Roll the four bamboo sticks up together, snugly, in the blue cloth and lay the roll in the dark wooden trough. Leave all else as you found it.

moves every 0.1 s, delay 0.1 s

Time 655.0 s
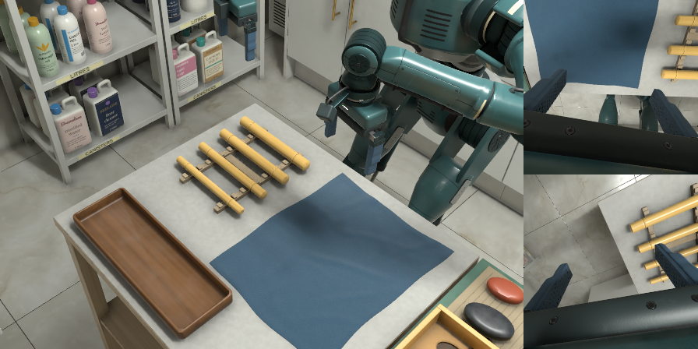C545 R486687543500600500552500415110e498641617 L542686455500600500447500585110e612648434

hold
B501502501
B502507504
B504513509
B506520513
B508525516
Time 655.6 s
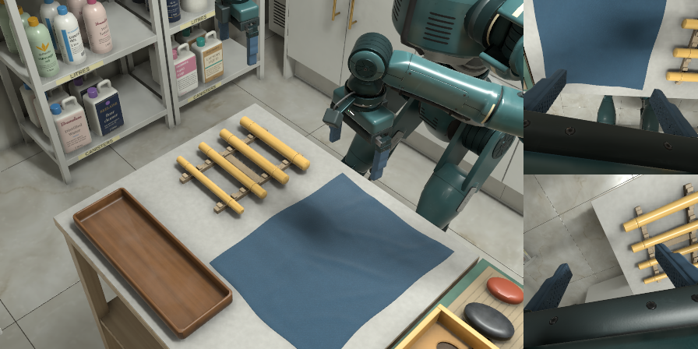C545 R488687537500600500553500415110e498641613 L545686449500600500446500584110e614648431

B509529519
B510532521
B510534522
B510534522
B510532521
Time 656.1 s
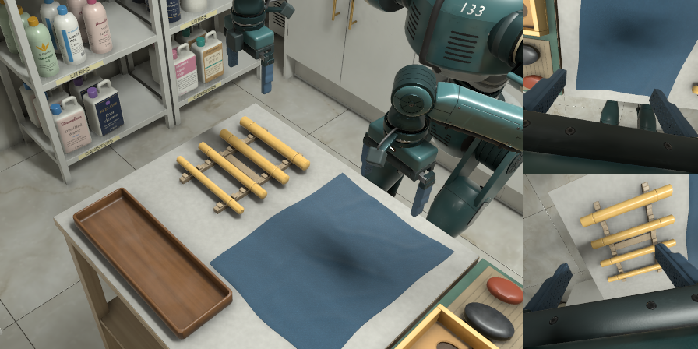C545 R495687510500600500560500420110e499641587 L559686427500600500439500580110e629648415

B509529519
B508525517
B506520514
B504515510
B503509505
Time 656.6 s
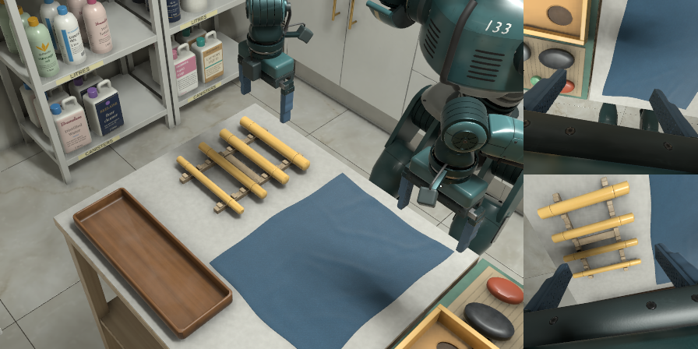C545 R503687487500600500565500424110e502641562 L573686408500600500434500575110e645648400

hold
hold
hold
hold
hold
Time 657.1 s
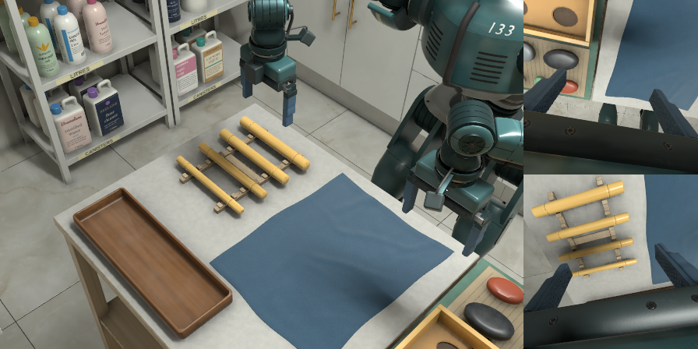C545 R503687486500600500565500424110e502641561 L573686408500600500434500575110e645648399

hold
hold
R497506500500507500460 L504503503500493500460
R494512500500514500460 L509507505500486500460
R492514501500517500460 L511509506500483500460
R493514501500517500460 L510508507500483500460
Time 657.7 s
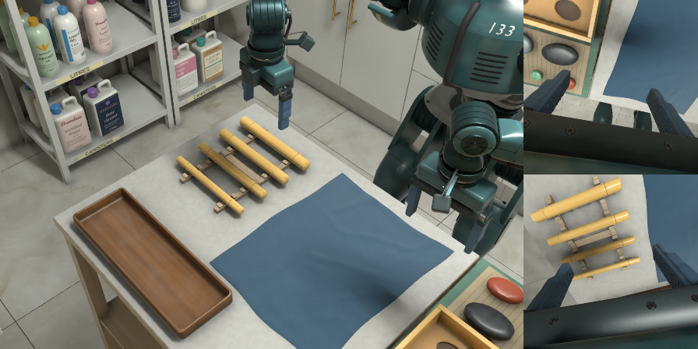C545 R502689486500600500557500418100e502643561 L575688409500600500426500568096e647649399

R493514501500517500460 L510508507500483500460
R492514501500517500462 L511508507500483500460
R492514501500516500500 L511508506501483500460
R493514501500516500500 L510508506501483500467
R493514501500517500500 L510508506500483500500
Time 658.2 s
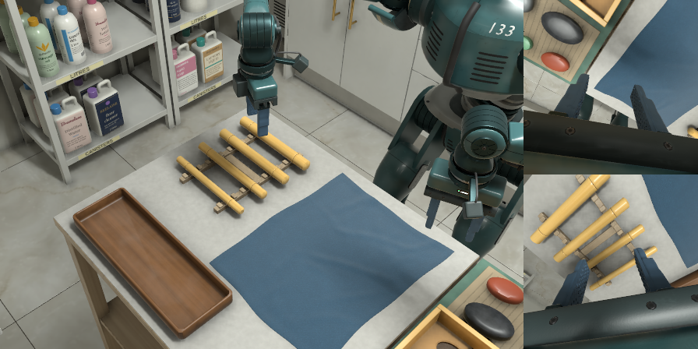C545 R498697487500600500528500404055e502646561 L581692412500600500408500540051e653651398

R492514501500517500500 L510508507500483500500
R492513501500517500500 L510507507500483500500
R493513500500517500500 L510507506500483499500
R493514500500516500500 L510508506500483500500
R493514501500516500500 L510508506500483500500
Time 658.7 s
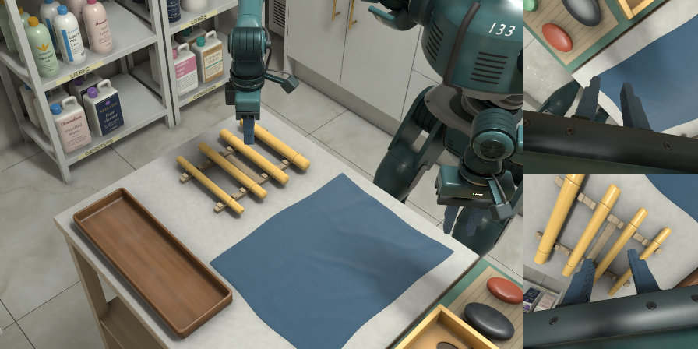C545 R493706487500600500492500400044e501650562 L587697416500600500400500504027e659653398

R493514501500517500500e500502500 L511508506501483500500e510499501
R492514501500517500500 L511508507501483500500
R493513500500516501500 L510507507500483500500
R493514501500516500500 L510508506500483499500
R492514501500517500500 L510508506500484500500
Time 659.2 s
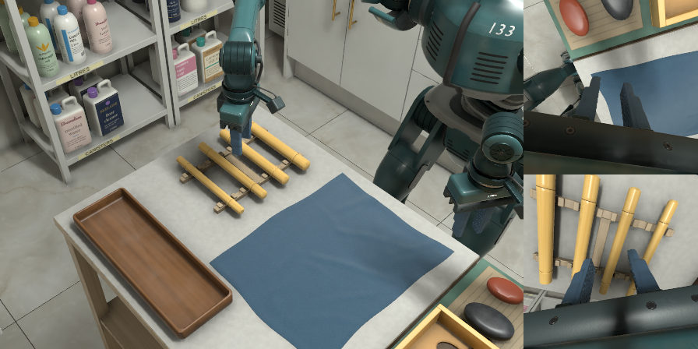C545 R489714488500600500461500408044e501652561 L593701420500600500404500471027e664654399

R492514501500517500500 L510508507500484500500
R493514501500516500500 L511508507500483500500
R493514500500516500500 L510508506500483500500
R493513500500516500500 L510507506500484500500
R494511501500514500500 L509507506501485500500
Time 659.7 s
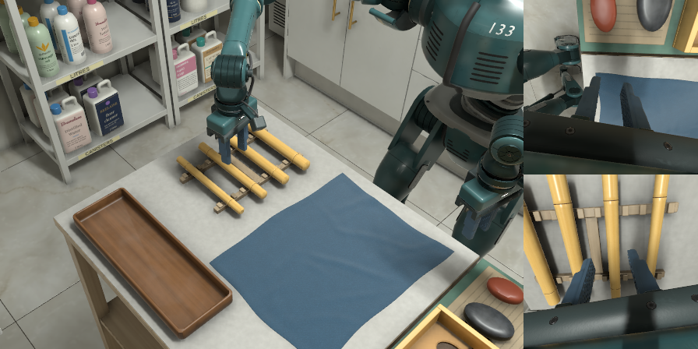C545 R485721488501600500434501425044e501655560 L598706423500600500418500442027e669656399

R496507501500508501500 L505504503501491500500
L502501501
R500500499500500500500
hold
hold
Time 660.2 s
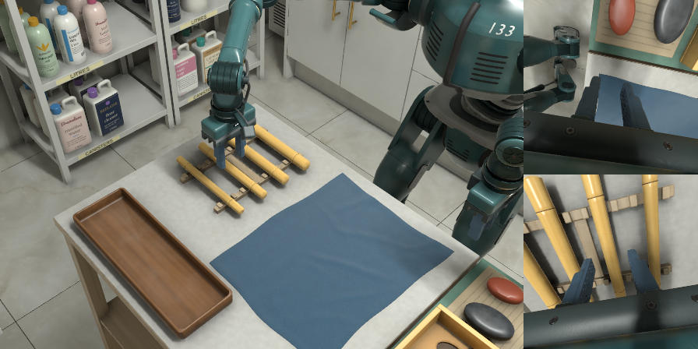C545 R484724488500600500426500432044e501656560 L600707425500600500425500434027e671656400

R501510501
R501520501
R500522501
R500518500
R500510500
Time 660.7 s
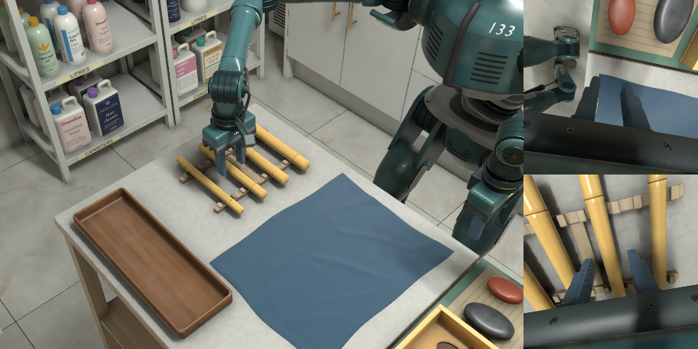C545 R484731489500600501426501432044e501660559 L600707425500600500425500434027e671656400

hold
hold
R500500500499500500460
R500500500499500500460
R500500500500500500460
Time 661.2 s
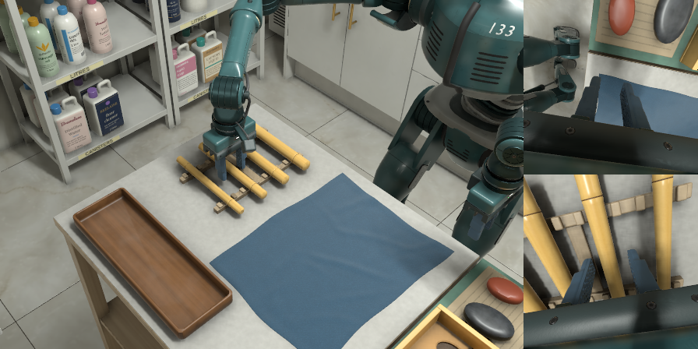C545 R484733489500600500427500432040e501660560 L600707425500600500425500434027e671656400

R500500500500500500465
hold
hold
R500498500
R500488500
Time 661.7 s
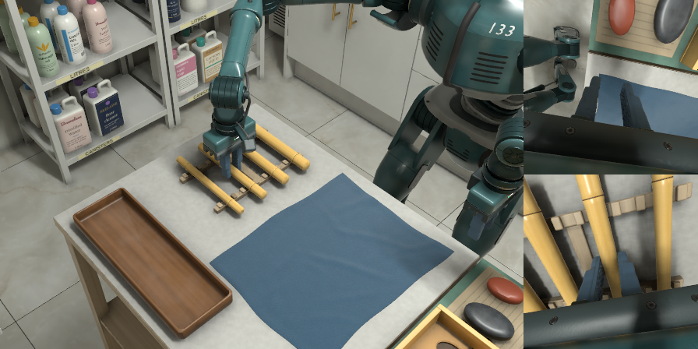C545 R484733489500600500427500432020e501660560 L600707425500600500425500434027e671656400

R503478498
R516475492 L500500500
R530477485501500500500e500486490 Le500500501
R540486479
R545496477500501500500
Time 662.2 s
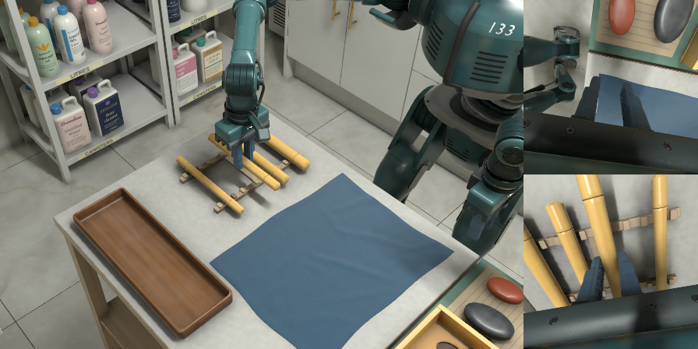C545 R496722482500600500426500432020e501655556 L600707425500600500425500434027e671656400

R547501476500501500500
R547501476
R547501476
R547501476
R546501476e510499466
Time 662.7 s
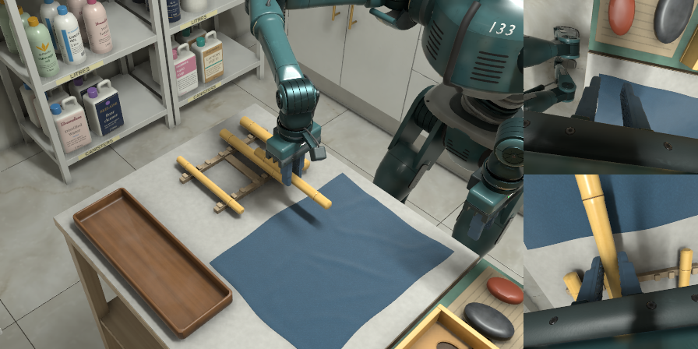C545 R522722469500600500426500433020e504655541 L600707425500600500425500434027e671656400

R546501476500501500500e512497466
R547500476 Le500498500
R547500476
R546501476
R544505477
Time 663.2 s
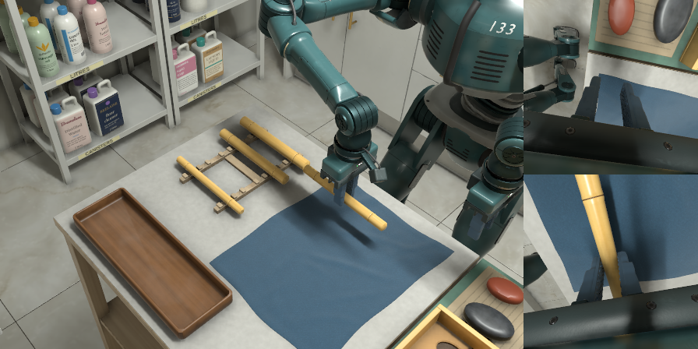C545 R548723455500600500425500434020e513655520 L600707425500600500425500434027e671656400

R532517484
R517530491
R506529496
R501521499
R500511500
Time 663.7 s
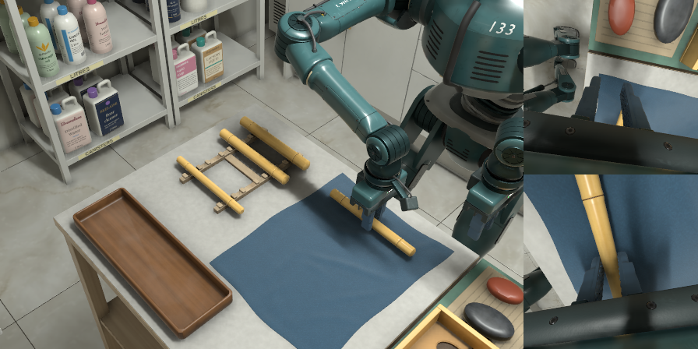C545 R558735450500600500425500434020e519662512 L600707425500600500425500434027e671656400

hold
hold
hold
R500501500500500500510
R500501500500500500505
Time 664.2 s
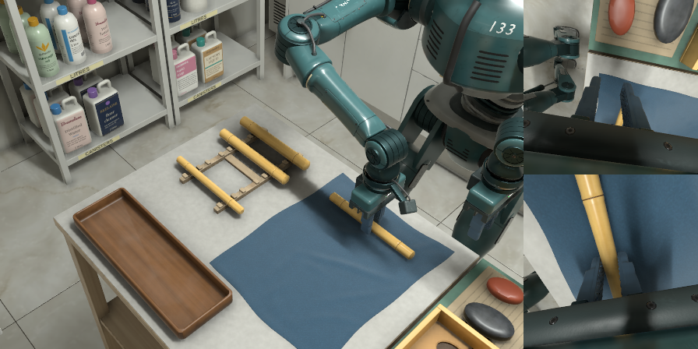C545 R557736451500600500425500434020e519662512 L600707425500600500425500434027e671656400

R500498501
R500488500
R498478501
R492469507
R484466513
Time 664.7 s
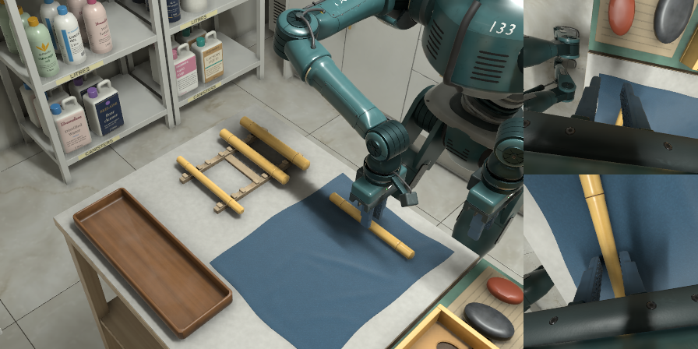C545 R556727452500600499425500434025e517657515 L600707425500600501425500434027e671656400

R472478522
R463493529
R459501532
R459502532
R459502532
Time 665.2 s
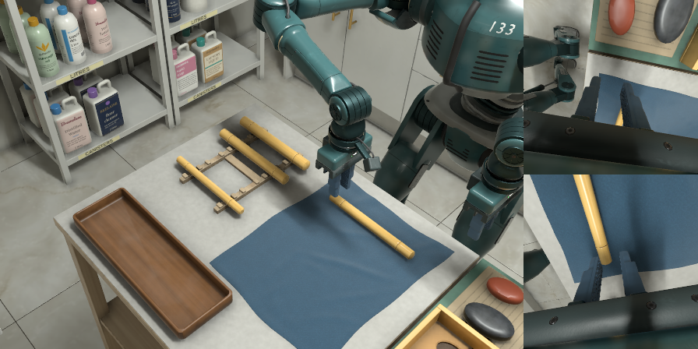C545 R539722465501600499425500434025e508654530 L600707425500600501425500434027e671656400

R459501533501499500500
R460501533
R460501532
R459502532
R460502532
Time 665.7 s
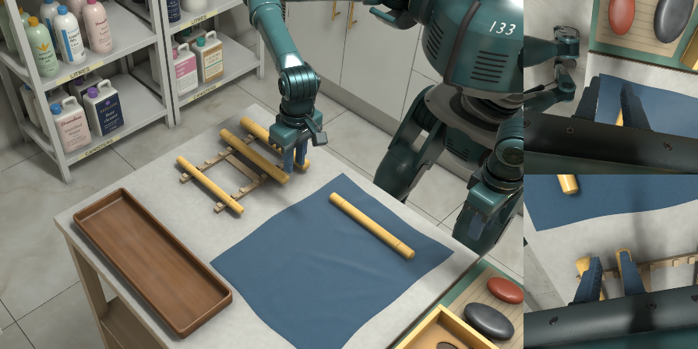C545 R514722485500600500426500433025e501655558 L600707425500600501425500434027e671656400

R461501531e501498534
R464501528e502497529 Le499498500
R472500521
R481500515
R490502508
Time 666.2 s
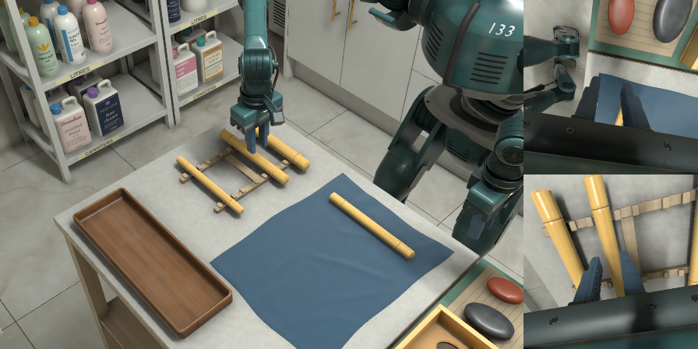C545 R497723499500600500426500433025e502654572 L600707425500600500425500434027e671655400

hold
R500500500
R501500500500499500500
hold
hold
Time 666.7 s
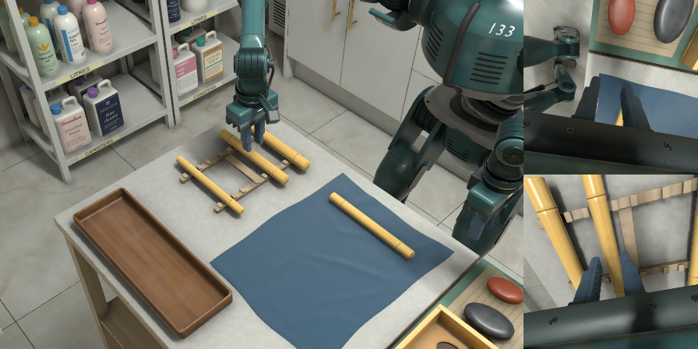C545 R496723499500600500426500432025e502655573 L600707425500600500425500434027e671655400

R500510500500499500522
R500520500
R500523500500499500500
R500520500
R500512500
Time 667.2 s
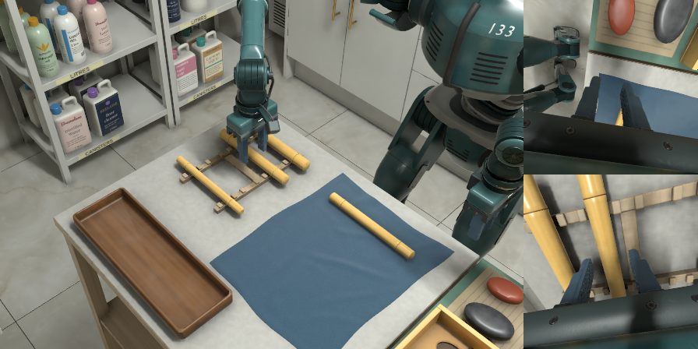C545 R496732500500600500428501431047e502658572 L600707425500600500425500434027e671655400

hold
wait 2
R500500500500500500460
R500500500500500500460
R500500500500500500460
R500500500500500500463
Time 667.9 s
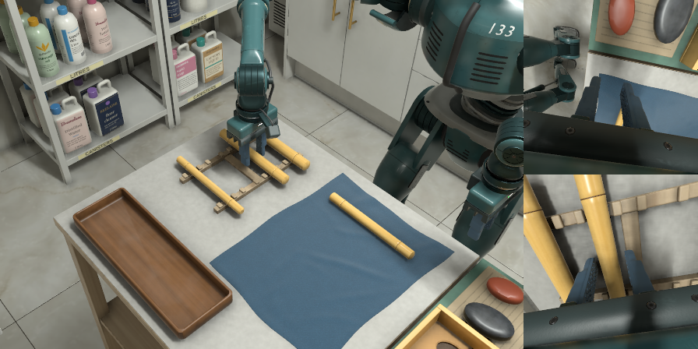C545 R496733500500600500428500431032e502659572 L600707425500600500425500434027e671655400

hold
hold
R500494500
R500484499
R506476494
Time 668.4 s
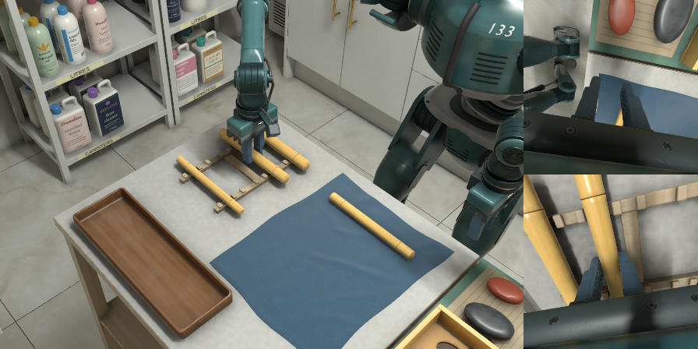C545 R496730499500600500428500431023e502658572 L600707425500600500425500434027e671655400

R516474484
R526481474
R532491468500501500500e499492466
R535499465e500495462
R535500464500501500500
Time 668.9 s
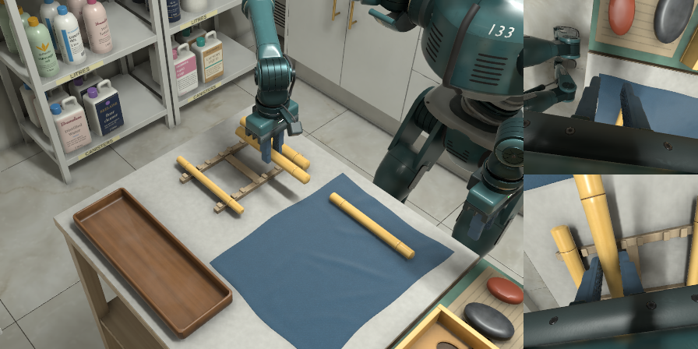C545 R510722485500600500427500432023e501654558 L600707425500600500425500434027e671656400

R535501465
R536501465
R536500464
R535500464499501500500
R535500464
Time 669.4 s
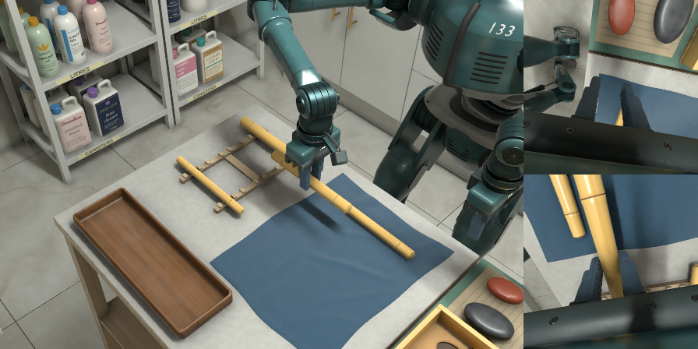C545 R530722465500600500426500433023e506655535 L600707425500600500425500434027e671655400

R536501465500501500500
R536502465
R535503464
R528511471
R516525484
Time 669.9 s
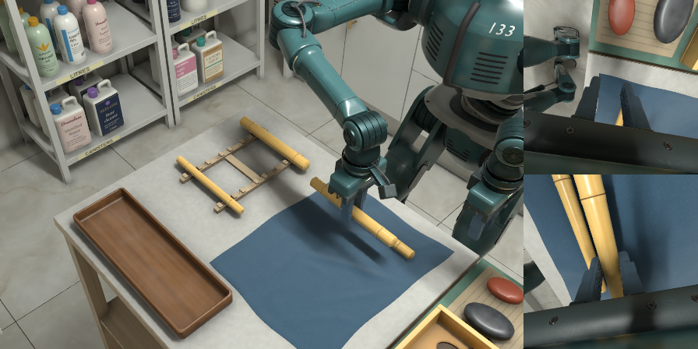C545 R548724447500600501425501433023e516657516 L600707425500600500425500434027e671655400

R506530493499501500500
R501525498
R500515500
hold
R500501500
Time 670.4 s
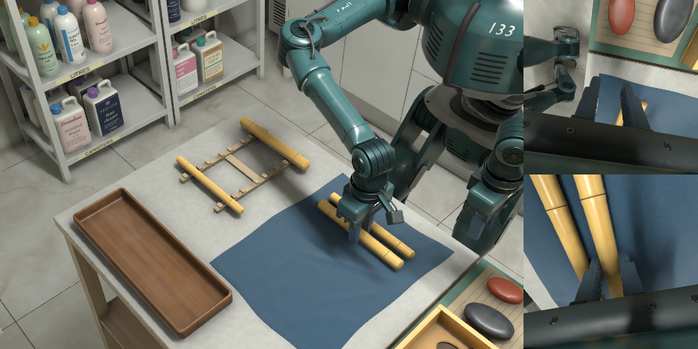C545 R550736444500600500425500434023e520664511 L600707425500600500425500434027e671655400

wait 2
R500500500500500500510
R500500500500500500505
hold
R500492500
R499481501
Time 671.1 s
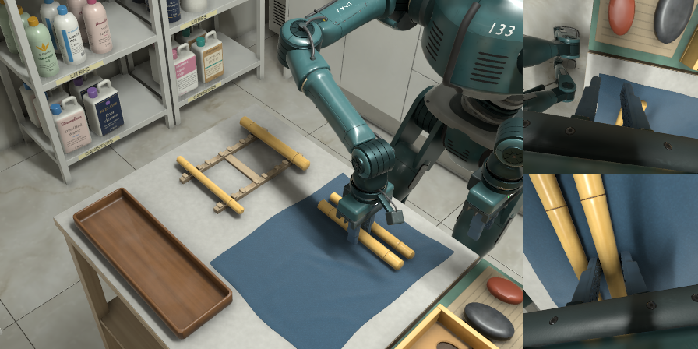C545 R551736445500600500425500434028e520663511 L600707425500600500425500434027e671655400

R494471503
R486466506
R473475511
R461490517500499500500e482490526
R454499519
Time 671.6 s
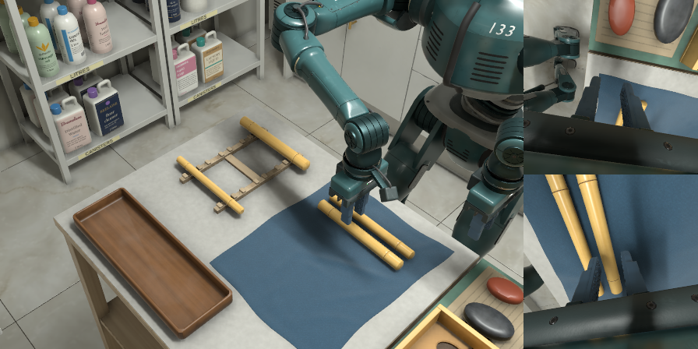C545 R544722447500600500425500434028e516656516 L600707425500600500425500434027e671655400

R453502519
R454503519
R454503519
R454503519
R454502519500499500500
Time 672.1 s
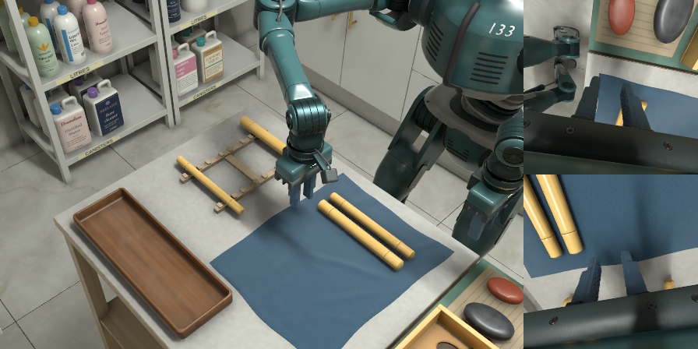C545 R516723459500600500425500433028e506656534 L600707425500600500425500434027e671655400

R455502519
R455502519
R454502519
R454502519
R456502518
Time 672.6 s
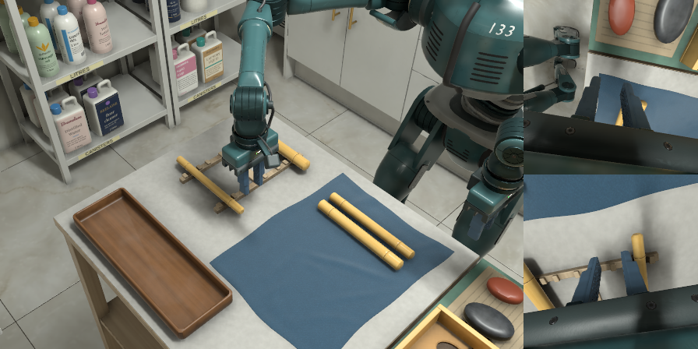C545 R490724470500600500426500433028e503658544 L600707425500600500425500434027e671655400

R460502517
R468502514500499500500
R477501509
R488500504
R496500501
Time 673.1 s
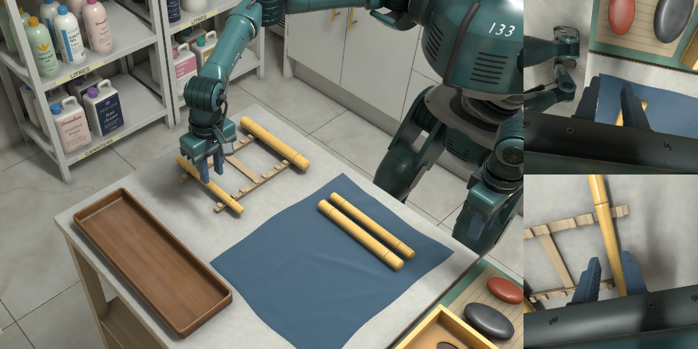C545 R472725477500600500427500432028e503659545 L600707425500600500425500434027e671655400

hold
hold
R501509499500500500512
R501517499
R500519500
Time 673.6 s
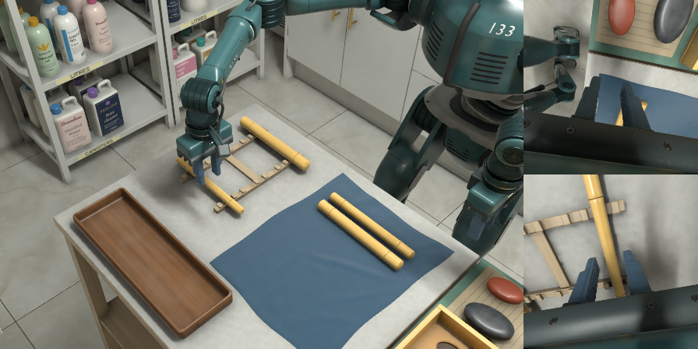C545 R472729477500600500427500432040e503661544 L600707425500600500425500434027e671655400

R500516500
R500509500
R500503500
hold
R500500500
R500500500500500500460
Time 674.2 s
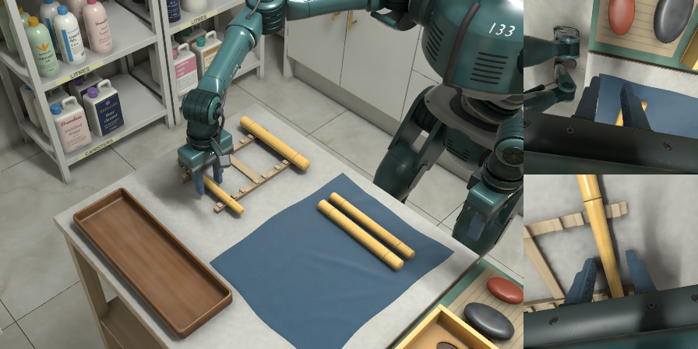C545 R472733477500600500427500432040e503663544 L600707425500600500425500434027e671655400

hold
hold
hold
hold
hold
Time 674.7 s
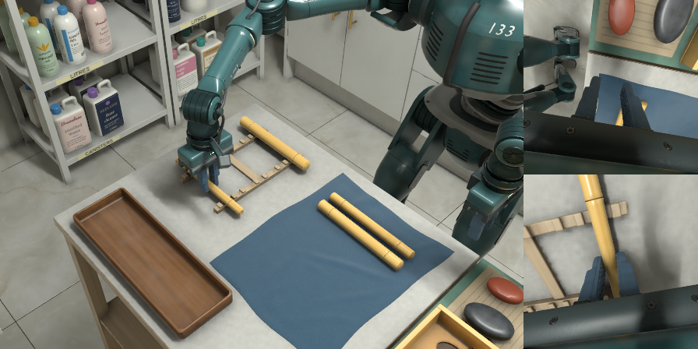C545 R472733477500600500427500432017e503663544 L600707425500600500425500434027e671655400

R500498500
R500489500
R503479498
R516475492e499484500
R529477485
R539486479
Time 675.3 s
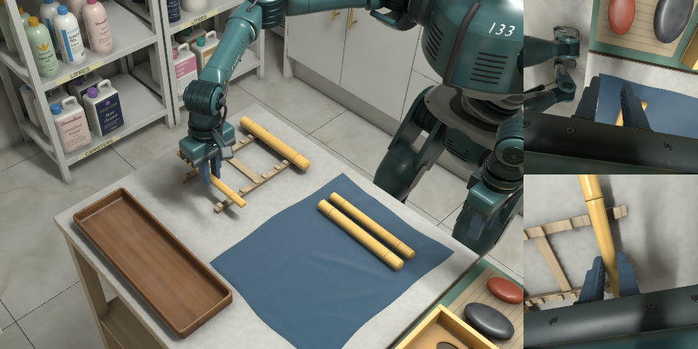C545 R477724475500600500427500432017e503657544 L600707425500600500425500434027e671655400

R544496477500501500500
R546500476
R546501475
R546501475
R546501476
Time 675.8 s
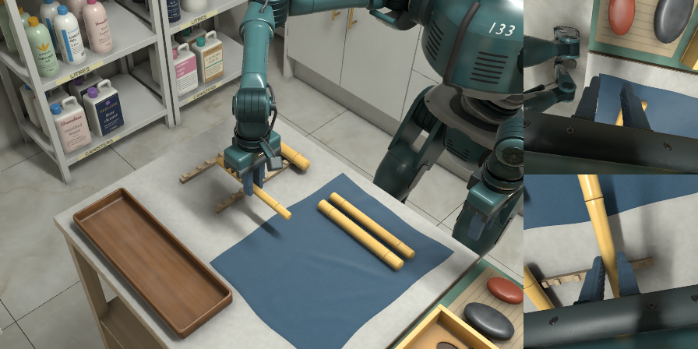C545 R499722463500600500426500433017e505656537 L600707425500600500425500434027e671655400

R546501476500501500500
R546501475
R546500475
R546500476
R546501476
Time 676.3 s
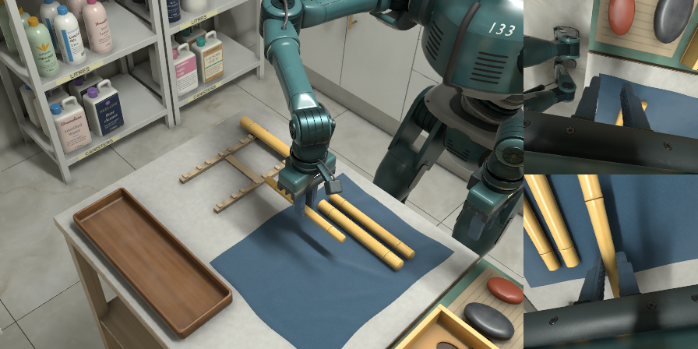C545 R527723448500600500425500433017e514657519 L600707425500600500425500434027e671655400

R543505477
R530518483500501500500
R516531491
R506529497
R501521500
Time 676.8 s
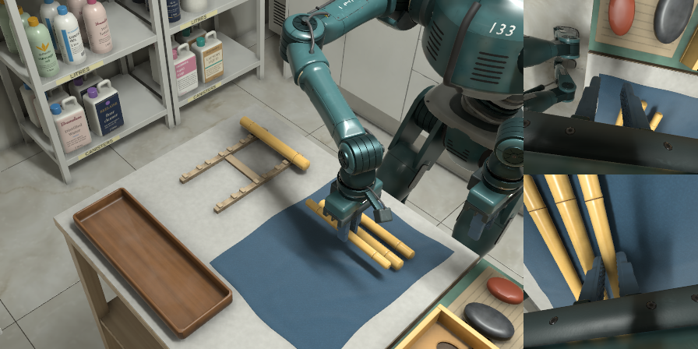C545 R544732439500600500425500434017e522663509 L600707425500600500425500434027e671655400

R501511500
hold
hold
R499501500501500500510
R499501500501500500505
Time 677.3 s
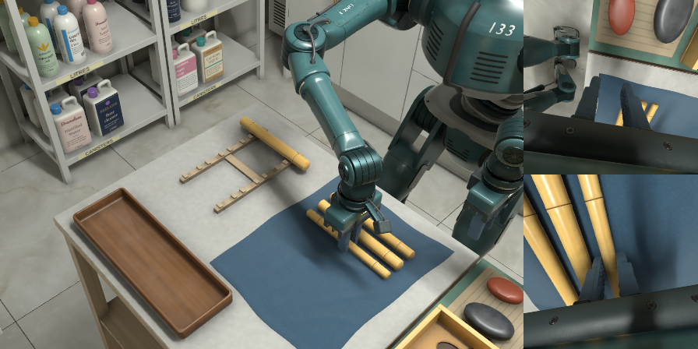C545 R544736439500600500425500434017e522664509 L600707425500600500425500434027e671655400

R500501500
hold
R500498500
R500488500
R499477502e496482503
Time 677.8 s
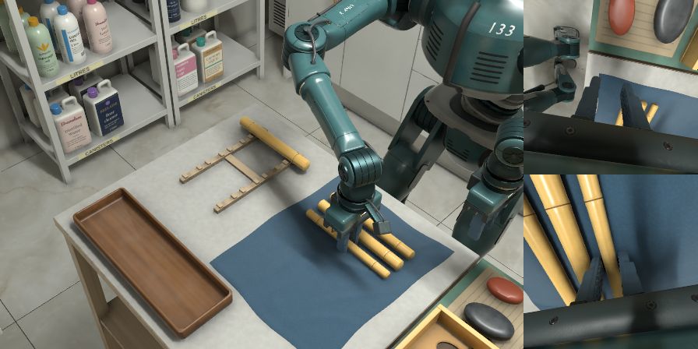C545 R544734439500600500425500434022e522663509 L600707425500600500425500434027e671655400

R495468510e489478511
R490466520
R483478533500499500500
R478493543
R476501547
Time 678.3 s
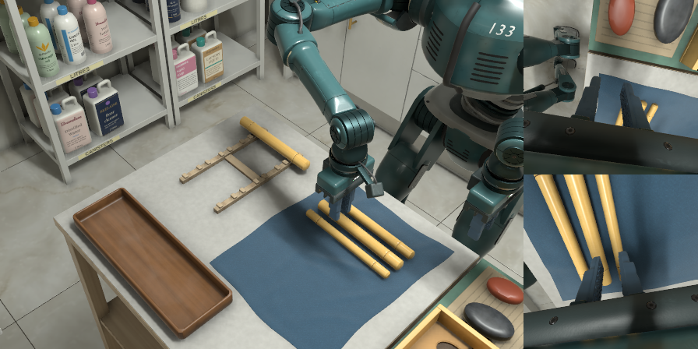C545 R538721450500600500425500433022e515655517 L600707425500600501425500434027e671655400

R476502547
R475502548
R475502548
R476502547
R476502547500499500500
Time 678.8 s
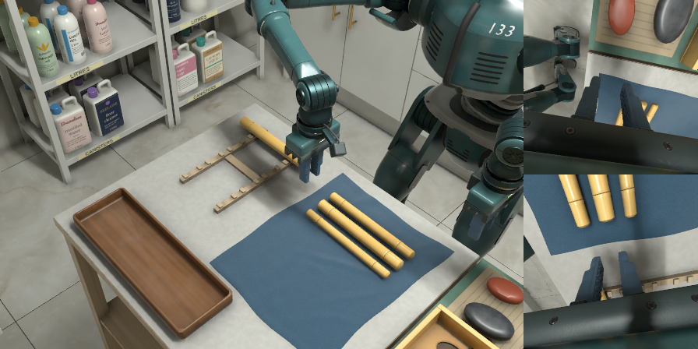C545 R525722476500600500425500433022e503654544 L600707425500600501425500434027e671655400

R476502548e497497550
R476502548
R477501545
R479501542
R483501532
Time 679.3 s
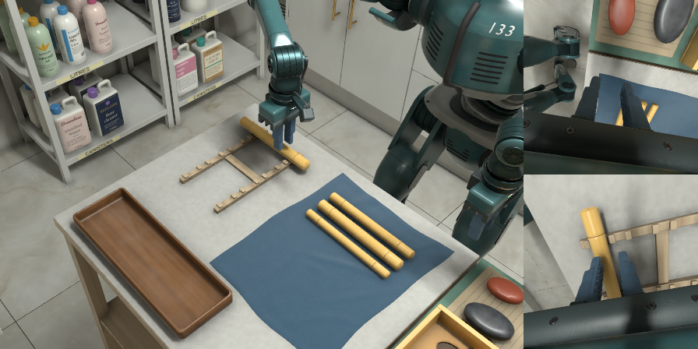C545 R511723505500600499426499433022e503654578 L600707425500600501425500434027e671655400

R489501522501499500500
R495500511
hold
R500500500
hold
R500501500500500500526
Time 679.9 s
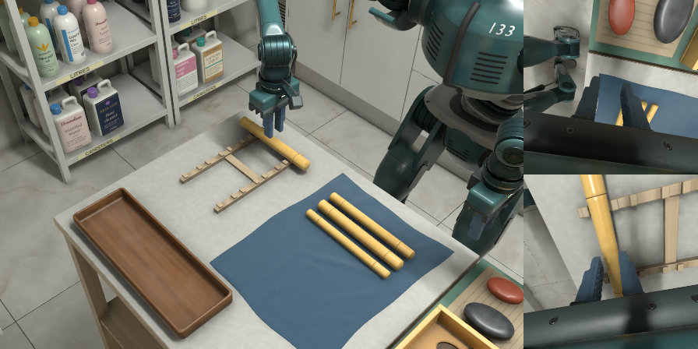C545 R508723510500600500427500432022e504655584 L600707425500600500425500434027e671655400

R500507500
R500513500
R500517500
R500518500
R499516500
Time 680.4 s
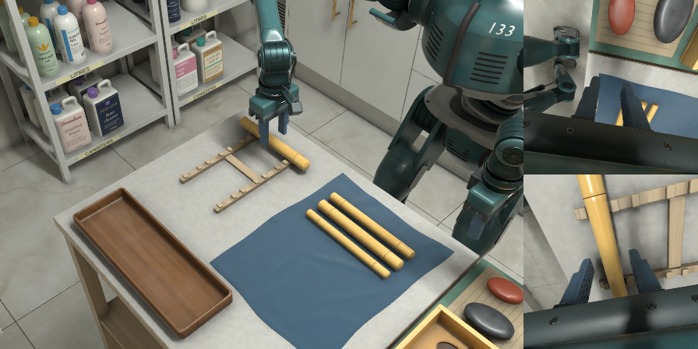C545 R508728511500600500427500432048e504657584 L600707425500600500425500434027e671655400

R500512500
R500506500
hold
hold
R500500500500500500460
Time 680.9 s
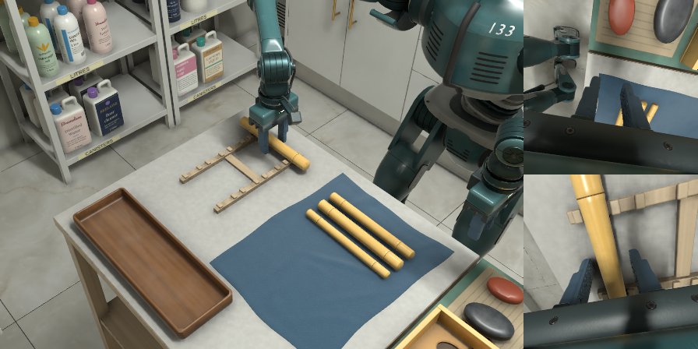C545 R508733511500600500427500432048e504659583 L600707425500600500425500434027e671655400

R500500500500500500460
R500500500500500500460
R500500500500500500467
hold
hold
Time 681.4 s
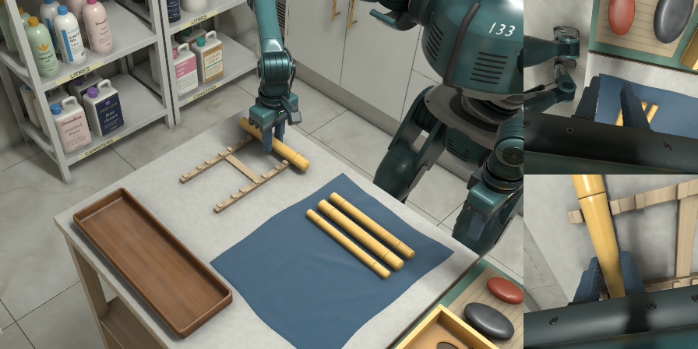C545 R508733511500600500427500432025e504659583 L600707425500600500425500434027e671655400

R500498500
R501488500
R502478496e500489499
R506474483e496488485 Le500502500
R512477468e493490469
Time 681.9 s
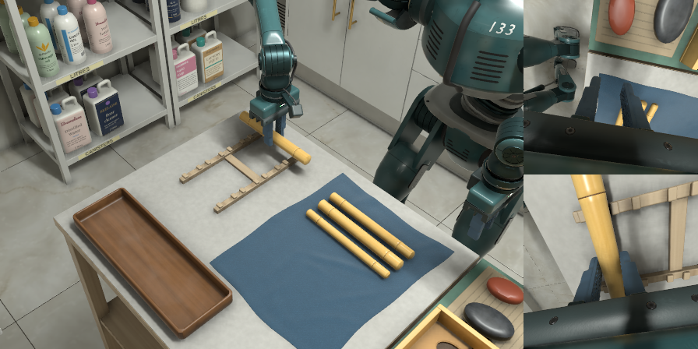C545 R509725507500600500427500432025e503655581 L600707425500600500425500434027e671655400

R516487458e493493455
R518496452
R519500451
R519500450
R519501451500501500500
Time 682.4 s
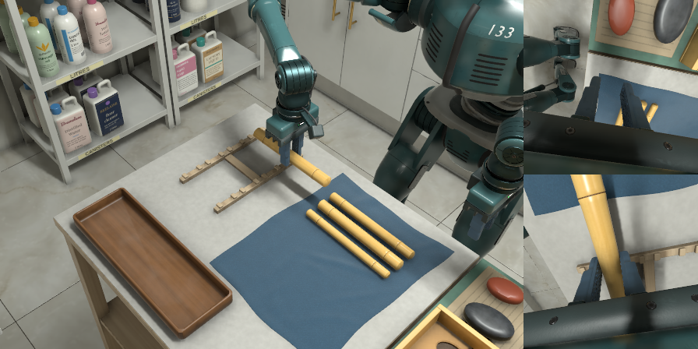C545 R519722482500600500427500432025e501654553 L600707425500600500425500434027e671657400

R519501451
R519500450
R519500451 L500500500
R518500451499501500500
R518500450
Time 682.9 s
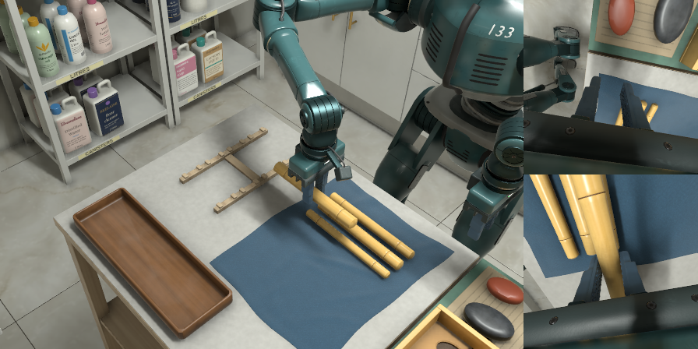C545 R528723457500600501426501433025e508655530 L600707425500600500425500434027e671657400

R519501450
R518505453
R512518466
R506530481
R501530493
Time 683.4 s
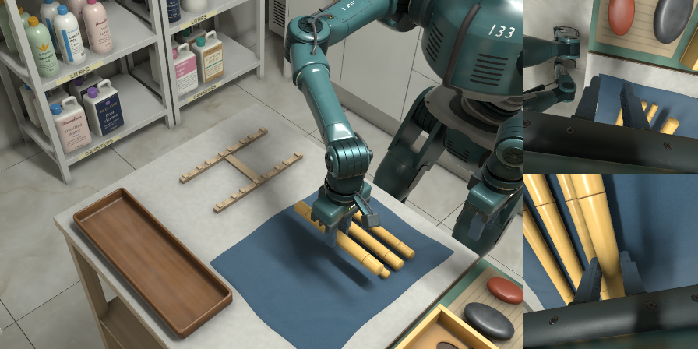C545 R538730433500600501425501434025e525662506 L600707425500600500425500434027e671657400

R499522499
R499511500
R499503500
hold
hold
hold
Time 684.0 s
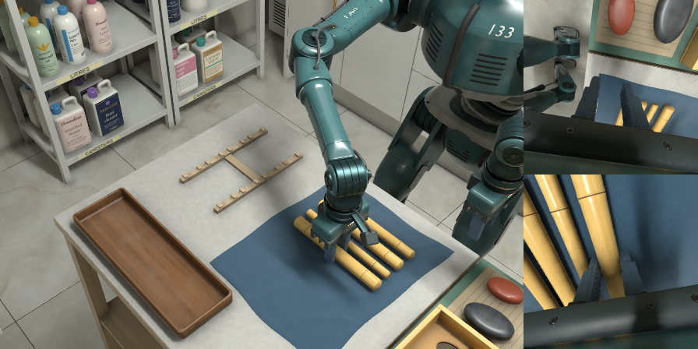C545 R537736433500600500425500433025e526665505 L600707425500600500425500434027e671657400

R500500500500501500510
R500500500500501500505
R500498500
R500490501 L497504503e496498499
R501480502 L495508506e491497499
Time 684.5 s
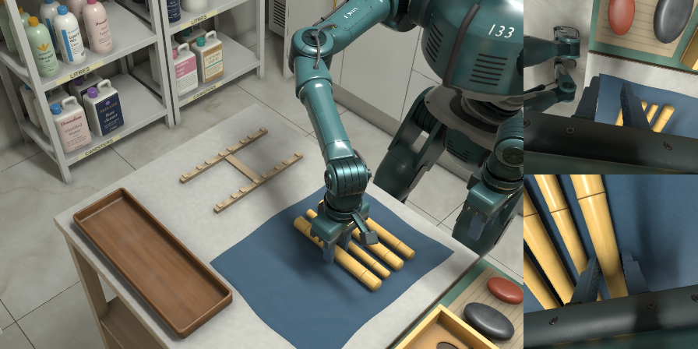C545 R537735433500600500425500434030e526665505 L600708425500600500425500434027e671657400

R503473511 L492511509e486501498
R506473522 L490514510
R509483535 L487517513
R513496544 L486519515
R514502547 L485520516
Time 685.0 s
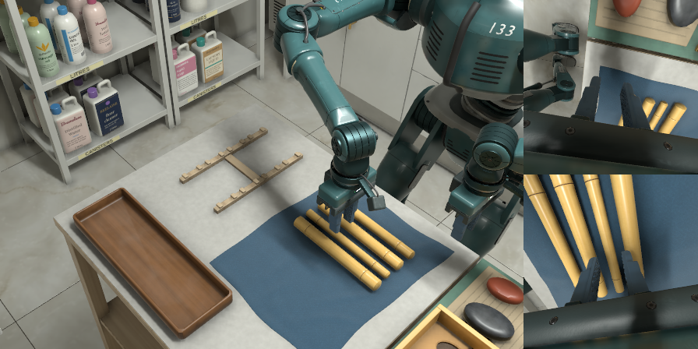C545 R542724447500600500425500434030e515657517 L593716432500600500425500434027e661659398

R514502548 L486522515
R514502548 L487523514
R513504547e487495527 L489522512
R511510543501500500500 L492520509
R508517537 L494517506
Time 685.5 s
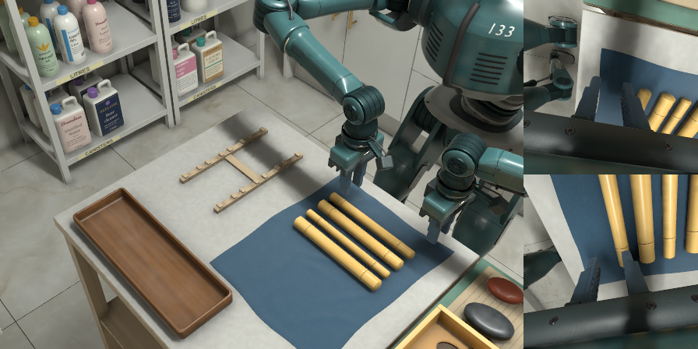C545 R549726473500600500425500434030e507655533 L587729439500600500425500434027e650666398

R504519525 L496513504e493502501
R500517513 L498509503e495500501
R500511505 L499504501e497501501
hold
hold
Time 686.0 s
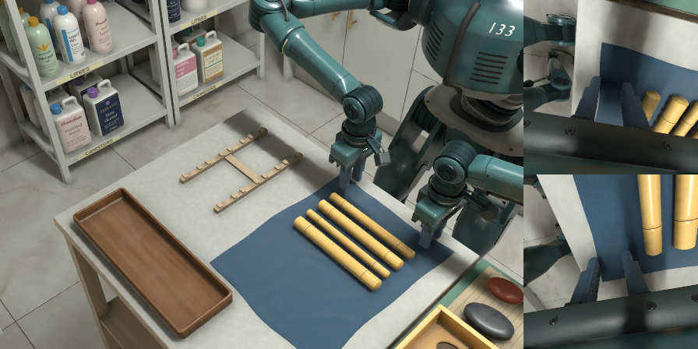C545 R550733480500600500425500434030e505658537 L586733440500600500425500434027e647667399

hold
R499505500 L500505499
R500510500 L500511499
R500512500 L500512499
R500510500 L499510500
R500507500 L500511500
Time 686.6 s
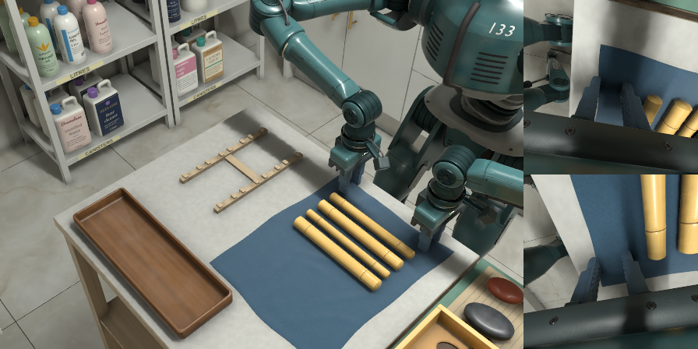C545 R550736480500600500425500434030e505660536 L586735440499600500425500434028e647668399

R500507499500500500497
hold
hold
hold
hold
R499506500500500500490 L500507500500500500490
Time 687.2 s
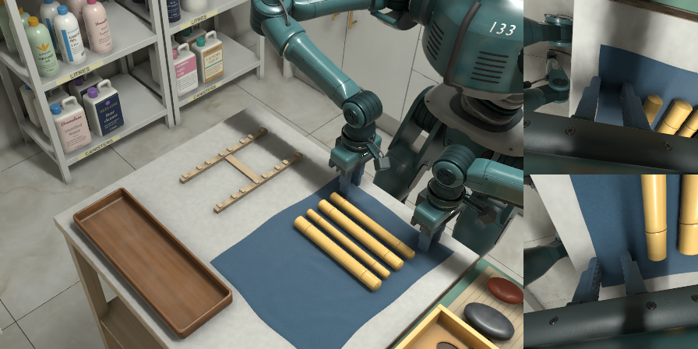C545 R550736480500600500425500434027e505660536 L586735440500600500425500434028e647668399

R499504500500500500490 L500504500500500500490
R499504500500500500491 L500503499500500500490
R499504500500500500491 L500503499500500500491
R499504500500500500493 L500503499500500500492
hold
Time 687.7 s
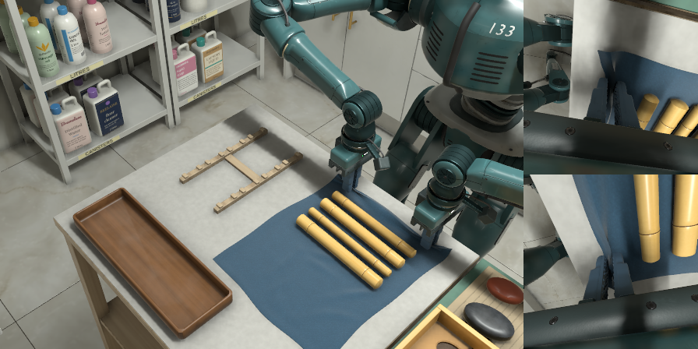C545 R550736480500600499425500434005e505660536 L585735440499600500425499434006e647668399

L500503500500499499495
R499503500
R498498499 L499498499
R496493497 L497492497
R496489497 L496489496
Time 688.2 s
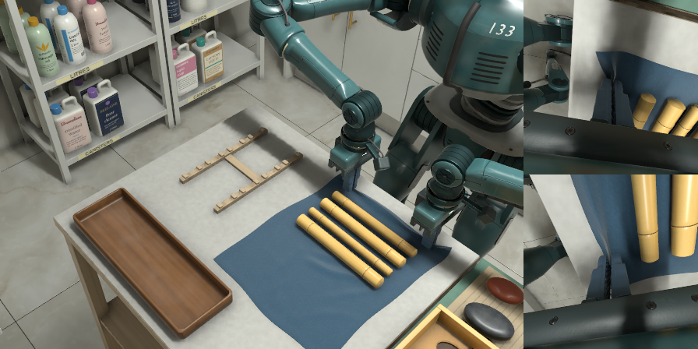C545 R550735479500600500425500434003e505659537 L585734439500600500425500433002e647667399

R497489498500500500495 L496489497
R498494498 L498494498
hold
L500500500
hold
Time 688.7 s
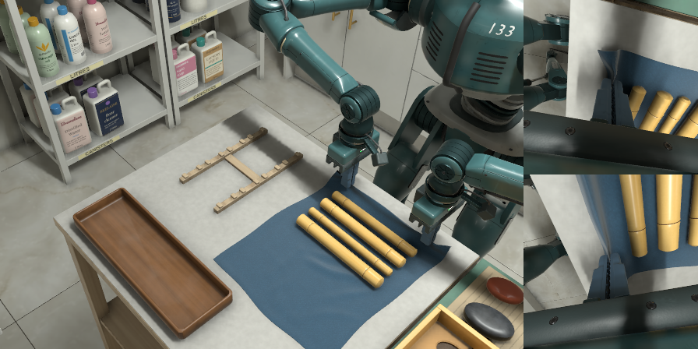C545 R548732478500600500425500434002e505658537 L584731438500600500425500433002e647666399

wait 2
R495492496 L495492495
R489482491 L489483490
R484475486 L484476487
R482473484 L481472484
R480473482 L479473481
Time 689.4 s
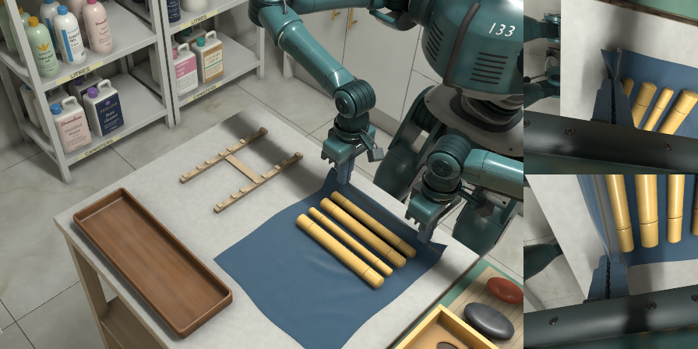C545 R543723474500600500425500434002e505653537 L578722434500600500425500433002e644662399

R479475481 L479476481
R479479482 L479479482
R480483482 L479483482
R481488482502500498500 L480489482501500499500
R480493482504500496500 L480493482503500497500
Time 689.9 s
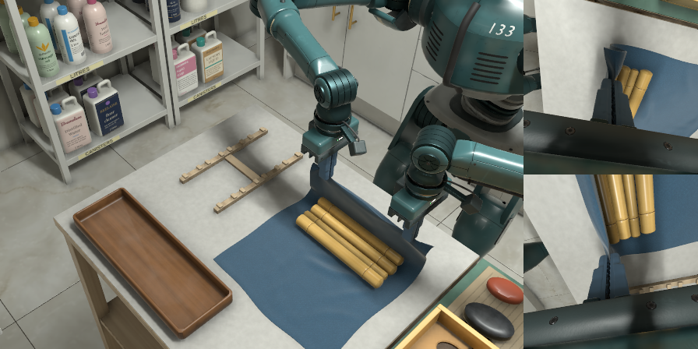C545 R531712463501600500425501434002e507649533 L567711423501600500425501434002e637657400

R480499482504500496500 L479499481504500496500
R480503482503500496500 L479504482504500496500
R480507482503500496500 L480508482503500495500
R481512483504500496500 L481511483503500496500
R482516484503500496500 L482515484503500497500
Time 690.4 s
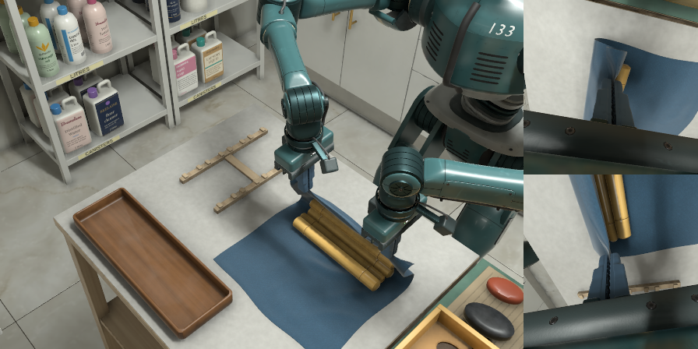C545 R520713454509599508425512434002e512653522 L556712413509599508426513434002e624659404

R484518485502500497500 L484519485502500497500
R485520486 L485521487501500498500
R486522487501500500500 L486522488
R489524490500500500500 L489524490
R493525494 L493525494
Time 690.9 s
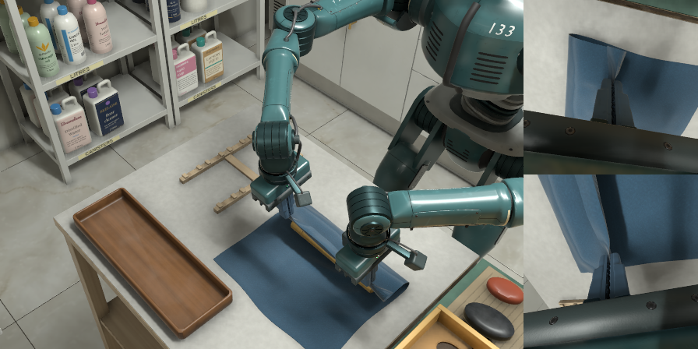C545 R512724446513598512426518435002e519661512 L547723406513598512426518435002e614664409

R498524499 L498524499
R504520503 L504520503
R512512510 L512512511
R517504516 L518503516e521497488
R520500518 L522500519
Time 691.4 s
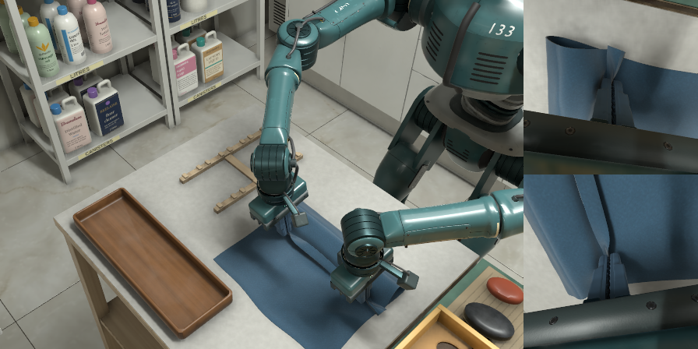C545 R514734448513599511426517435002e516665516 L550733408513599511426517435002e618667407

R521500519e487494518 L521500518
R518500517 L518500516
R514500513 L515500513
R508501507 L509500507
hold
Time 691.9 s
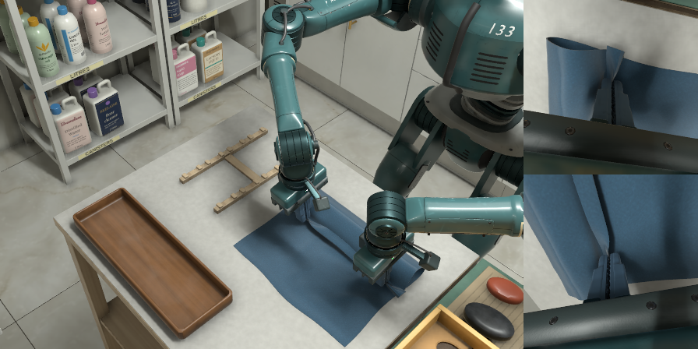C545 R524734456513599511426517435002e511663523 L559732416513599511426517434002e626667403

R500500501
hold
R500500500
hold
hold
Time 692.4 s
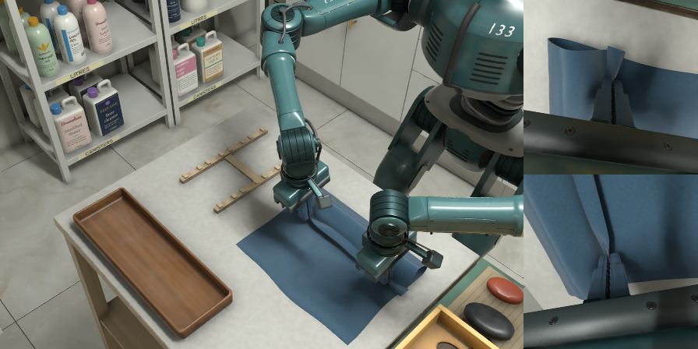C545 R524734457513599511426517435002e511663524 L559732416513599511426517434002e626667403

hold
R500500500500500500526 L500500500500500500526
hold
hold
hold
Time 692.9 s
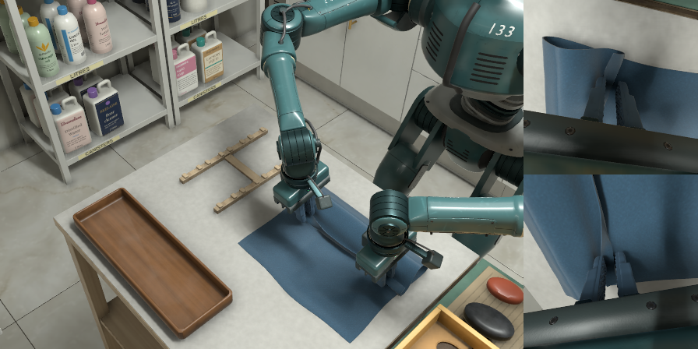C545 R524734457513599511426517435023e511663524 L559732416513599511426517434024e626667403

hold
hold
R499500499 L499500500
R495498495500500501500 L494500496499500501500
R489494490498500502500 L489498490498500502500
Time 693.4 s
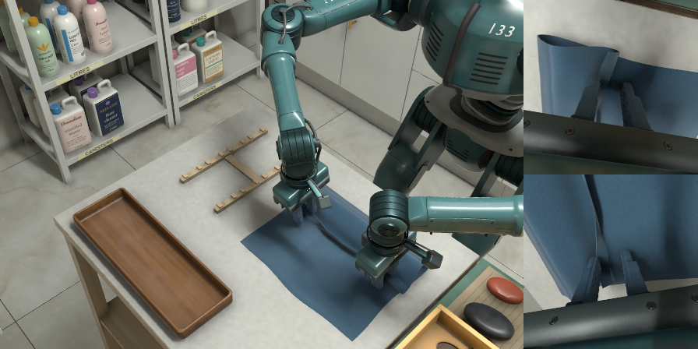C545 R523733456513599511426517435028e512662523 L558732416512599511426516434028e625667404

R484486486497500504500 L484489486497500504500
R480481482496500505500 L480482483496500505500
R474487476495500505500 L474487477496500505500
R469498472495500505500 L469498473495501505500
R469507472495500505500 L469506473495500505500
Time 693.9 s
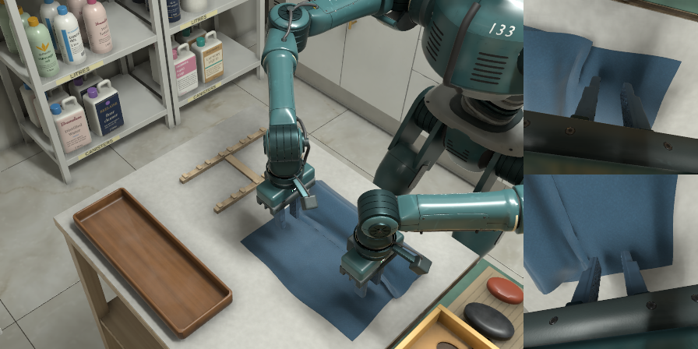C545 R510727444504600504425506434028e516660516 L546727405504600504425506434028e618664407

R473512475496500504500 L473509476496500504500
R481513483498500503500 L480510483498500503500
R489511490 L488510490
R495507496 L495506495
hold
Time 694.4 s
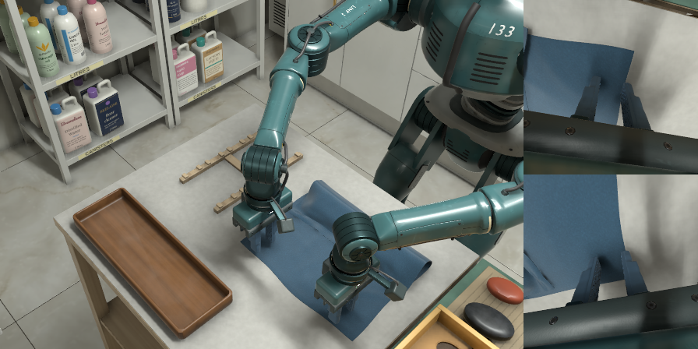C545 R501733436500600500425500434028e524665506 L537732396500600501425501434028e609667413

R499501500
hold
hold
R500505500 L500506500
R500510500 L500511500
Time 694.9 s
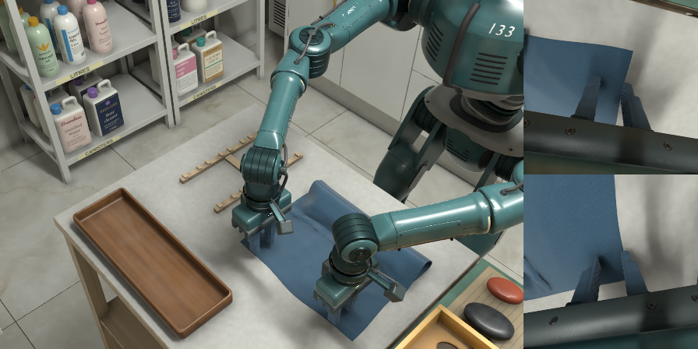C545 R501733436500600500425500434028e525665506 L537732396500600500425500434028e609667413

R500512499 L500512501
R500510499 L500509501
R501506500 L501507501
hold
hold
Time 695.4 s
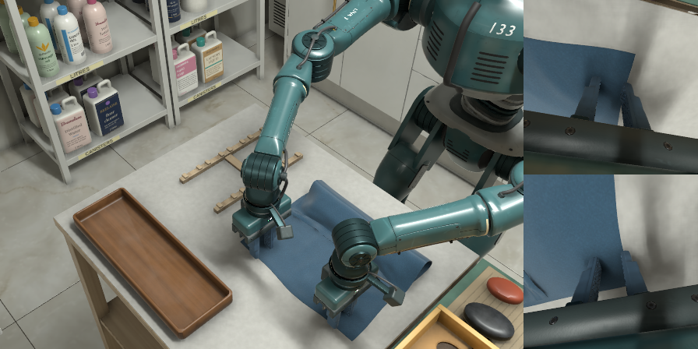C545 R500737436499600500425499434028e526667506 L537735397499600500425499433028e609669413

R501505500500500499490 L501505500500500499490
R501504500500500499490 L501504500500500499490
R501504500501500499490 L500503500500500500490
R500504500501500499491 L500503500501500500491
R500504500501500499491 L501503500501500499492
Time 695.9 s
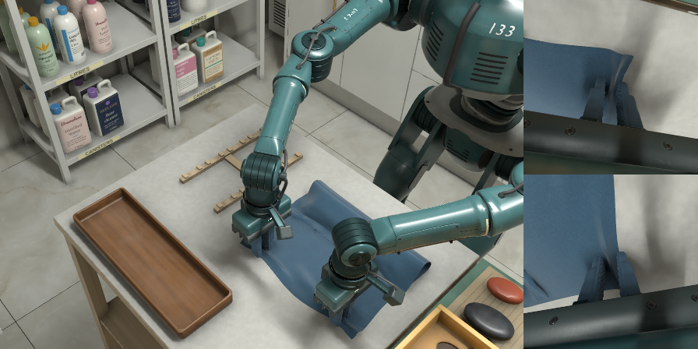C545 R500737436500600500425499434013e526667506 L537735397499600500425499434011e609669413

R501504501500500500495
R501504501500500500500 L500504500500500500495
R500503501 L500503500
R502498502 L502498502
R504492504 L504492503
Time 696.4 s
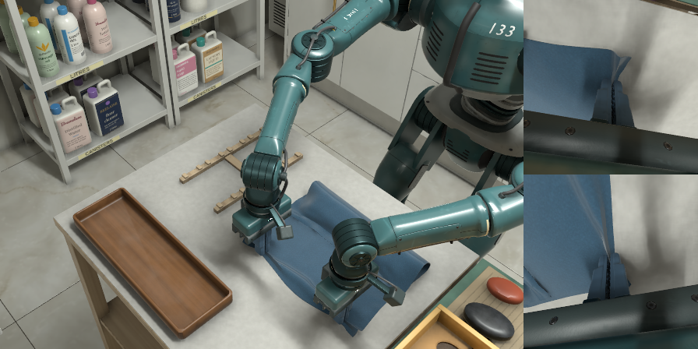C545 R501736436500600500425499434002e526667506 L537735397499600500425500433002e609669413

R504488504 L505488503
R503489504 L504488503
R502494502 L502494502
hold
R500500500
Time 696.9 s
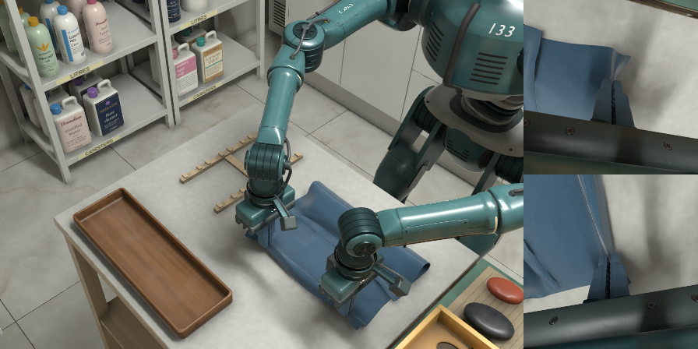C545 R502732438500600500425500434002e521664509 L539731398500600500425500433002e612666410

hold
R501499501 L501499501
R505491505 L505491504
R510482510 L511482509
R517473515 L516472514
R522467519 L521467518
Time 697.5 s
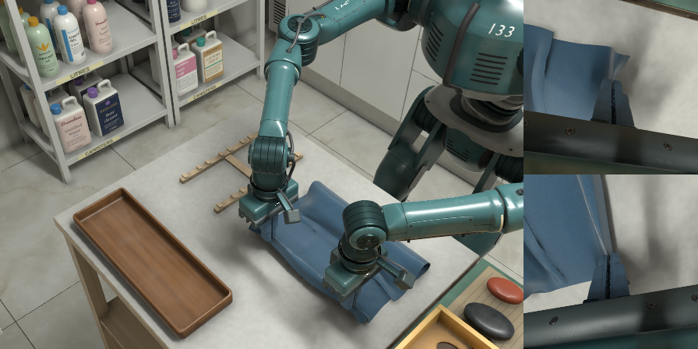C545 R506727441500600500425500434002e516659516 L542725401499600500425499433002e618663407

R525468523 L526468522
R528473527501500500500 L529472526
R531478529 L531477528
R533482530e491483521 L534483529
R533490530500500500500 L534491529500500499500
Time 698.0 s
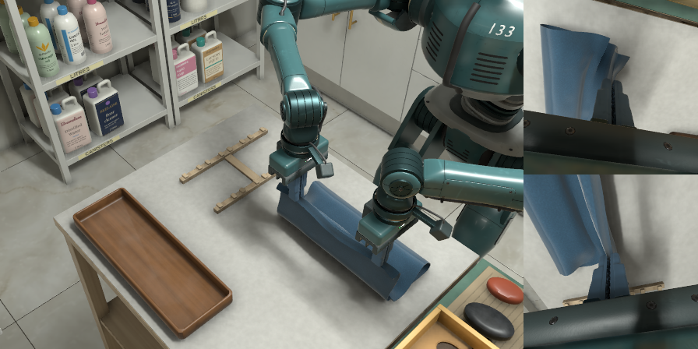C545 R521711454500600499425499434002e508648530 L557710415499600499425499434002e633656401

R532498529499500501500 L533498529499500500500
R530506527499500502500 L531506527499500502500
R528513525499500503500 L529512525498500503500
R525518522498500503500 L525518522498500502500
R521522520497500503500e498505504 L522521519498500502500e513506498
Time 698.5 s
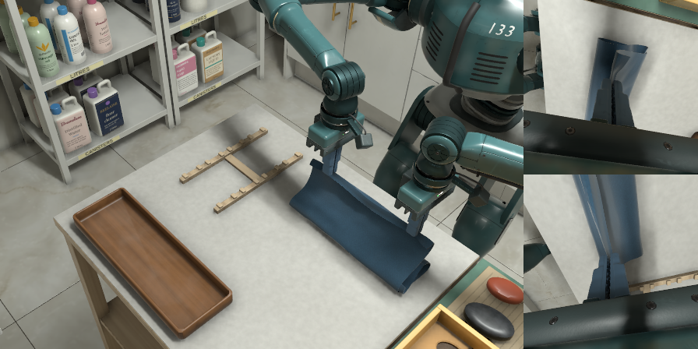C545 R538713469496600496425494434002e506647537 L574712429495600496425494434002e644658398

R516524516497500504500e498509502 L518523515497500503500
R513524512497500504500e500510498 L514524511496500504500
R509525508497500504500 L509525508497500504500
R505523504497500503500 L505524505498500503500
R502521502498500502500 L502521502498500502500
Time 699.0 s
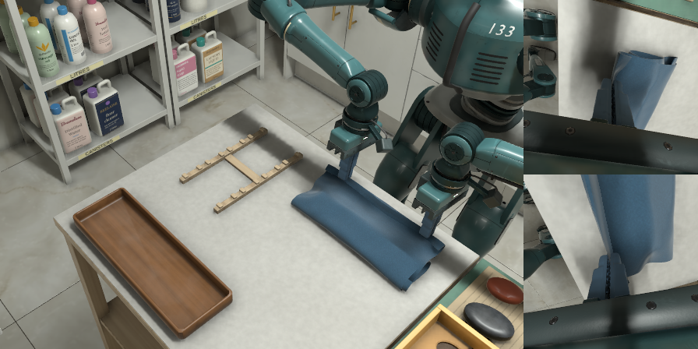C545 R546725476489599490426485435002e505651537 L581724436489599491426486434002e648662398

R500518501 L501517500
R499510500 L500510499499500501500
hold
L501500500
R500500500
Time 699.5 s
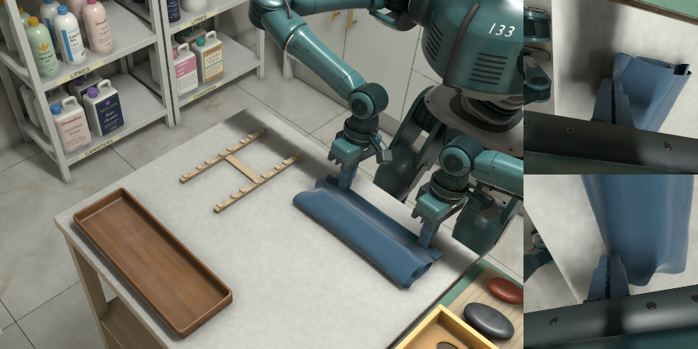C545 R546732476488599489426483435002e505656536 L582731436487598489426483435002e649666398

hold
R501499501500500501540 L501499501500500500540
R505495505500500501540 L505496504500500500540
R508491508500500500540 L509491507500500500540
R507485508501500499540 L509485507501500499540
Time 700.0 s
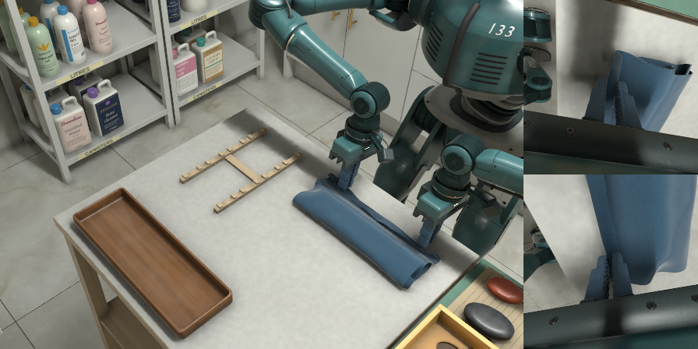C545 R547732477487598489426483435011e505655536 L583730437487598489426483435018e649666398

R504481507501500498540 L507481503501500498540
R498477504502500497540 L503478496502500497540e503484499
R490478499504500496540 L496479489503500496540e501484499
R481487491504500496540 L488488482504500496540
R475496486504500495540 L483496477504500495540
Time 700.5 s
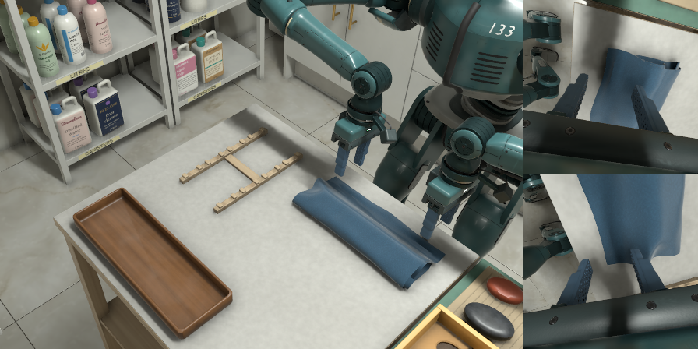C545 R546720479492599493425489434061e504650541 L584719436492599492426489434067e651659398

R473499484504500495540 L481500475504500495538
R474500485504500496536 L481500476504500496500
R479500487503500497500 L485500481503500497500
R485500490502500498500e501499496 L490500486502500498500
R493500496 L495500493
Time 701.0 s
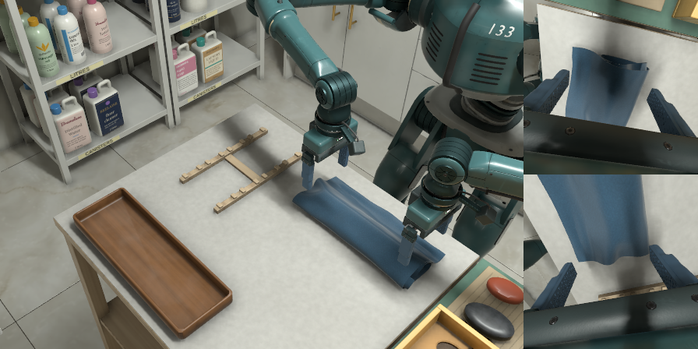C545 R533720472500600500425500434106e504651539 L575719424500600500425500434110e646659398

R498500499500500500500
hold
hold
R499507499 L499507499
R497514497500499500500 L498514498
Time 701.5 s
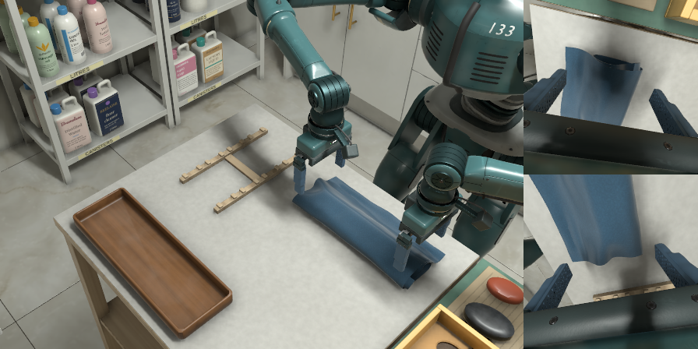C545 R531720471500600500425500434110e504651539 L574719422500600500425500434110e645660398

R497518497 L498519498
R498520498 L498521499
R499522499 L499522500
R499523500 L500522500
R500520500 L500520500
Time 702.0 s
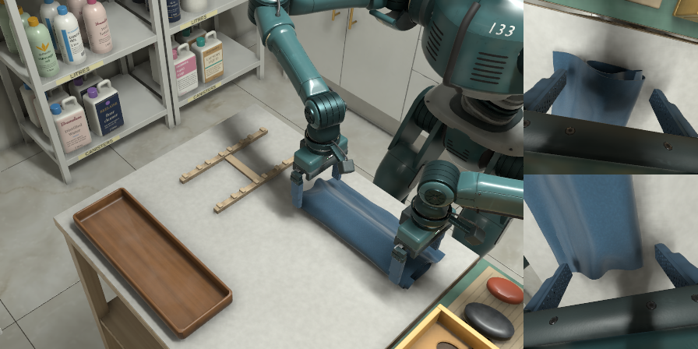C545 R530731470500600500426500433110e505658537 L574730422500600500425500434110e644665399

R500515500 L500516500
R500509500 L500508500
hold
R500501500 L500502500
hold
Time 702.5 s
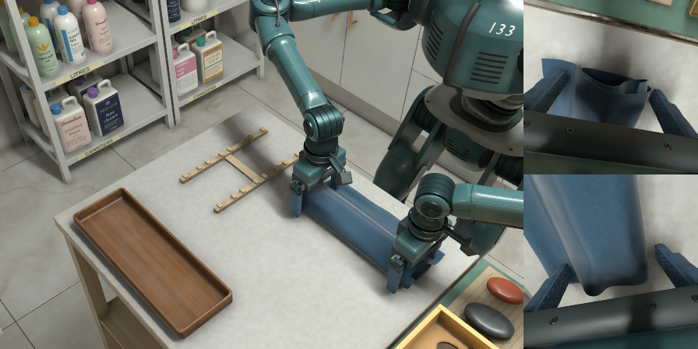C545 R530737470500600501426501433110e505660537 L574735422500600500425501434110e644667399

hold
R500501500499500500460 L500502500500499500460
R500501500499500500460 L500502500500499501460
R500501500500500501460 L500502500499500501460
R499501499500500501460 L500502499499500500460
R499501499500500500490 L500502499500500500490
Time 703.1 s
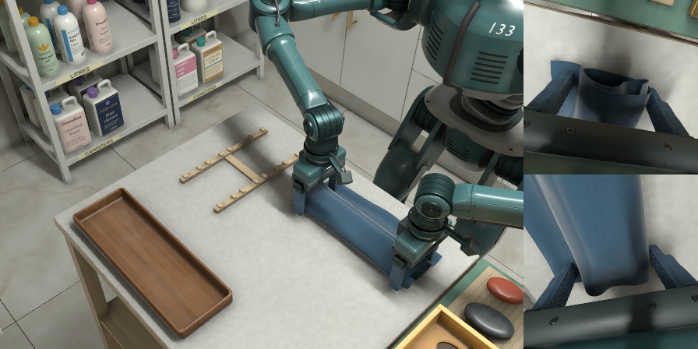C545 R531737470500600500426500433089e505660537 L574735422500600500426500433087e644667399

R499501500499501500490 L500502499500500501490
R500501500499501500490 L500502500499500501490
R499501500500500501490 L500502500499500501490
R499501499500500501490 L500502499500500501490
R499501499500500500490 L500502499500500500490
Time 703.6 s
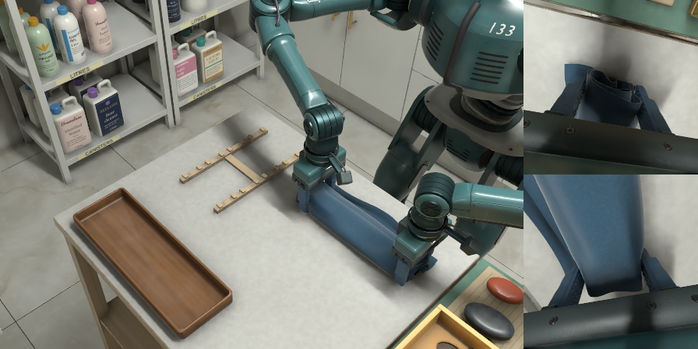C545 R531737470500600500425500433062e505660537 L574735422500600500425500433057e644667399

R499501500500500500490 L500502499500500500490
R499501500500500500490 L499502499500500501490
R499501500499500501490 L500502499499500501490
R499501500499500501490 L500502500499500500490
R499501500500500500490 L500502499500500500490
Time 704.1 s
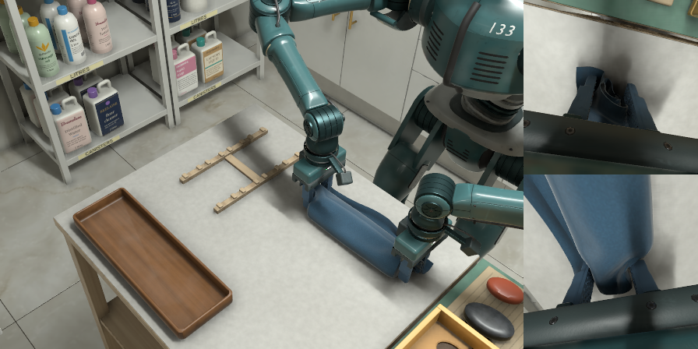C545 R531736470500600500426500433037e505660537 L574735422500600500425500433033e644667399

R499501499500500500490 L499502499500500500490
R500501499500500500490 L500502499500500500490
R500501500500500500490 L500502499500500501490
R499501500500500500490 L500502499500500501492
R499501500500500500491 L500502500500500500493
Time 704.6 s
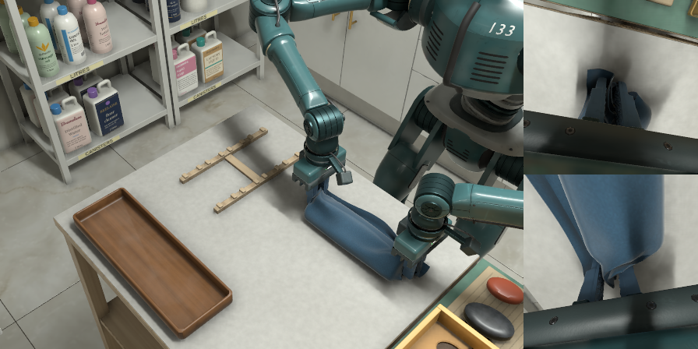C545 R531736470500600500426500433013e505660537 L574735422500600500425500433009e644667399

R499501499500500500494
hold
hold
hold
L499502500500500500490
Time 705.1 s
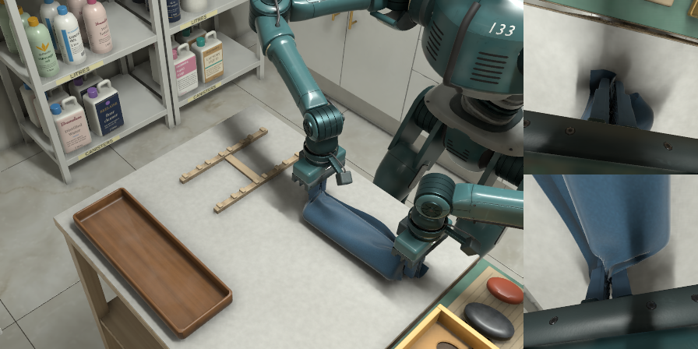C545 R530736470500600500426500433005e505660537 L574735422500600500425500433006e644667399

R500501500500500500490
L500502500
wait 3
R500499499 L500500500
R500495499 L500496500
R500490499 L499491500
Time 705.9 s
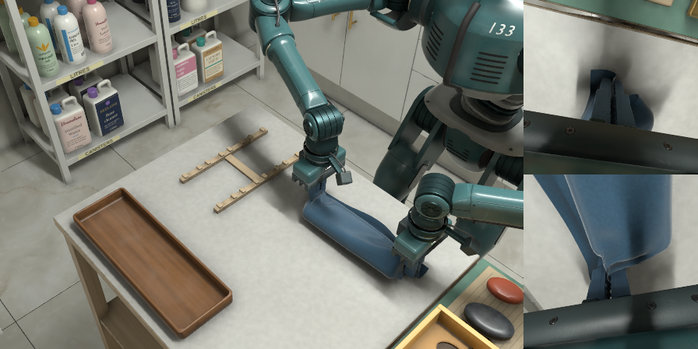C545 R530736470500600501426501433003e505660537 L574735422500600500425501433003e644667399

R501488500 L499488501
R501490500 L499490501
hold
L499498500
L500499501
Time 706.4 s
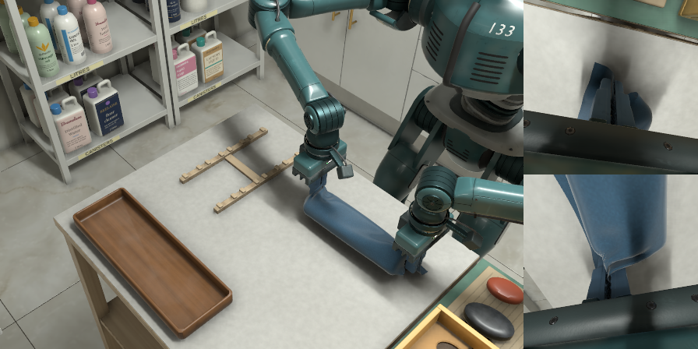C545 R530732470500600501425501433003e505658538 L574731422501600500426501433003e644665399

hold
R501496499 L499497500
R500489498 L498489499
R498481496499500501500 L495480498500500501500
R493474493 L491475494499501502500
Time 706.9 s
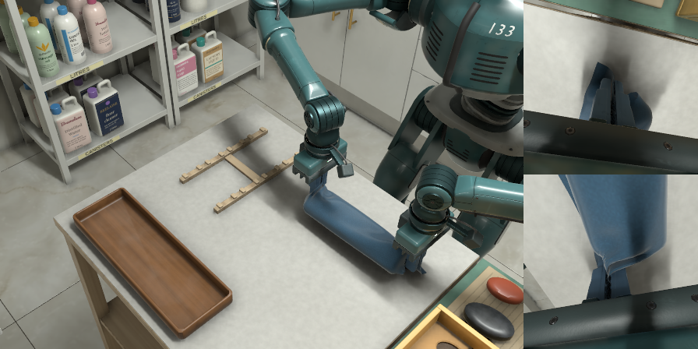C545 R530730470500600501425501433003e505657538 L573729422501600500426501433003e644664399

R488473488498501502500e501485499 L485474489498501503500
R482477482496501504500e502485497 L480478484496500504500
R480483480495500505500 L477483482496500505500
R484489483495500504500 L481489485497500505500
R490493488 L487493490497500504500
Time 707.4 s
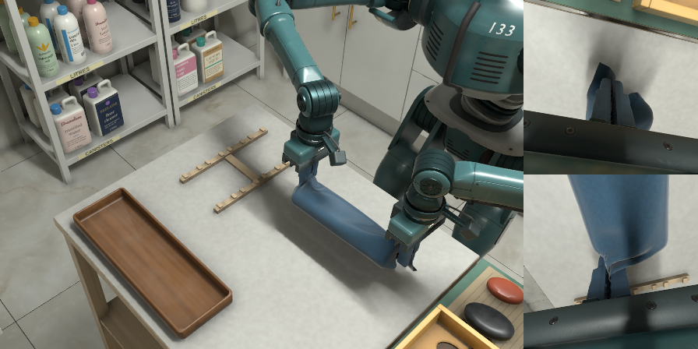C545 R521718462494600495425492434003e506650536 L564717414495600495426493434003e640659399

R495496494498499501500
hold
hold
hold
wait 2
B500498500
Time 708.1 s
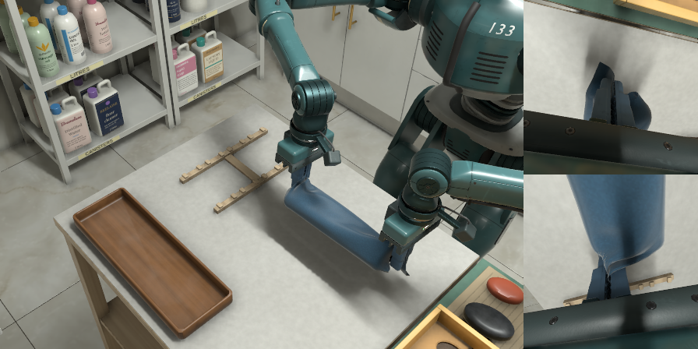C545 R519717460492599493426490434003e506650536 L562716412492599493426489434003e639659399

B500496500
B500495500
B500494500
B500493500
B500492500
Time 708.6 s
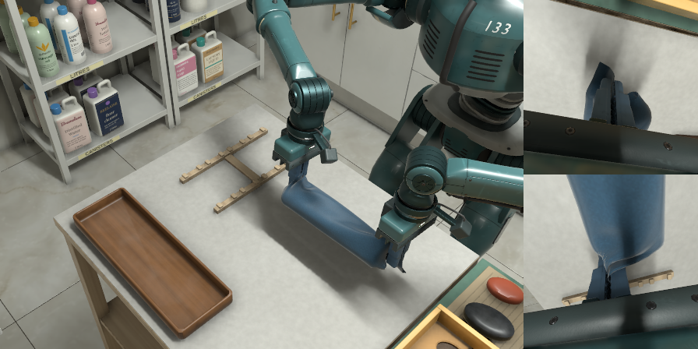C545 R517717462492599493426490434003e504650538 L560716414492599493426489434003e638659401

B500491500
B500490500
B500490500
B500490500
B500490501
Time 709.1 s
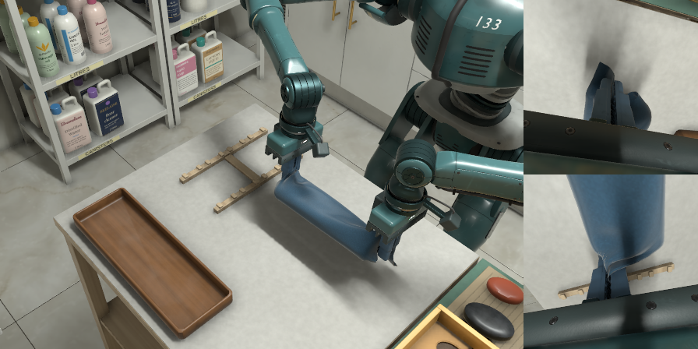C545 R514717466492599493426490434003e501650541 L557716418492599493426489434003e635659405

B500491501
B500492500
B500493500
B500494500
B500496500
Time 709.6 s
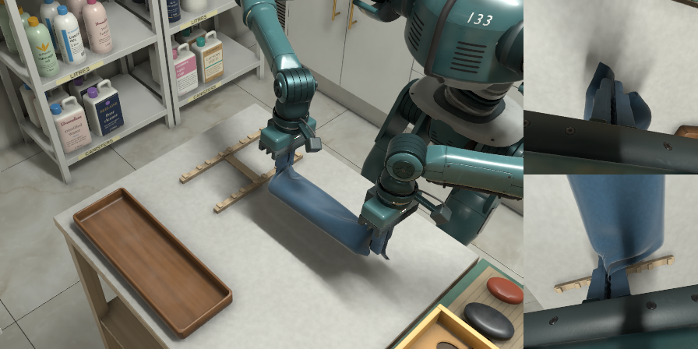C545 R511717469492599493426490434003e497650545 L554716421492599493426489434003e631659409

B500497500
hold
hold
B500498500
B500496500
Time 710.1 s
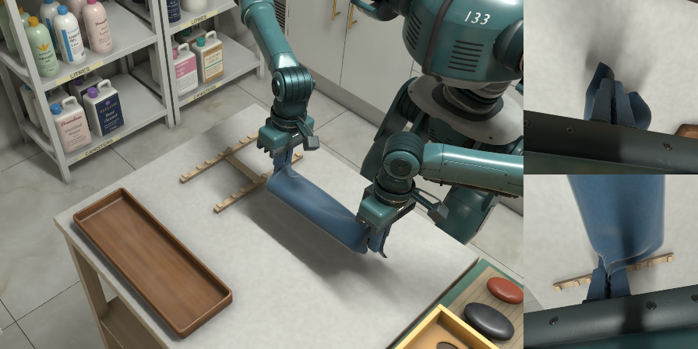C545 R511717470492599493426490434003e497650546 L553716422492599493426489434003e631659409

B500495500
B500494500
B500492500
B500491500
B500491500
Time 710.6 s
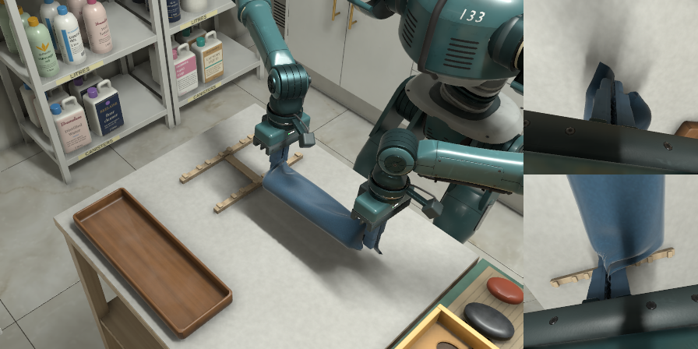C545 R508717473492599493426490434003e494650549 L551716425492599493426489434003e628659412

B500490500
B500490500
B500490500
B500491500
B500491501
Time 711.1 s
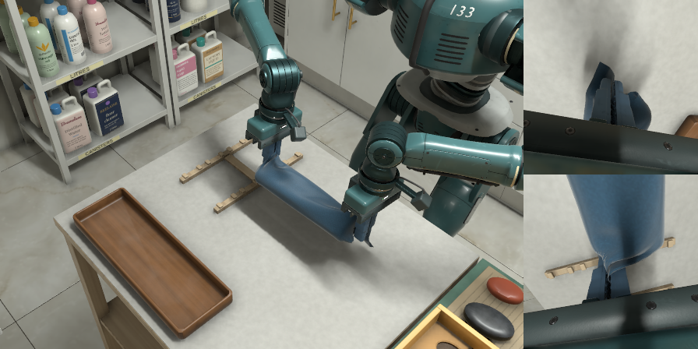C545 R504717477492599493426490434003e491650553 L547716429492599493426489434003e625659416

B500492501
B500493500
B500494499
B500496500
B501498500
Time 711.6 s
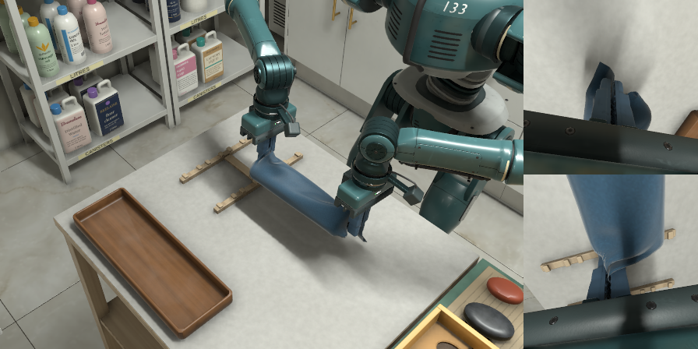C545 R502717480492599493426490434003e488650555 L545716432492599493426489434003e622659419

hold
B500499500
B499498500
L499499501 B500496500
B500494500
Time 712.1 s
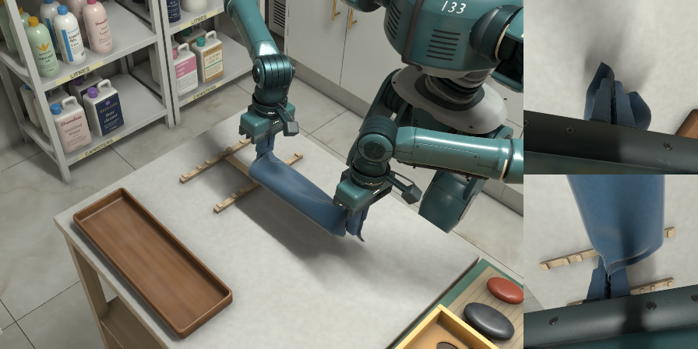C545 R501717480492599493426490434003e488650556 L544715432492599493426489434003e621659420

B500493500
B500492500
B500491501
B500491501
B500490500
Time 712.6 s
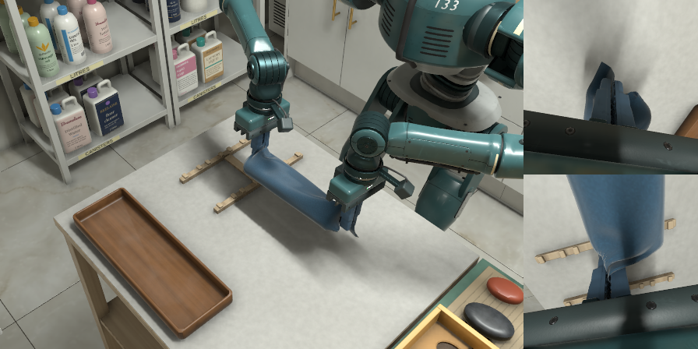C545 R498717484492599493426490434003e485650559 L541716436492599493426489433003e619659423

B500490500
B500490500
B500491500
B500491500
B500492500
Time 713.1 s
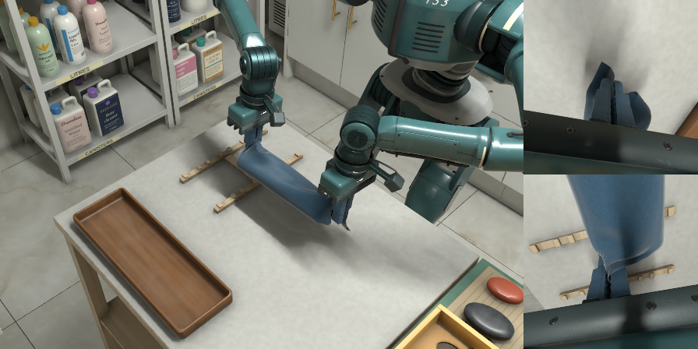C545 R495717488492599493426490434003e481650563 L538716440492599493426489434003e615659427

B500493500
B500495500
B500496500
B500497500
hold
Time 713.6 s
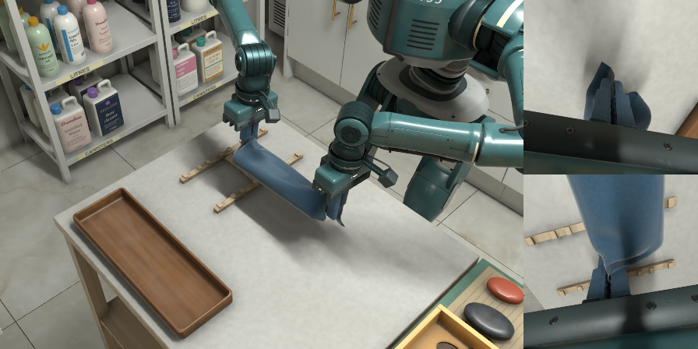C545 R493717490492599493426490434003e479650565 L536716442492599493426489434003e613659429

B500499500
B500497500
B500494500
B500491500
B500491500
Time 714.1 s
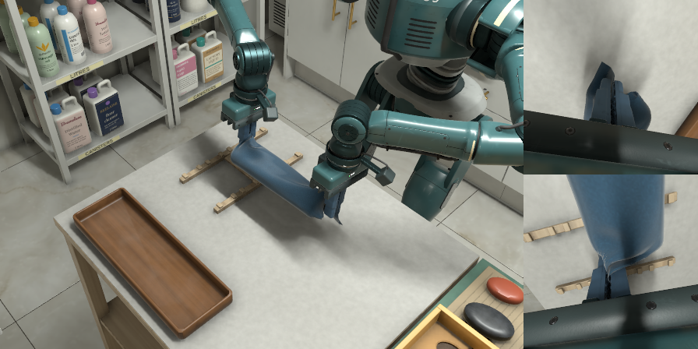C545 R491717492492599493426490434003e477650567 L534716444492599493426489434003e612659431

B500492500
B500493500
B500495501
hold
hold
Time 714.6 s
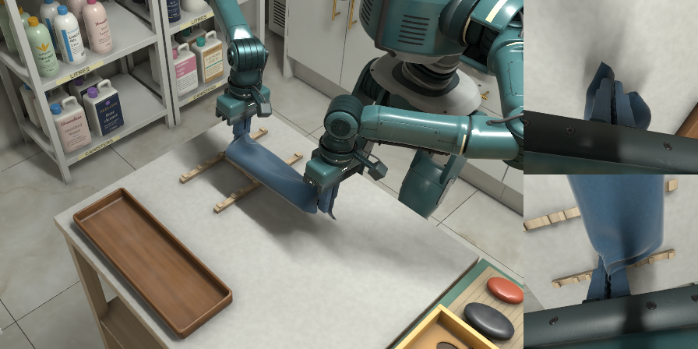C545 R489717494493599493426490434003e475650569 L532715446492599493426489433003e610659434

hold
hold
hold
R490498495498500502500 L490498495498500502500
R478496488496500505500 L478496488496500505500
R466494481493500507500 L466495483494500508500
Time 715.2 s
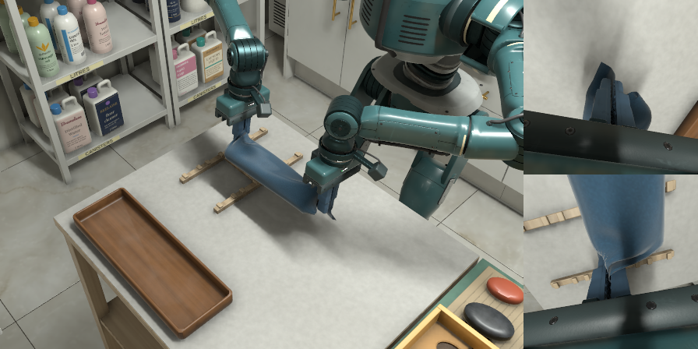C545 R486716492490599492426487434003e476649569 L529715444490599491426487434003e607659434

R459493476491500509500 L457493478491500510500
R455492474490499510500 L453492476490500510500
R453491473490499511500 L451491476490500511500
R453490473489500511500 L451490476490500512500
R454490473489500511500 L451490476490500512500
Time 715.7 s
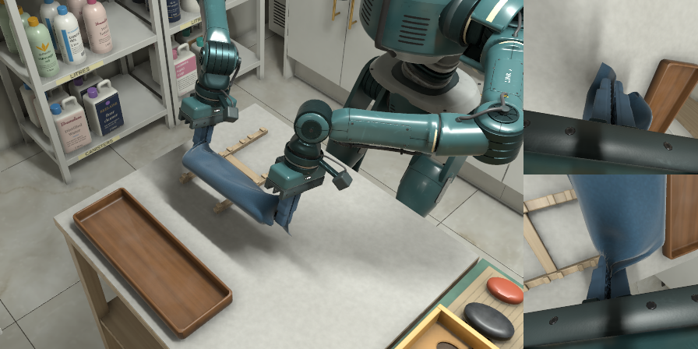C545 R462712479473593476431464437003e477651566 L506711431474593475431464437003e593659439

R454490472489499511500 L451491476490500512500
R455491471490499511500 L452491475491500512500
R460493472491499510500 L457493476491501510500
R465495473491499508500 L462495477492501509500
R469497472492499507500 L465496476493501509500
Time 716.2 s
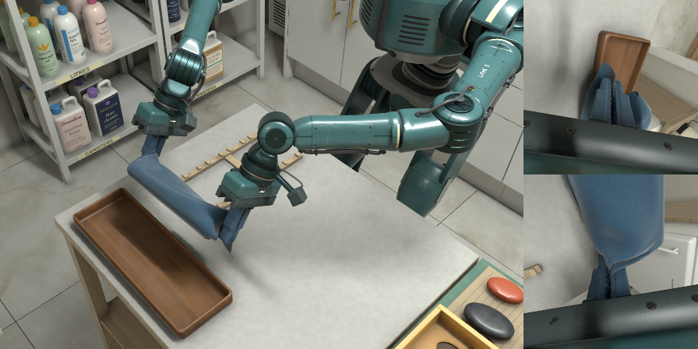C545 R437708465457582461440442445003e481655557 L481707417458582460440442445003e577660448

R472497472492500507500 L468496476493501508500
R478498476494500506500 L474498480494500507500
R485499483495499505500 L481498487496500505500
R493499490 L490498494
R499499495
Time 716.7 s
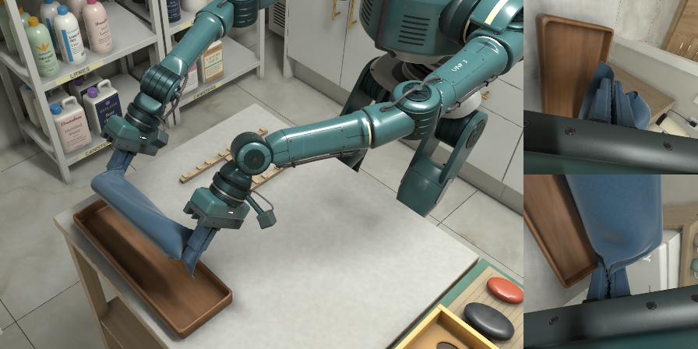C545 R424708454449572453447431451003e490661544 L468707406450573453447432450003e565663459

L498499501499501501500
hold
hold
hold
hold
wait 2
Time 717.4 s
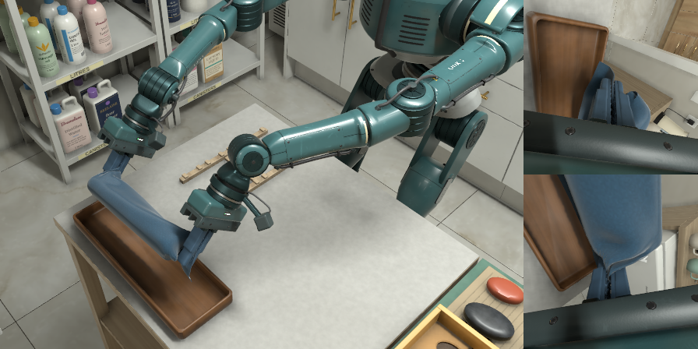C545 R424707454449572453447431451003e491661543 L468706406449572453447431451003e566663459

R503500498 L499500502
R503504498e500503500 L499504502e501504499
R503512498e500511500 L499511502e500511499
R502519498e500518500 L499519502e500518500
R502522498e501520499 L498522502e500519501
R502520498e501519499 L498521502e500519500
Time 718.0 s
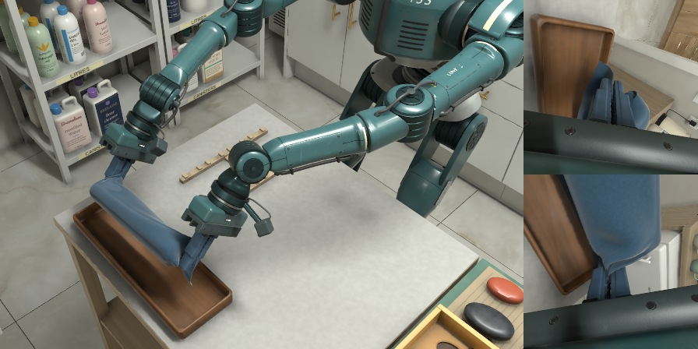C545 R424714454449572453447431451003e491668543 L468713406449572453447431451003e565669459

R503520498e500521500 L499520502e500522499
R503518498e500519500 L499517502e501519499
R503515498e499515501 L499515502e500516499
R503515498e500515500 L499515502e500516499
R502514498e500515500 L499514502e500515499
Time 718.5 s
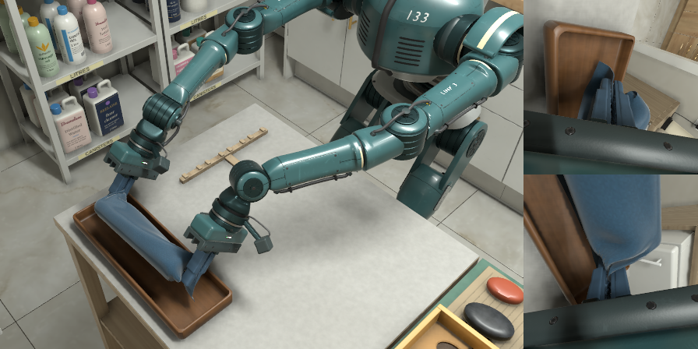C545 R424724454449572453447431451003e491678543 L468723406449572453447431451003e566680459

R502508498e499512501 L499508502e500512498
Le500506498
R503498498
hold
hold
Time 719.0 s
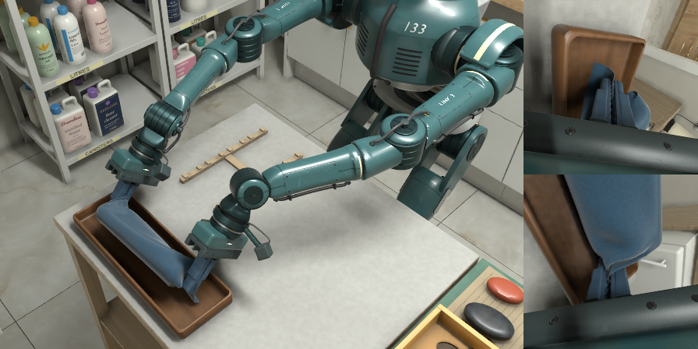C545 R424727454449572453447431451003e491681543 L468726406449572453447431451003e566683459

R503505498 L498505502
R503510498 L498509502
R502511498 L499511502
R502509498 L499509502
R503505498 L499505502
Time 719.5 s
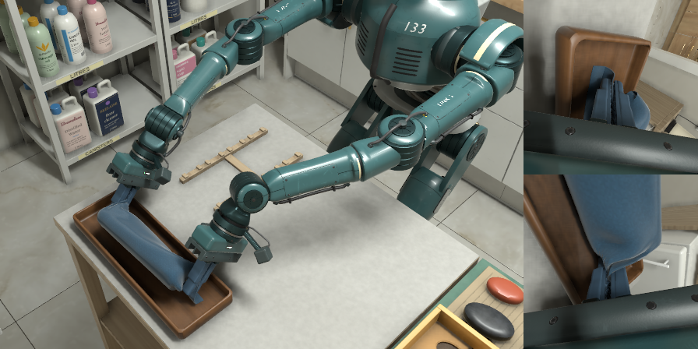C545 R424731454449572453447431451003e492683543 L468730406449572453447431451003e565685460

R503502498
hold
L499500501
hold
hold
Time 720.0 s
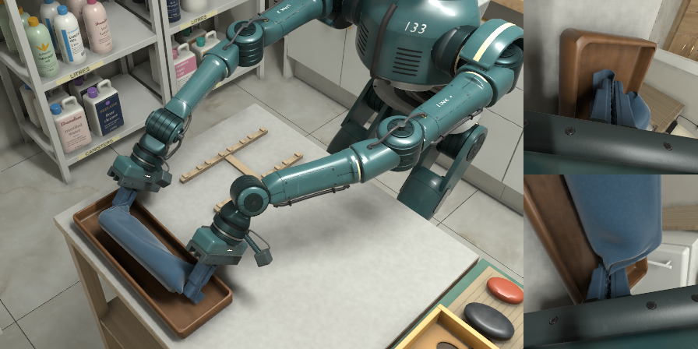C545 R424732454449572453447431451003e492683543 L468731406449572453447431451003e565685460

R500496501500500500525 L502497499500500501525
R498493504 L506494497
R497491507 L508491495500500500500
R498490510 L509488496
R502483511501500499500 L511482501501500499500
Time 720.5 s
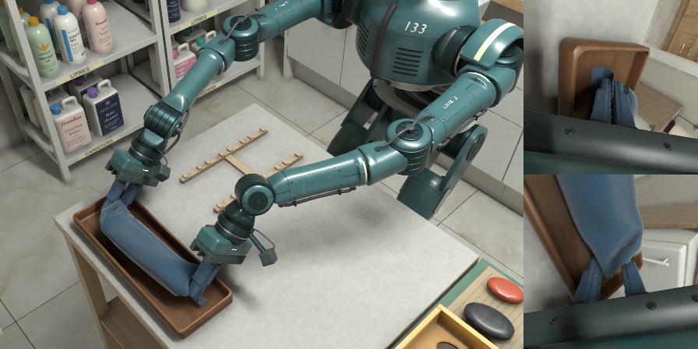C545 R423728456449572453447431451028e487680548 L470727405449572453447431451003e569683455

R507475513501500498500 L515476505502500498500
R512472517503500497500 L519473509503500497500
R515474522505500495500 L522475513504500495500
R522477526507500492500e489477526 L529477518507500493500
R527479531508500490500e490476526 L535479522509500491500
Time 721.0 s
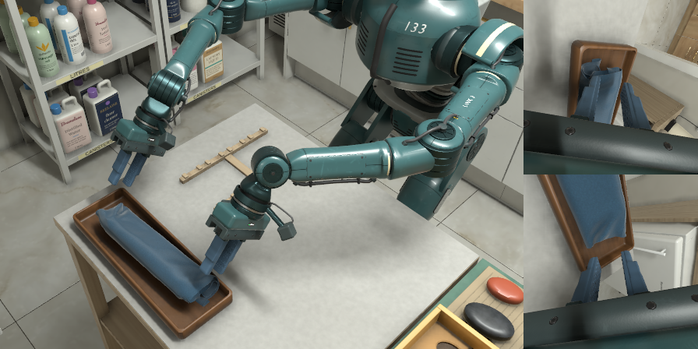C545 R430715467454579459442438447028e479669561 L482714411455579458442438447028e581675445

R529480534509499489500 L538480524510500489500
R529481535510499489500 L538481525510500489500e519481491
R528481534510500490500 L536482523509500489500
R526482530509500491500 L534483521509500490500
R520487523507500492500 L526487517507500493500
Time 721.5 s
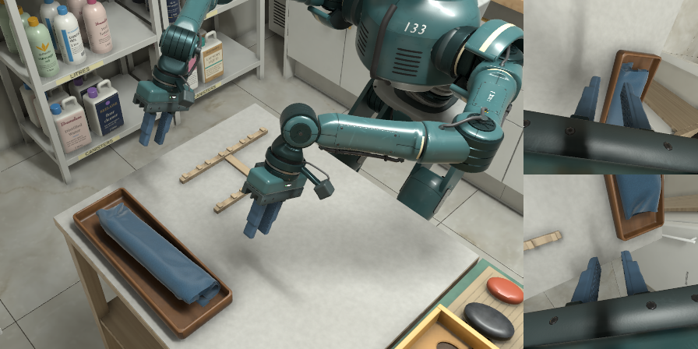C545 R445704485470591472433459438028e476659574 L502703424470592473433460438028e592666440

R514492515505500494500 L517492511505500495500
R507496507 L508497506
L502499502501500498500
hold
hold
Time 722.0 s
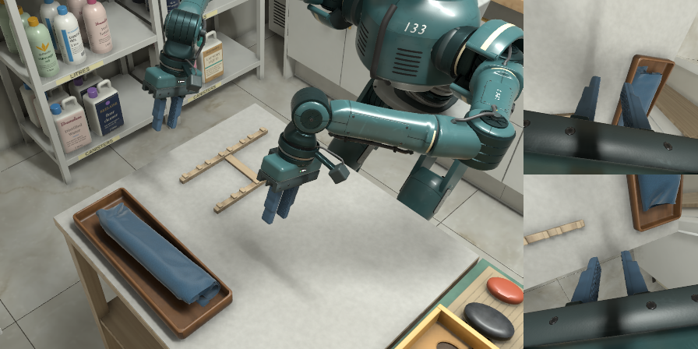C545 R449701489474594476431465437028e476658576 L507700427475594477431466436028e594664440

hold
hold
hold
hold
hold
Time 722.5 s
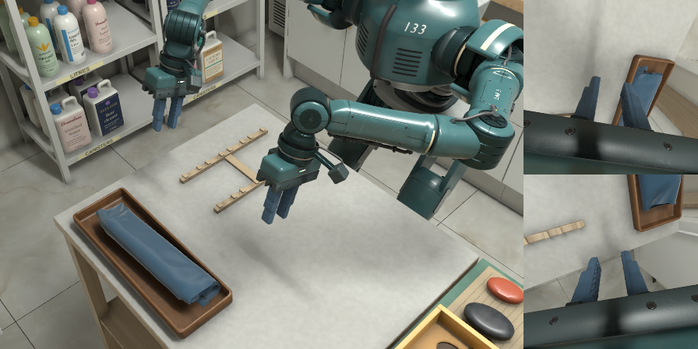C545 R449701489475594476431465437028e476658576 L507700427475594477431466436028e594664440

hold
hold
hold
hold
hold
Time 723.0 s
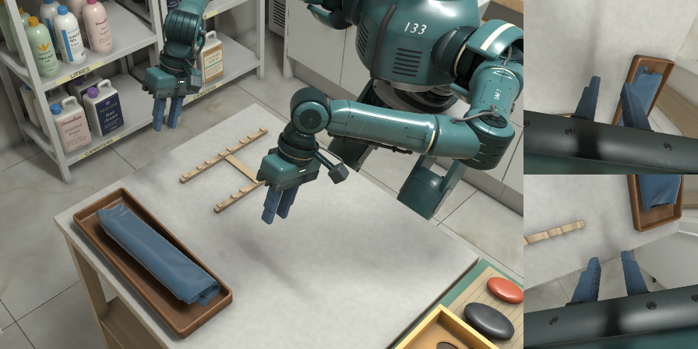C545 R449701489475594476431465437028e476658576 L507700427475594477431466436028e594664440

done
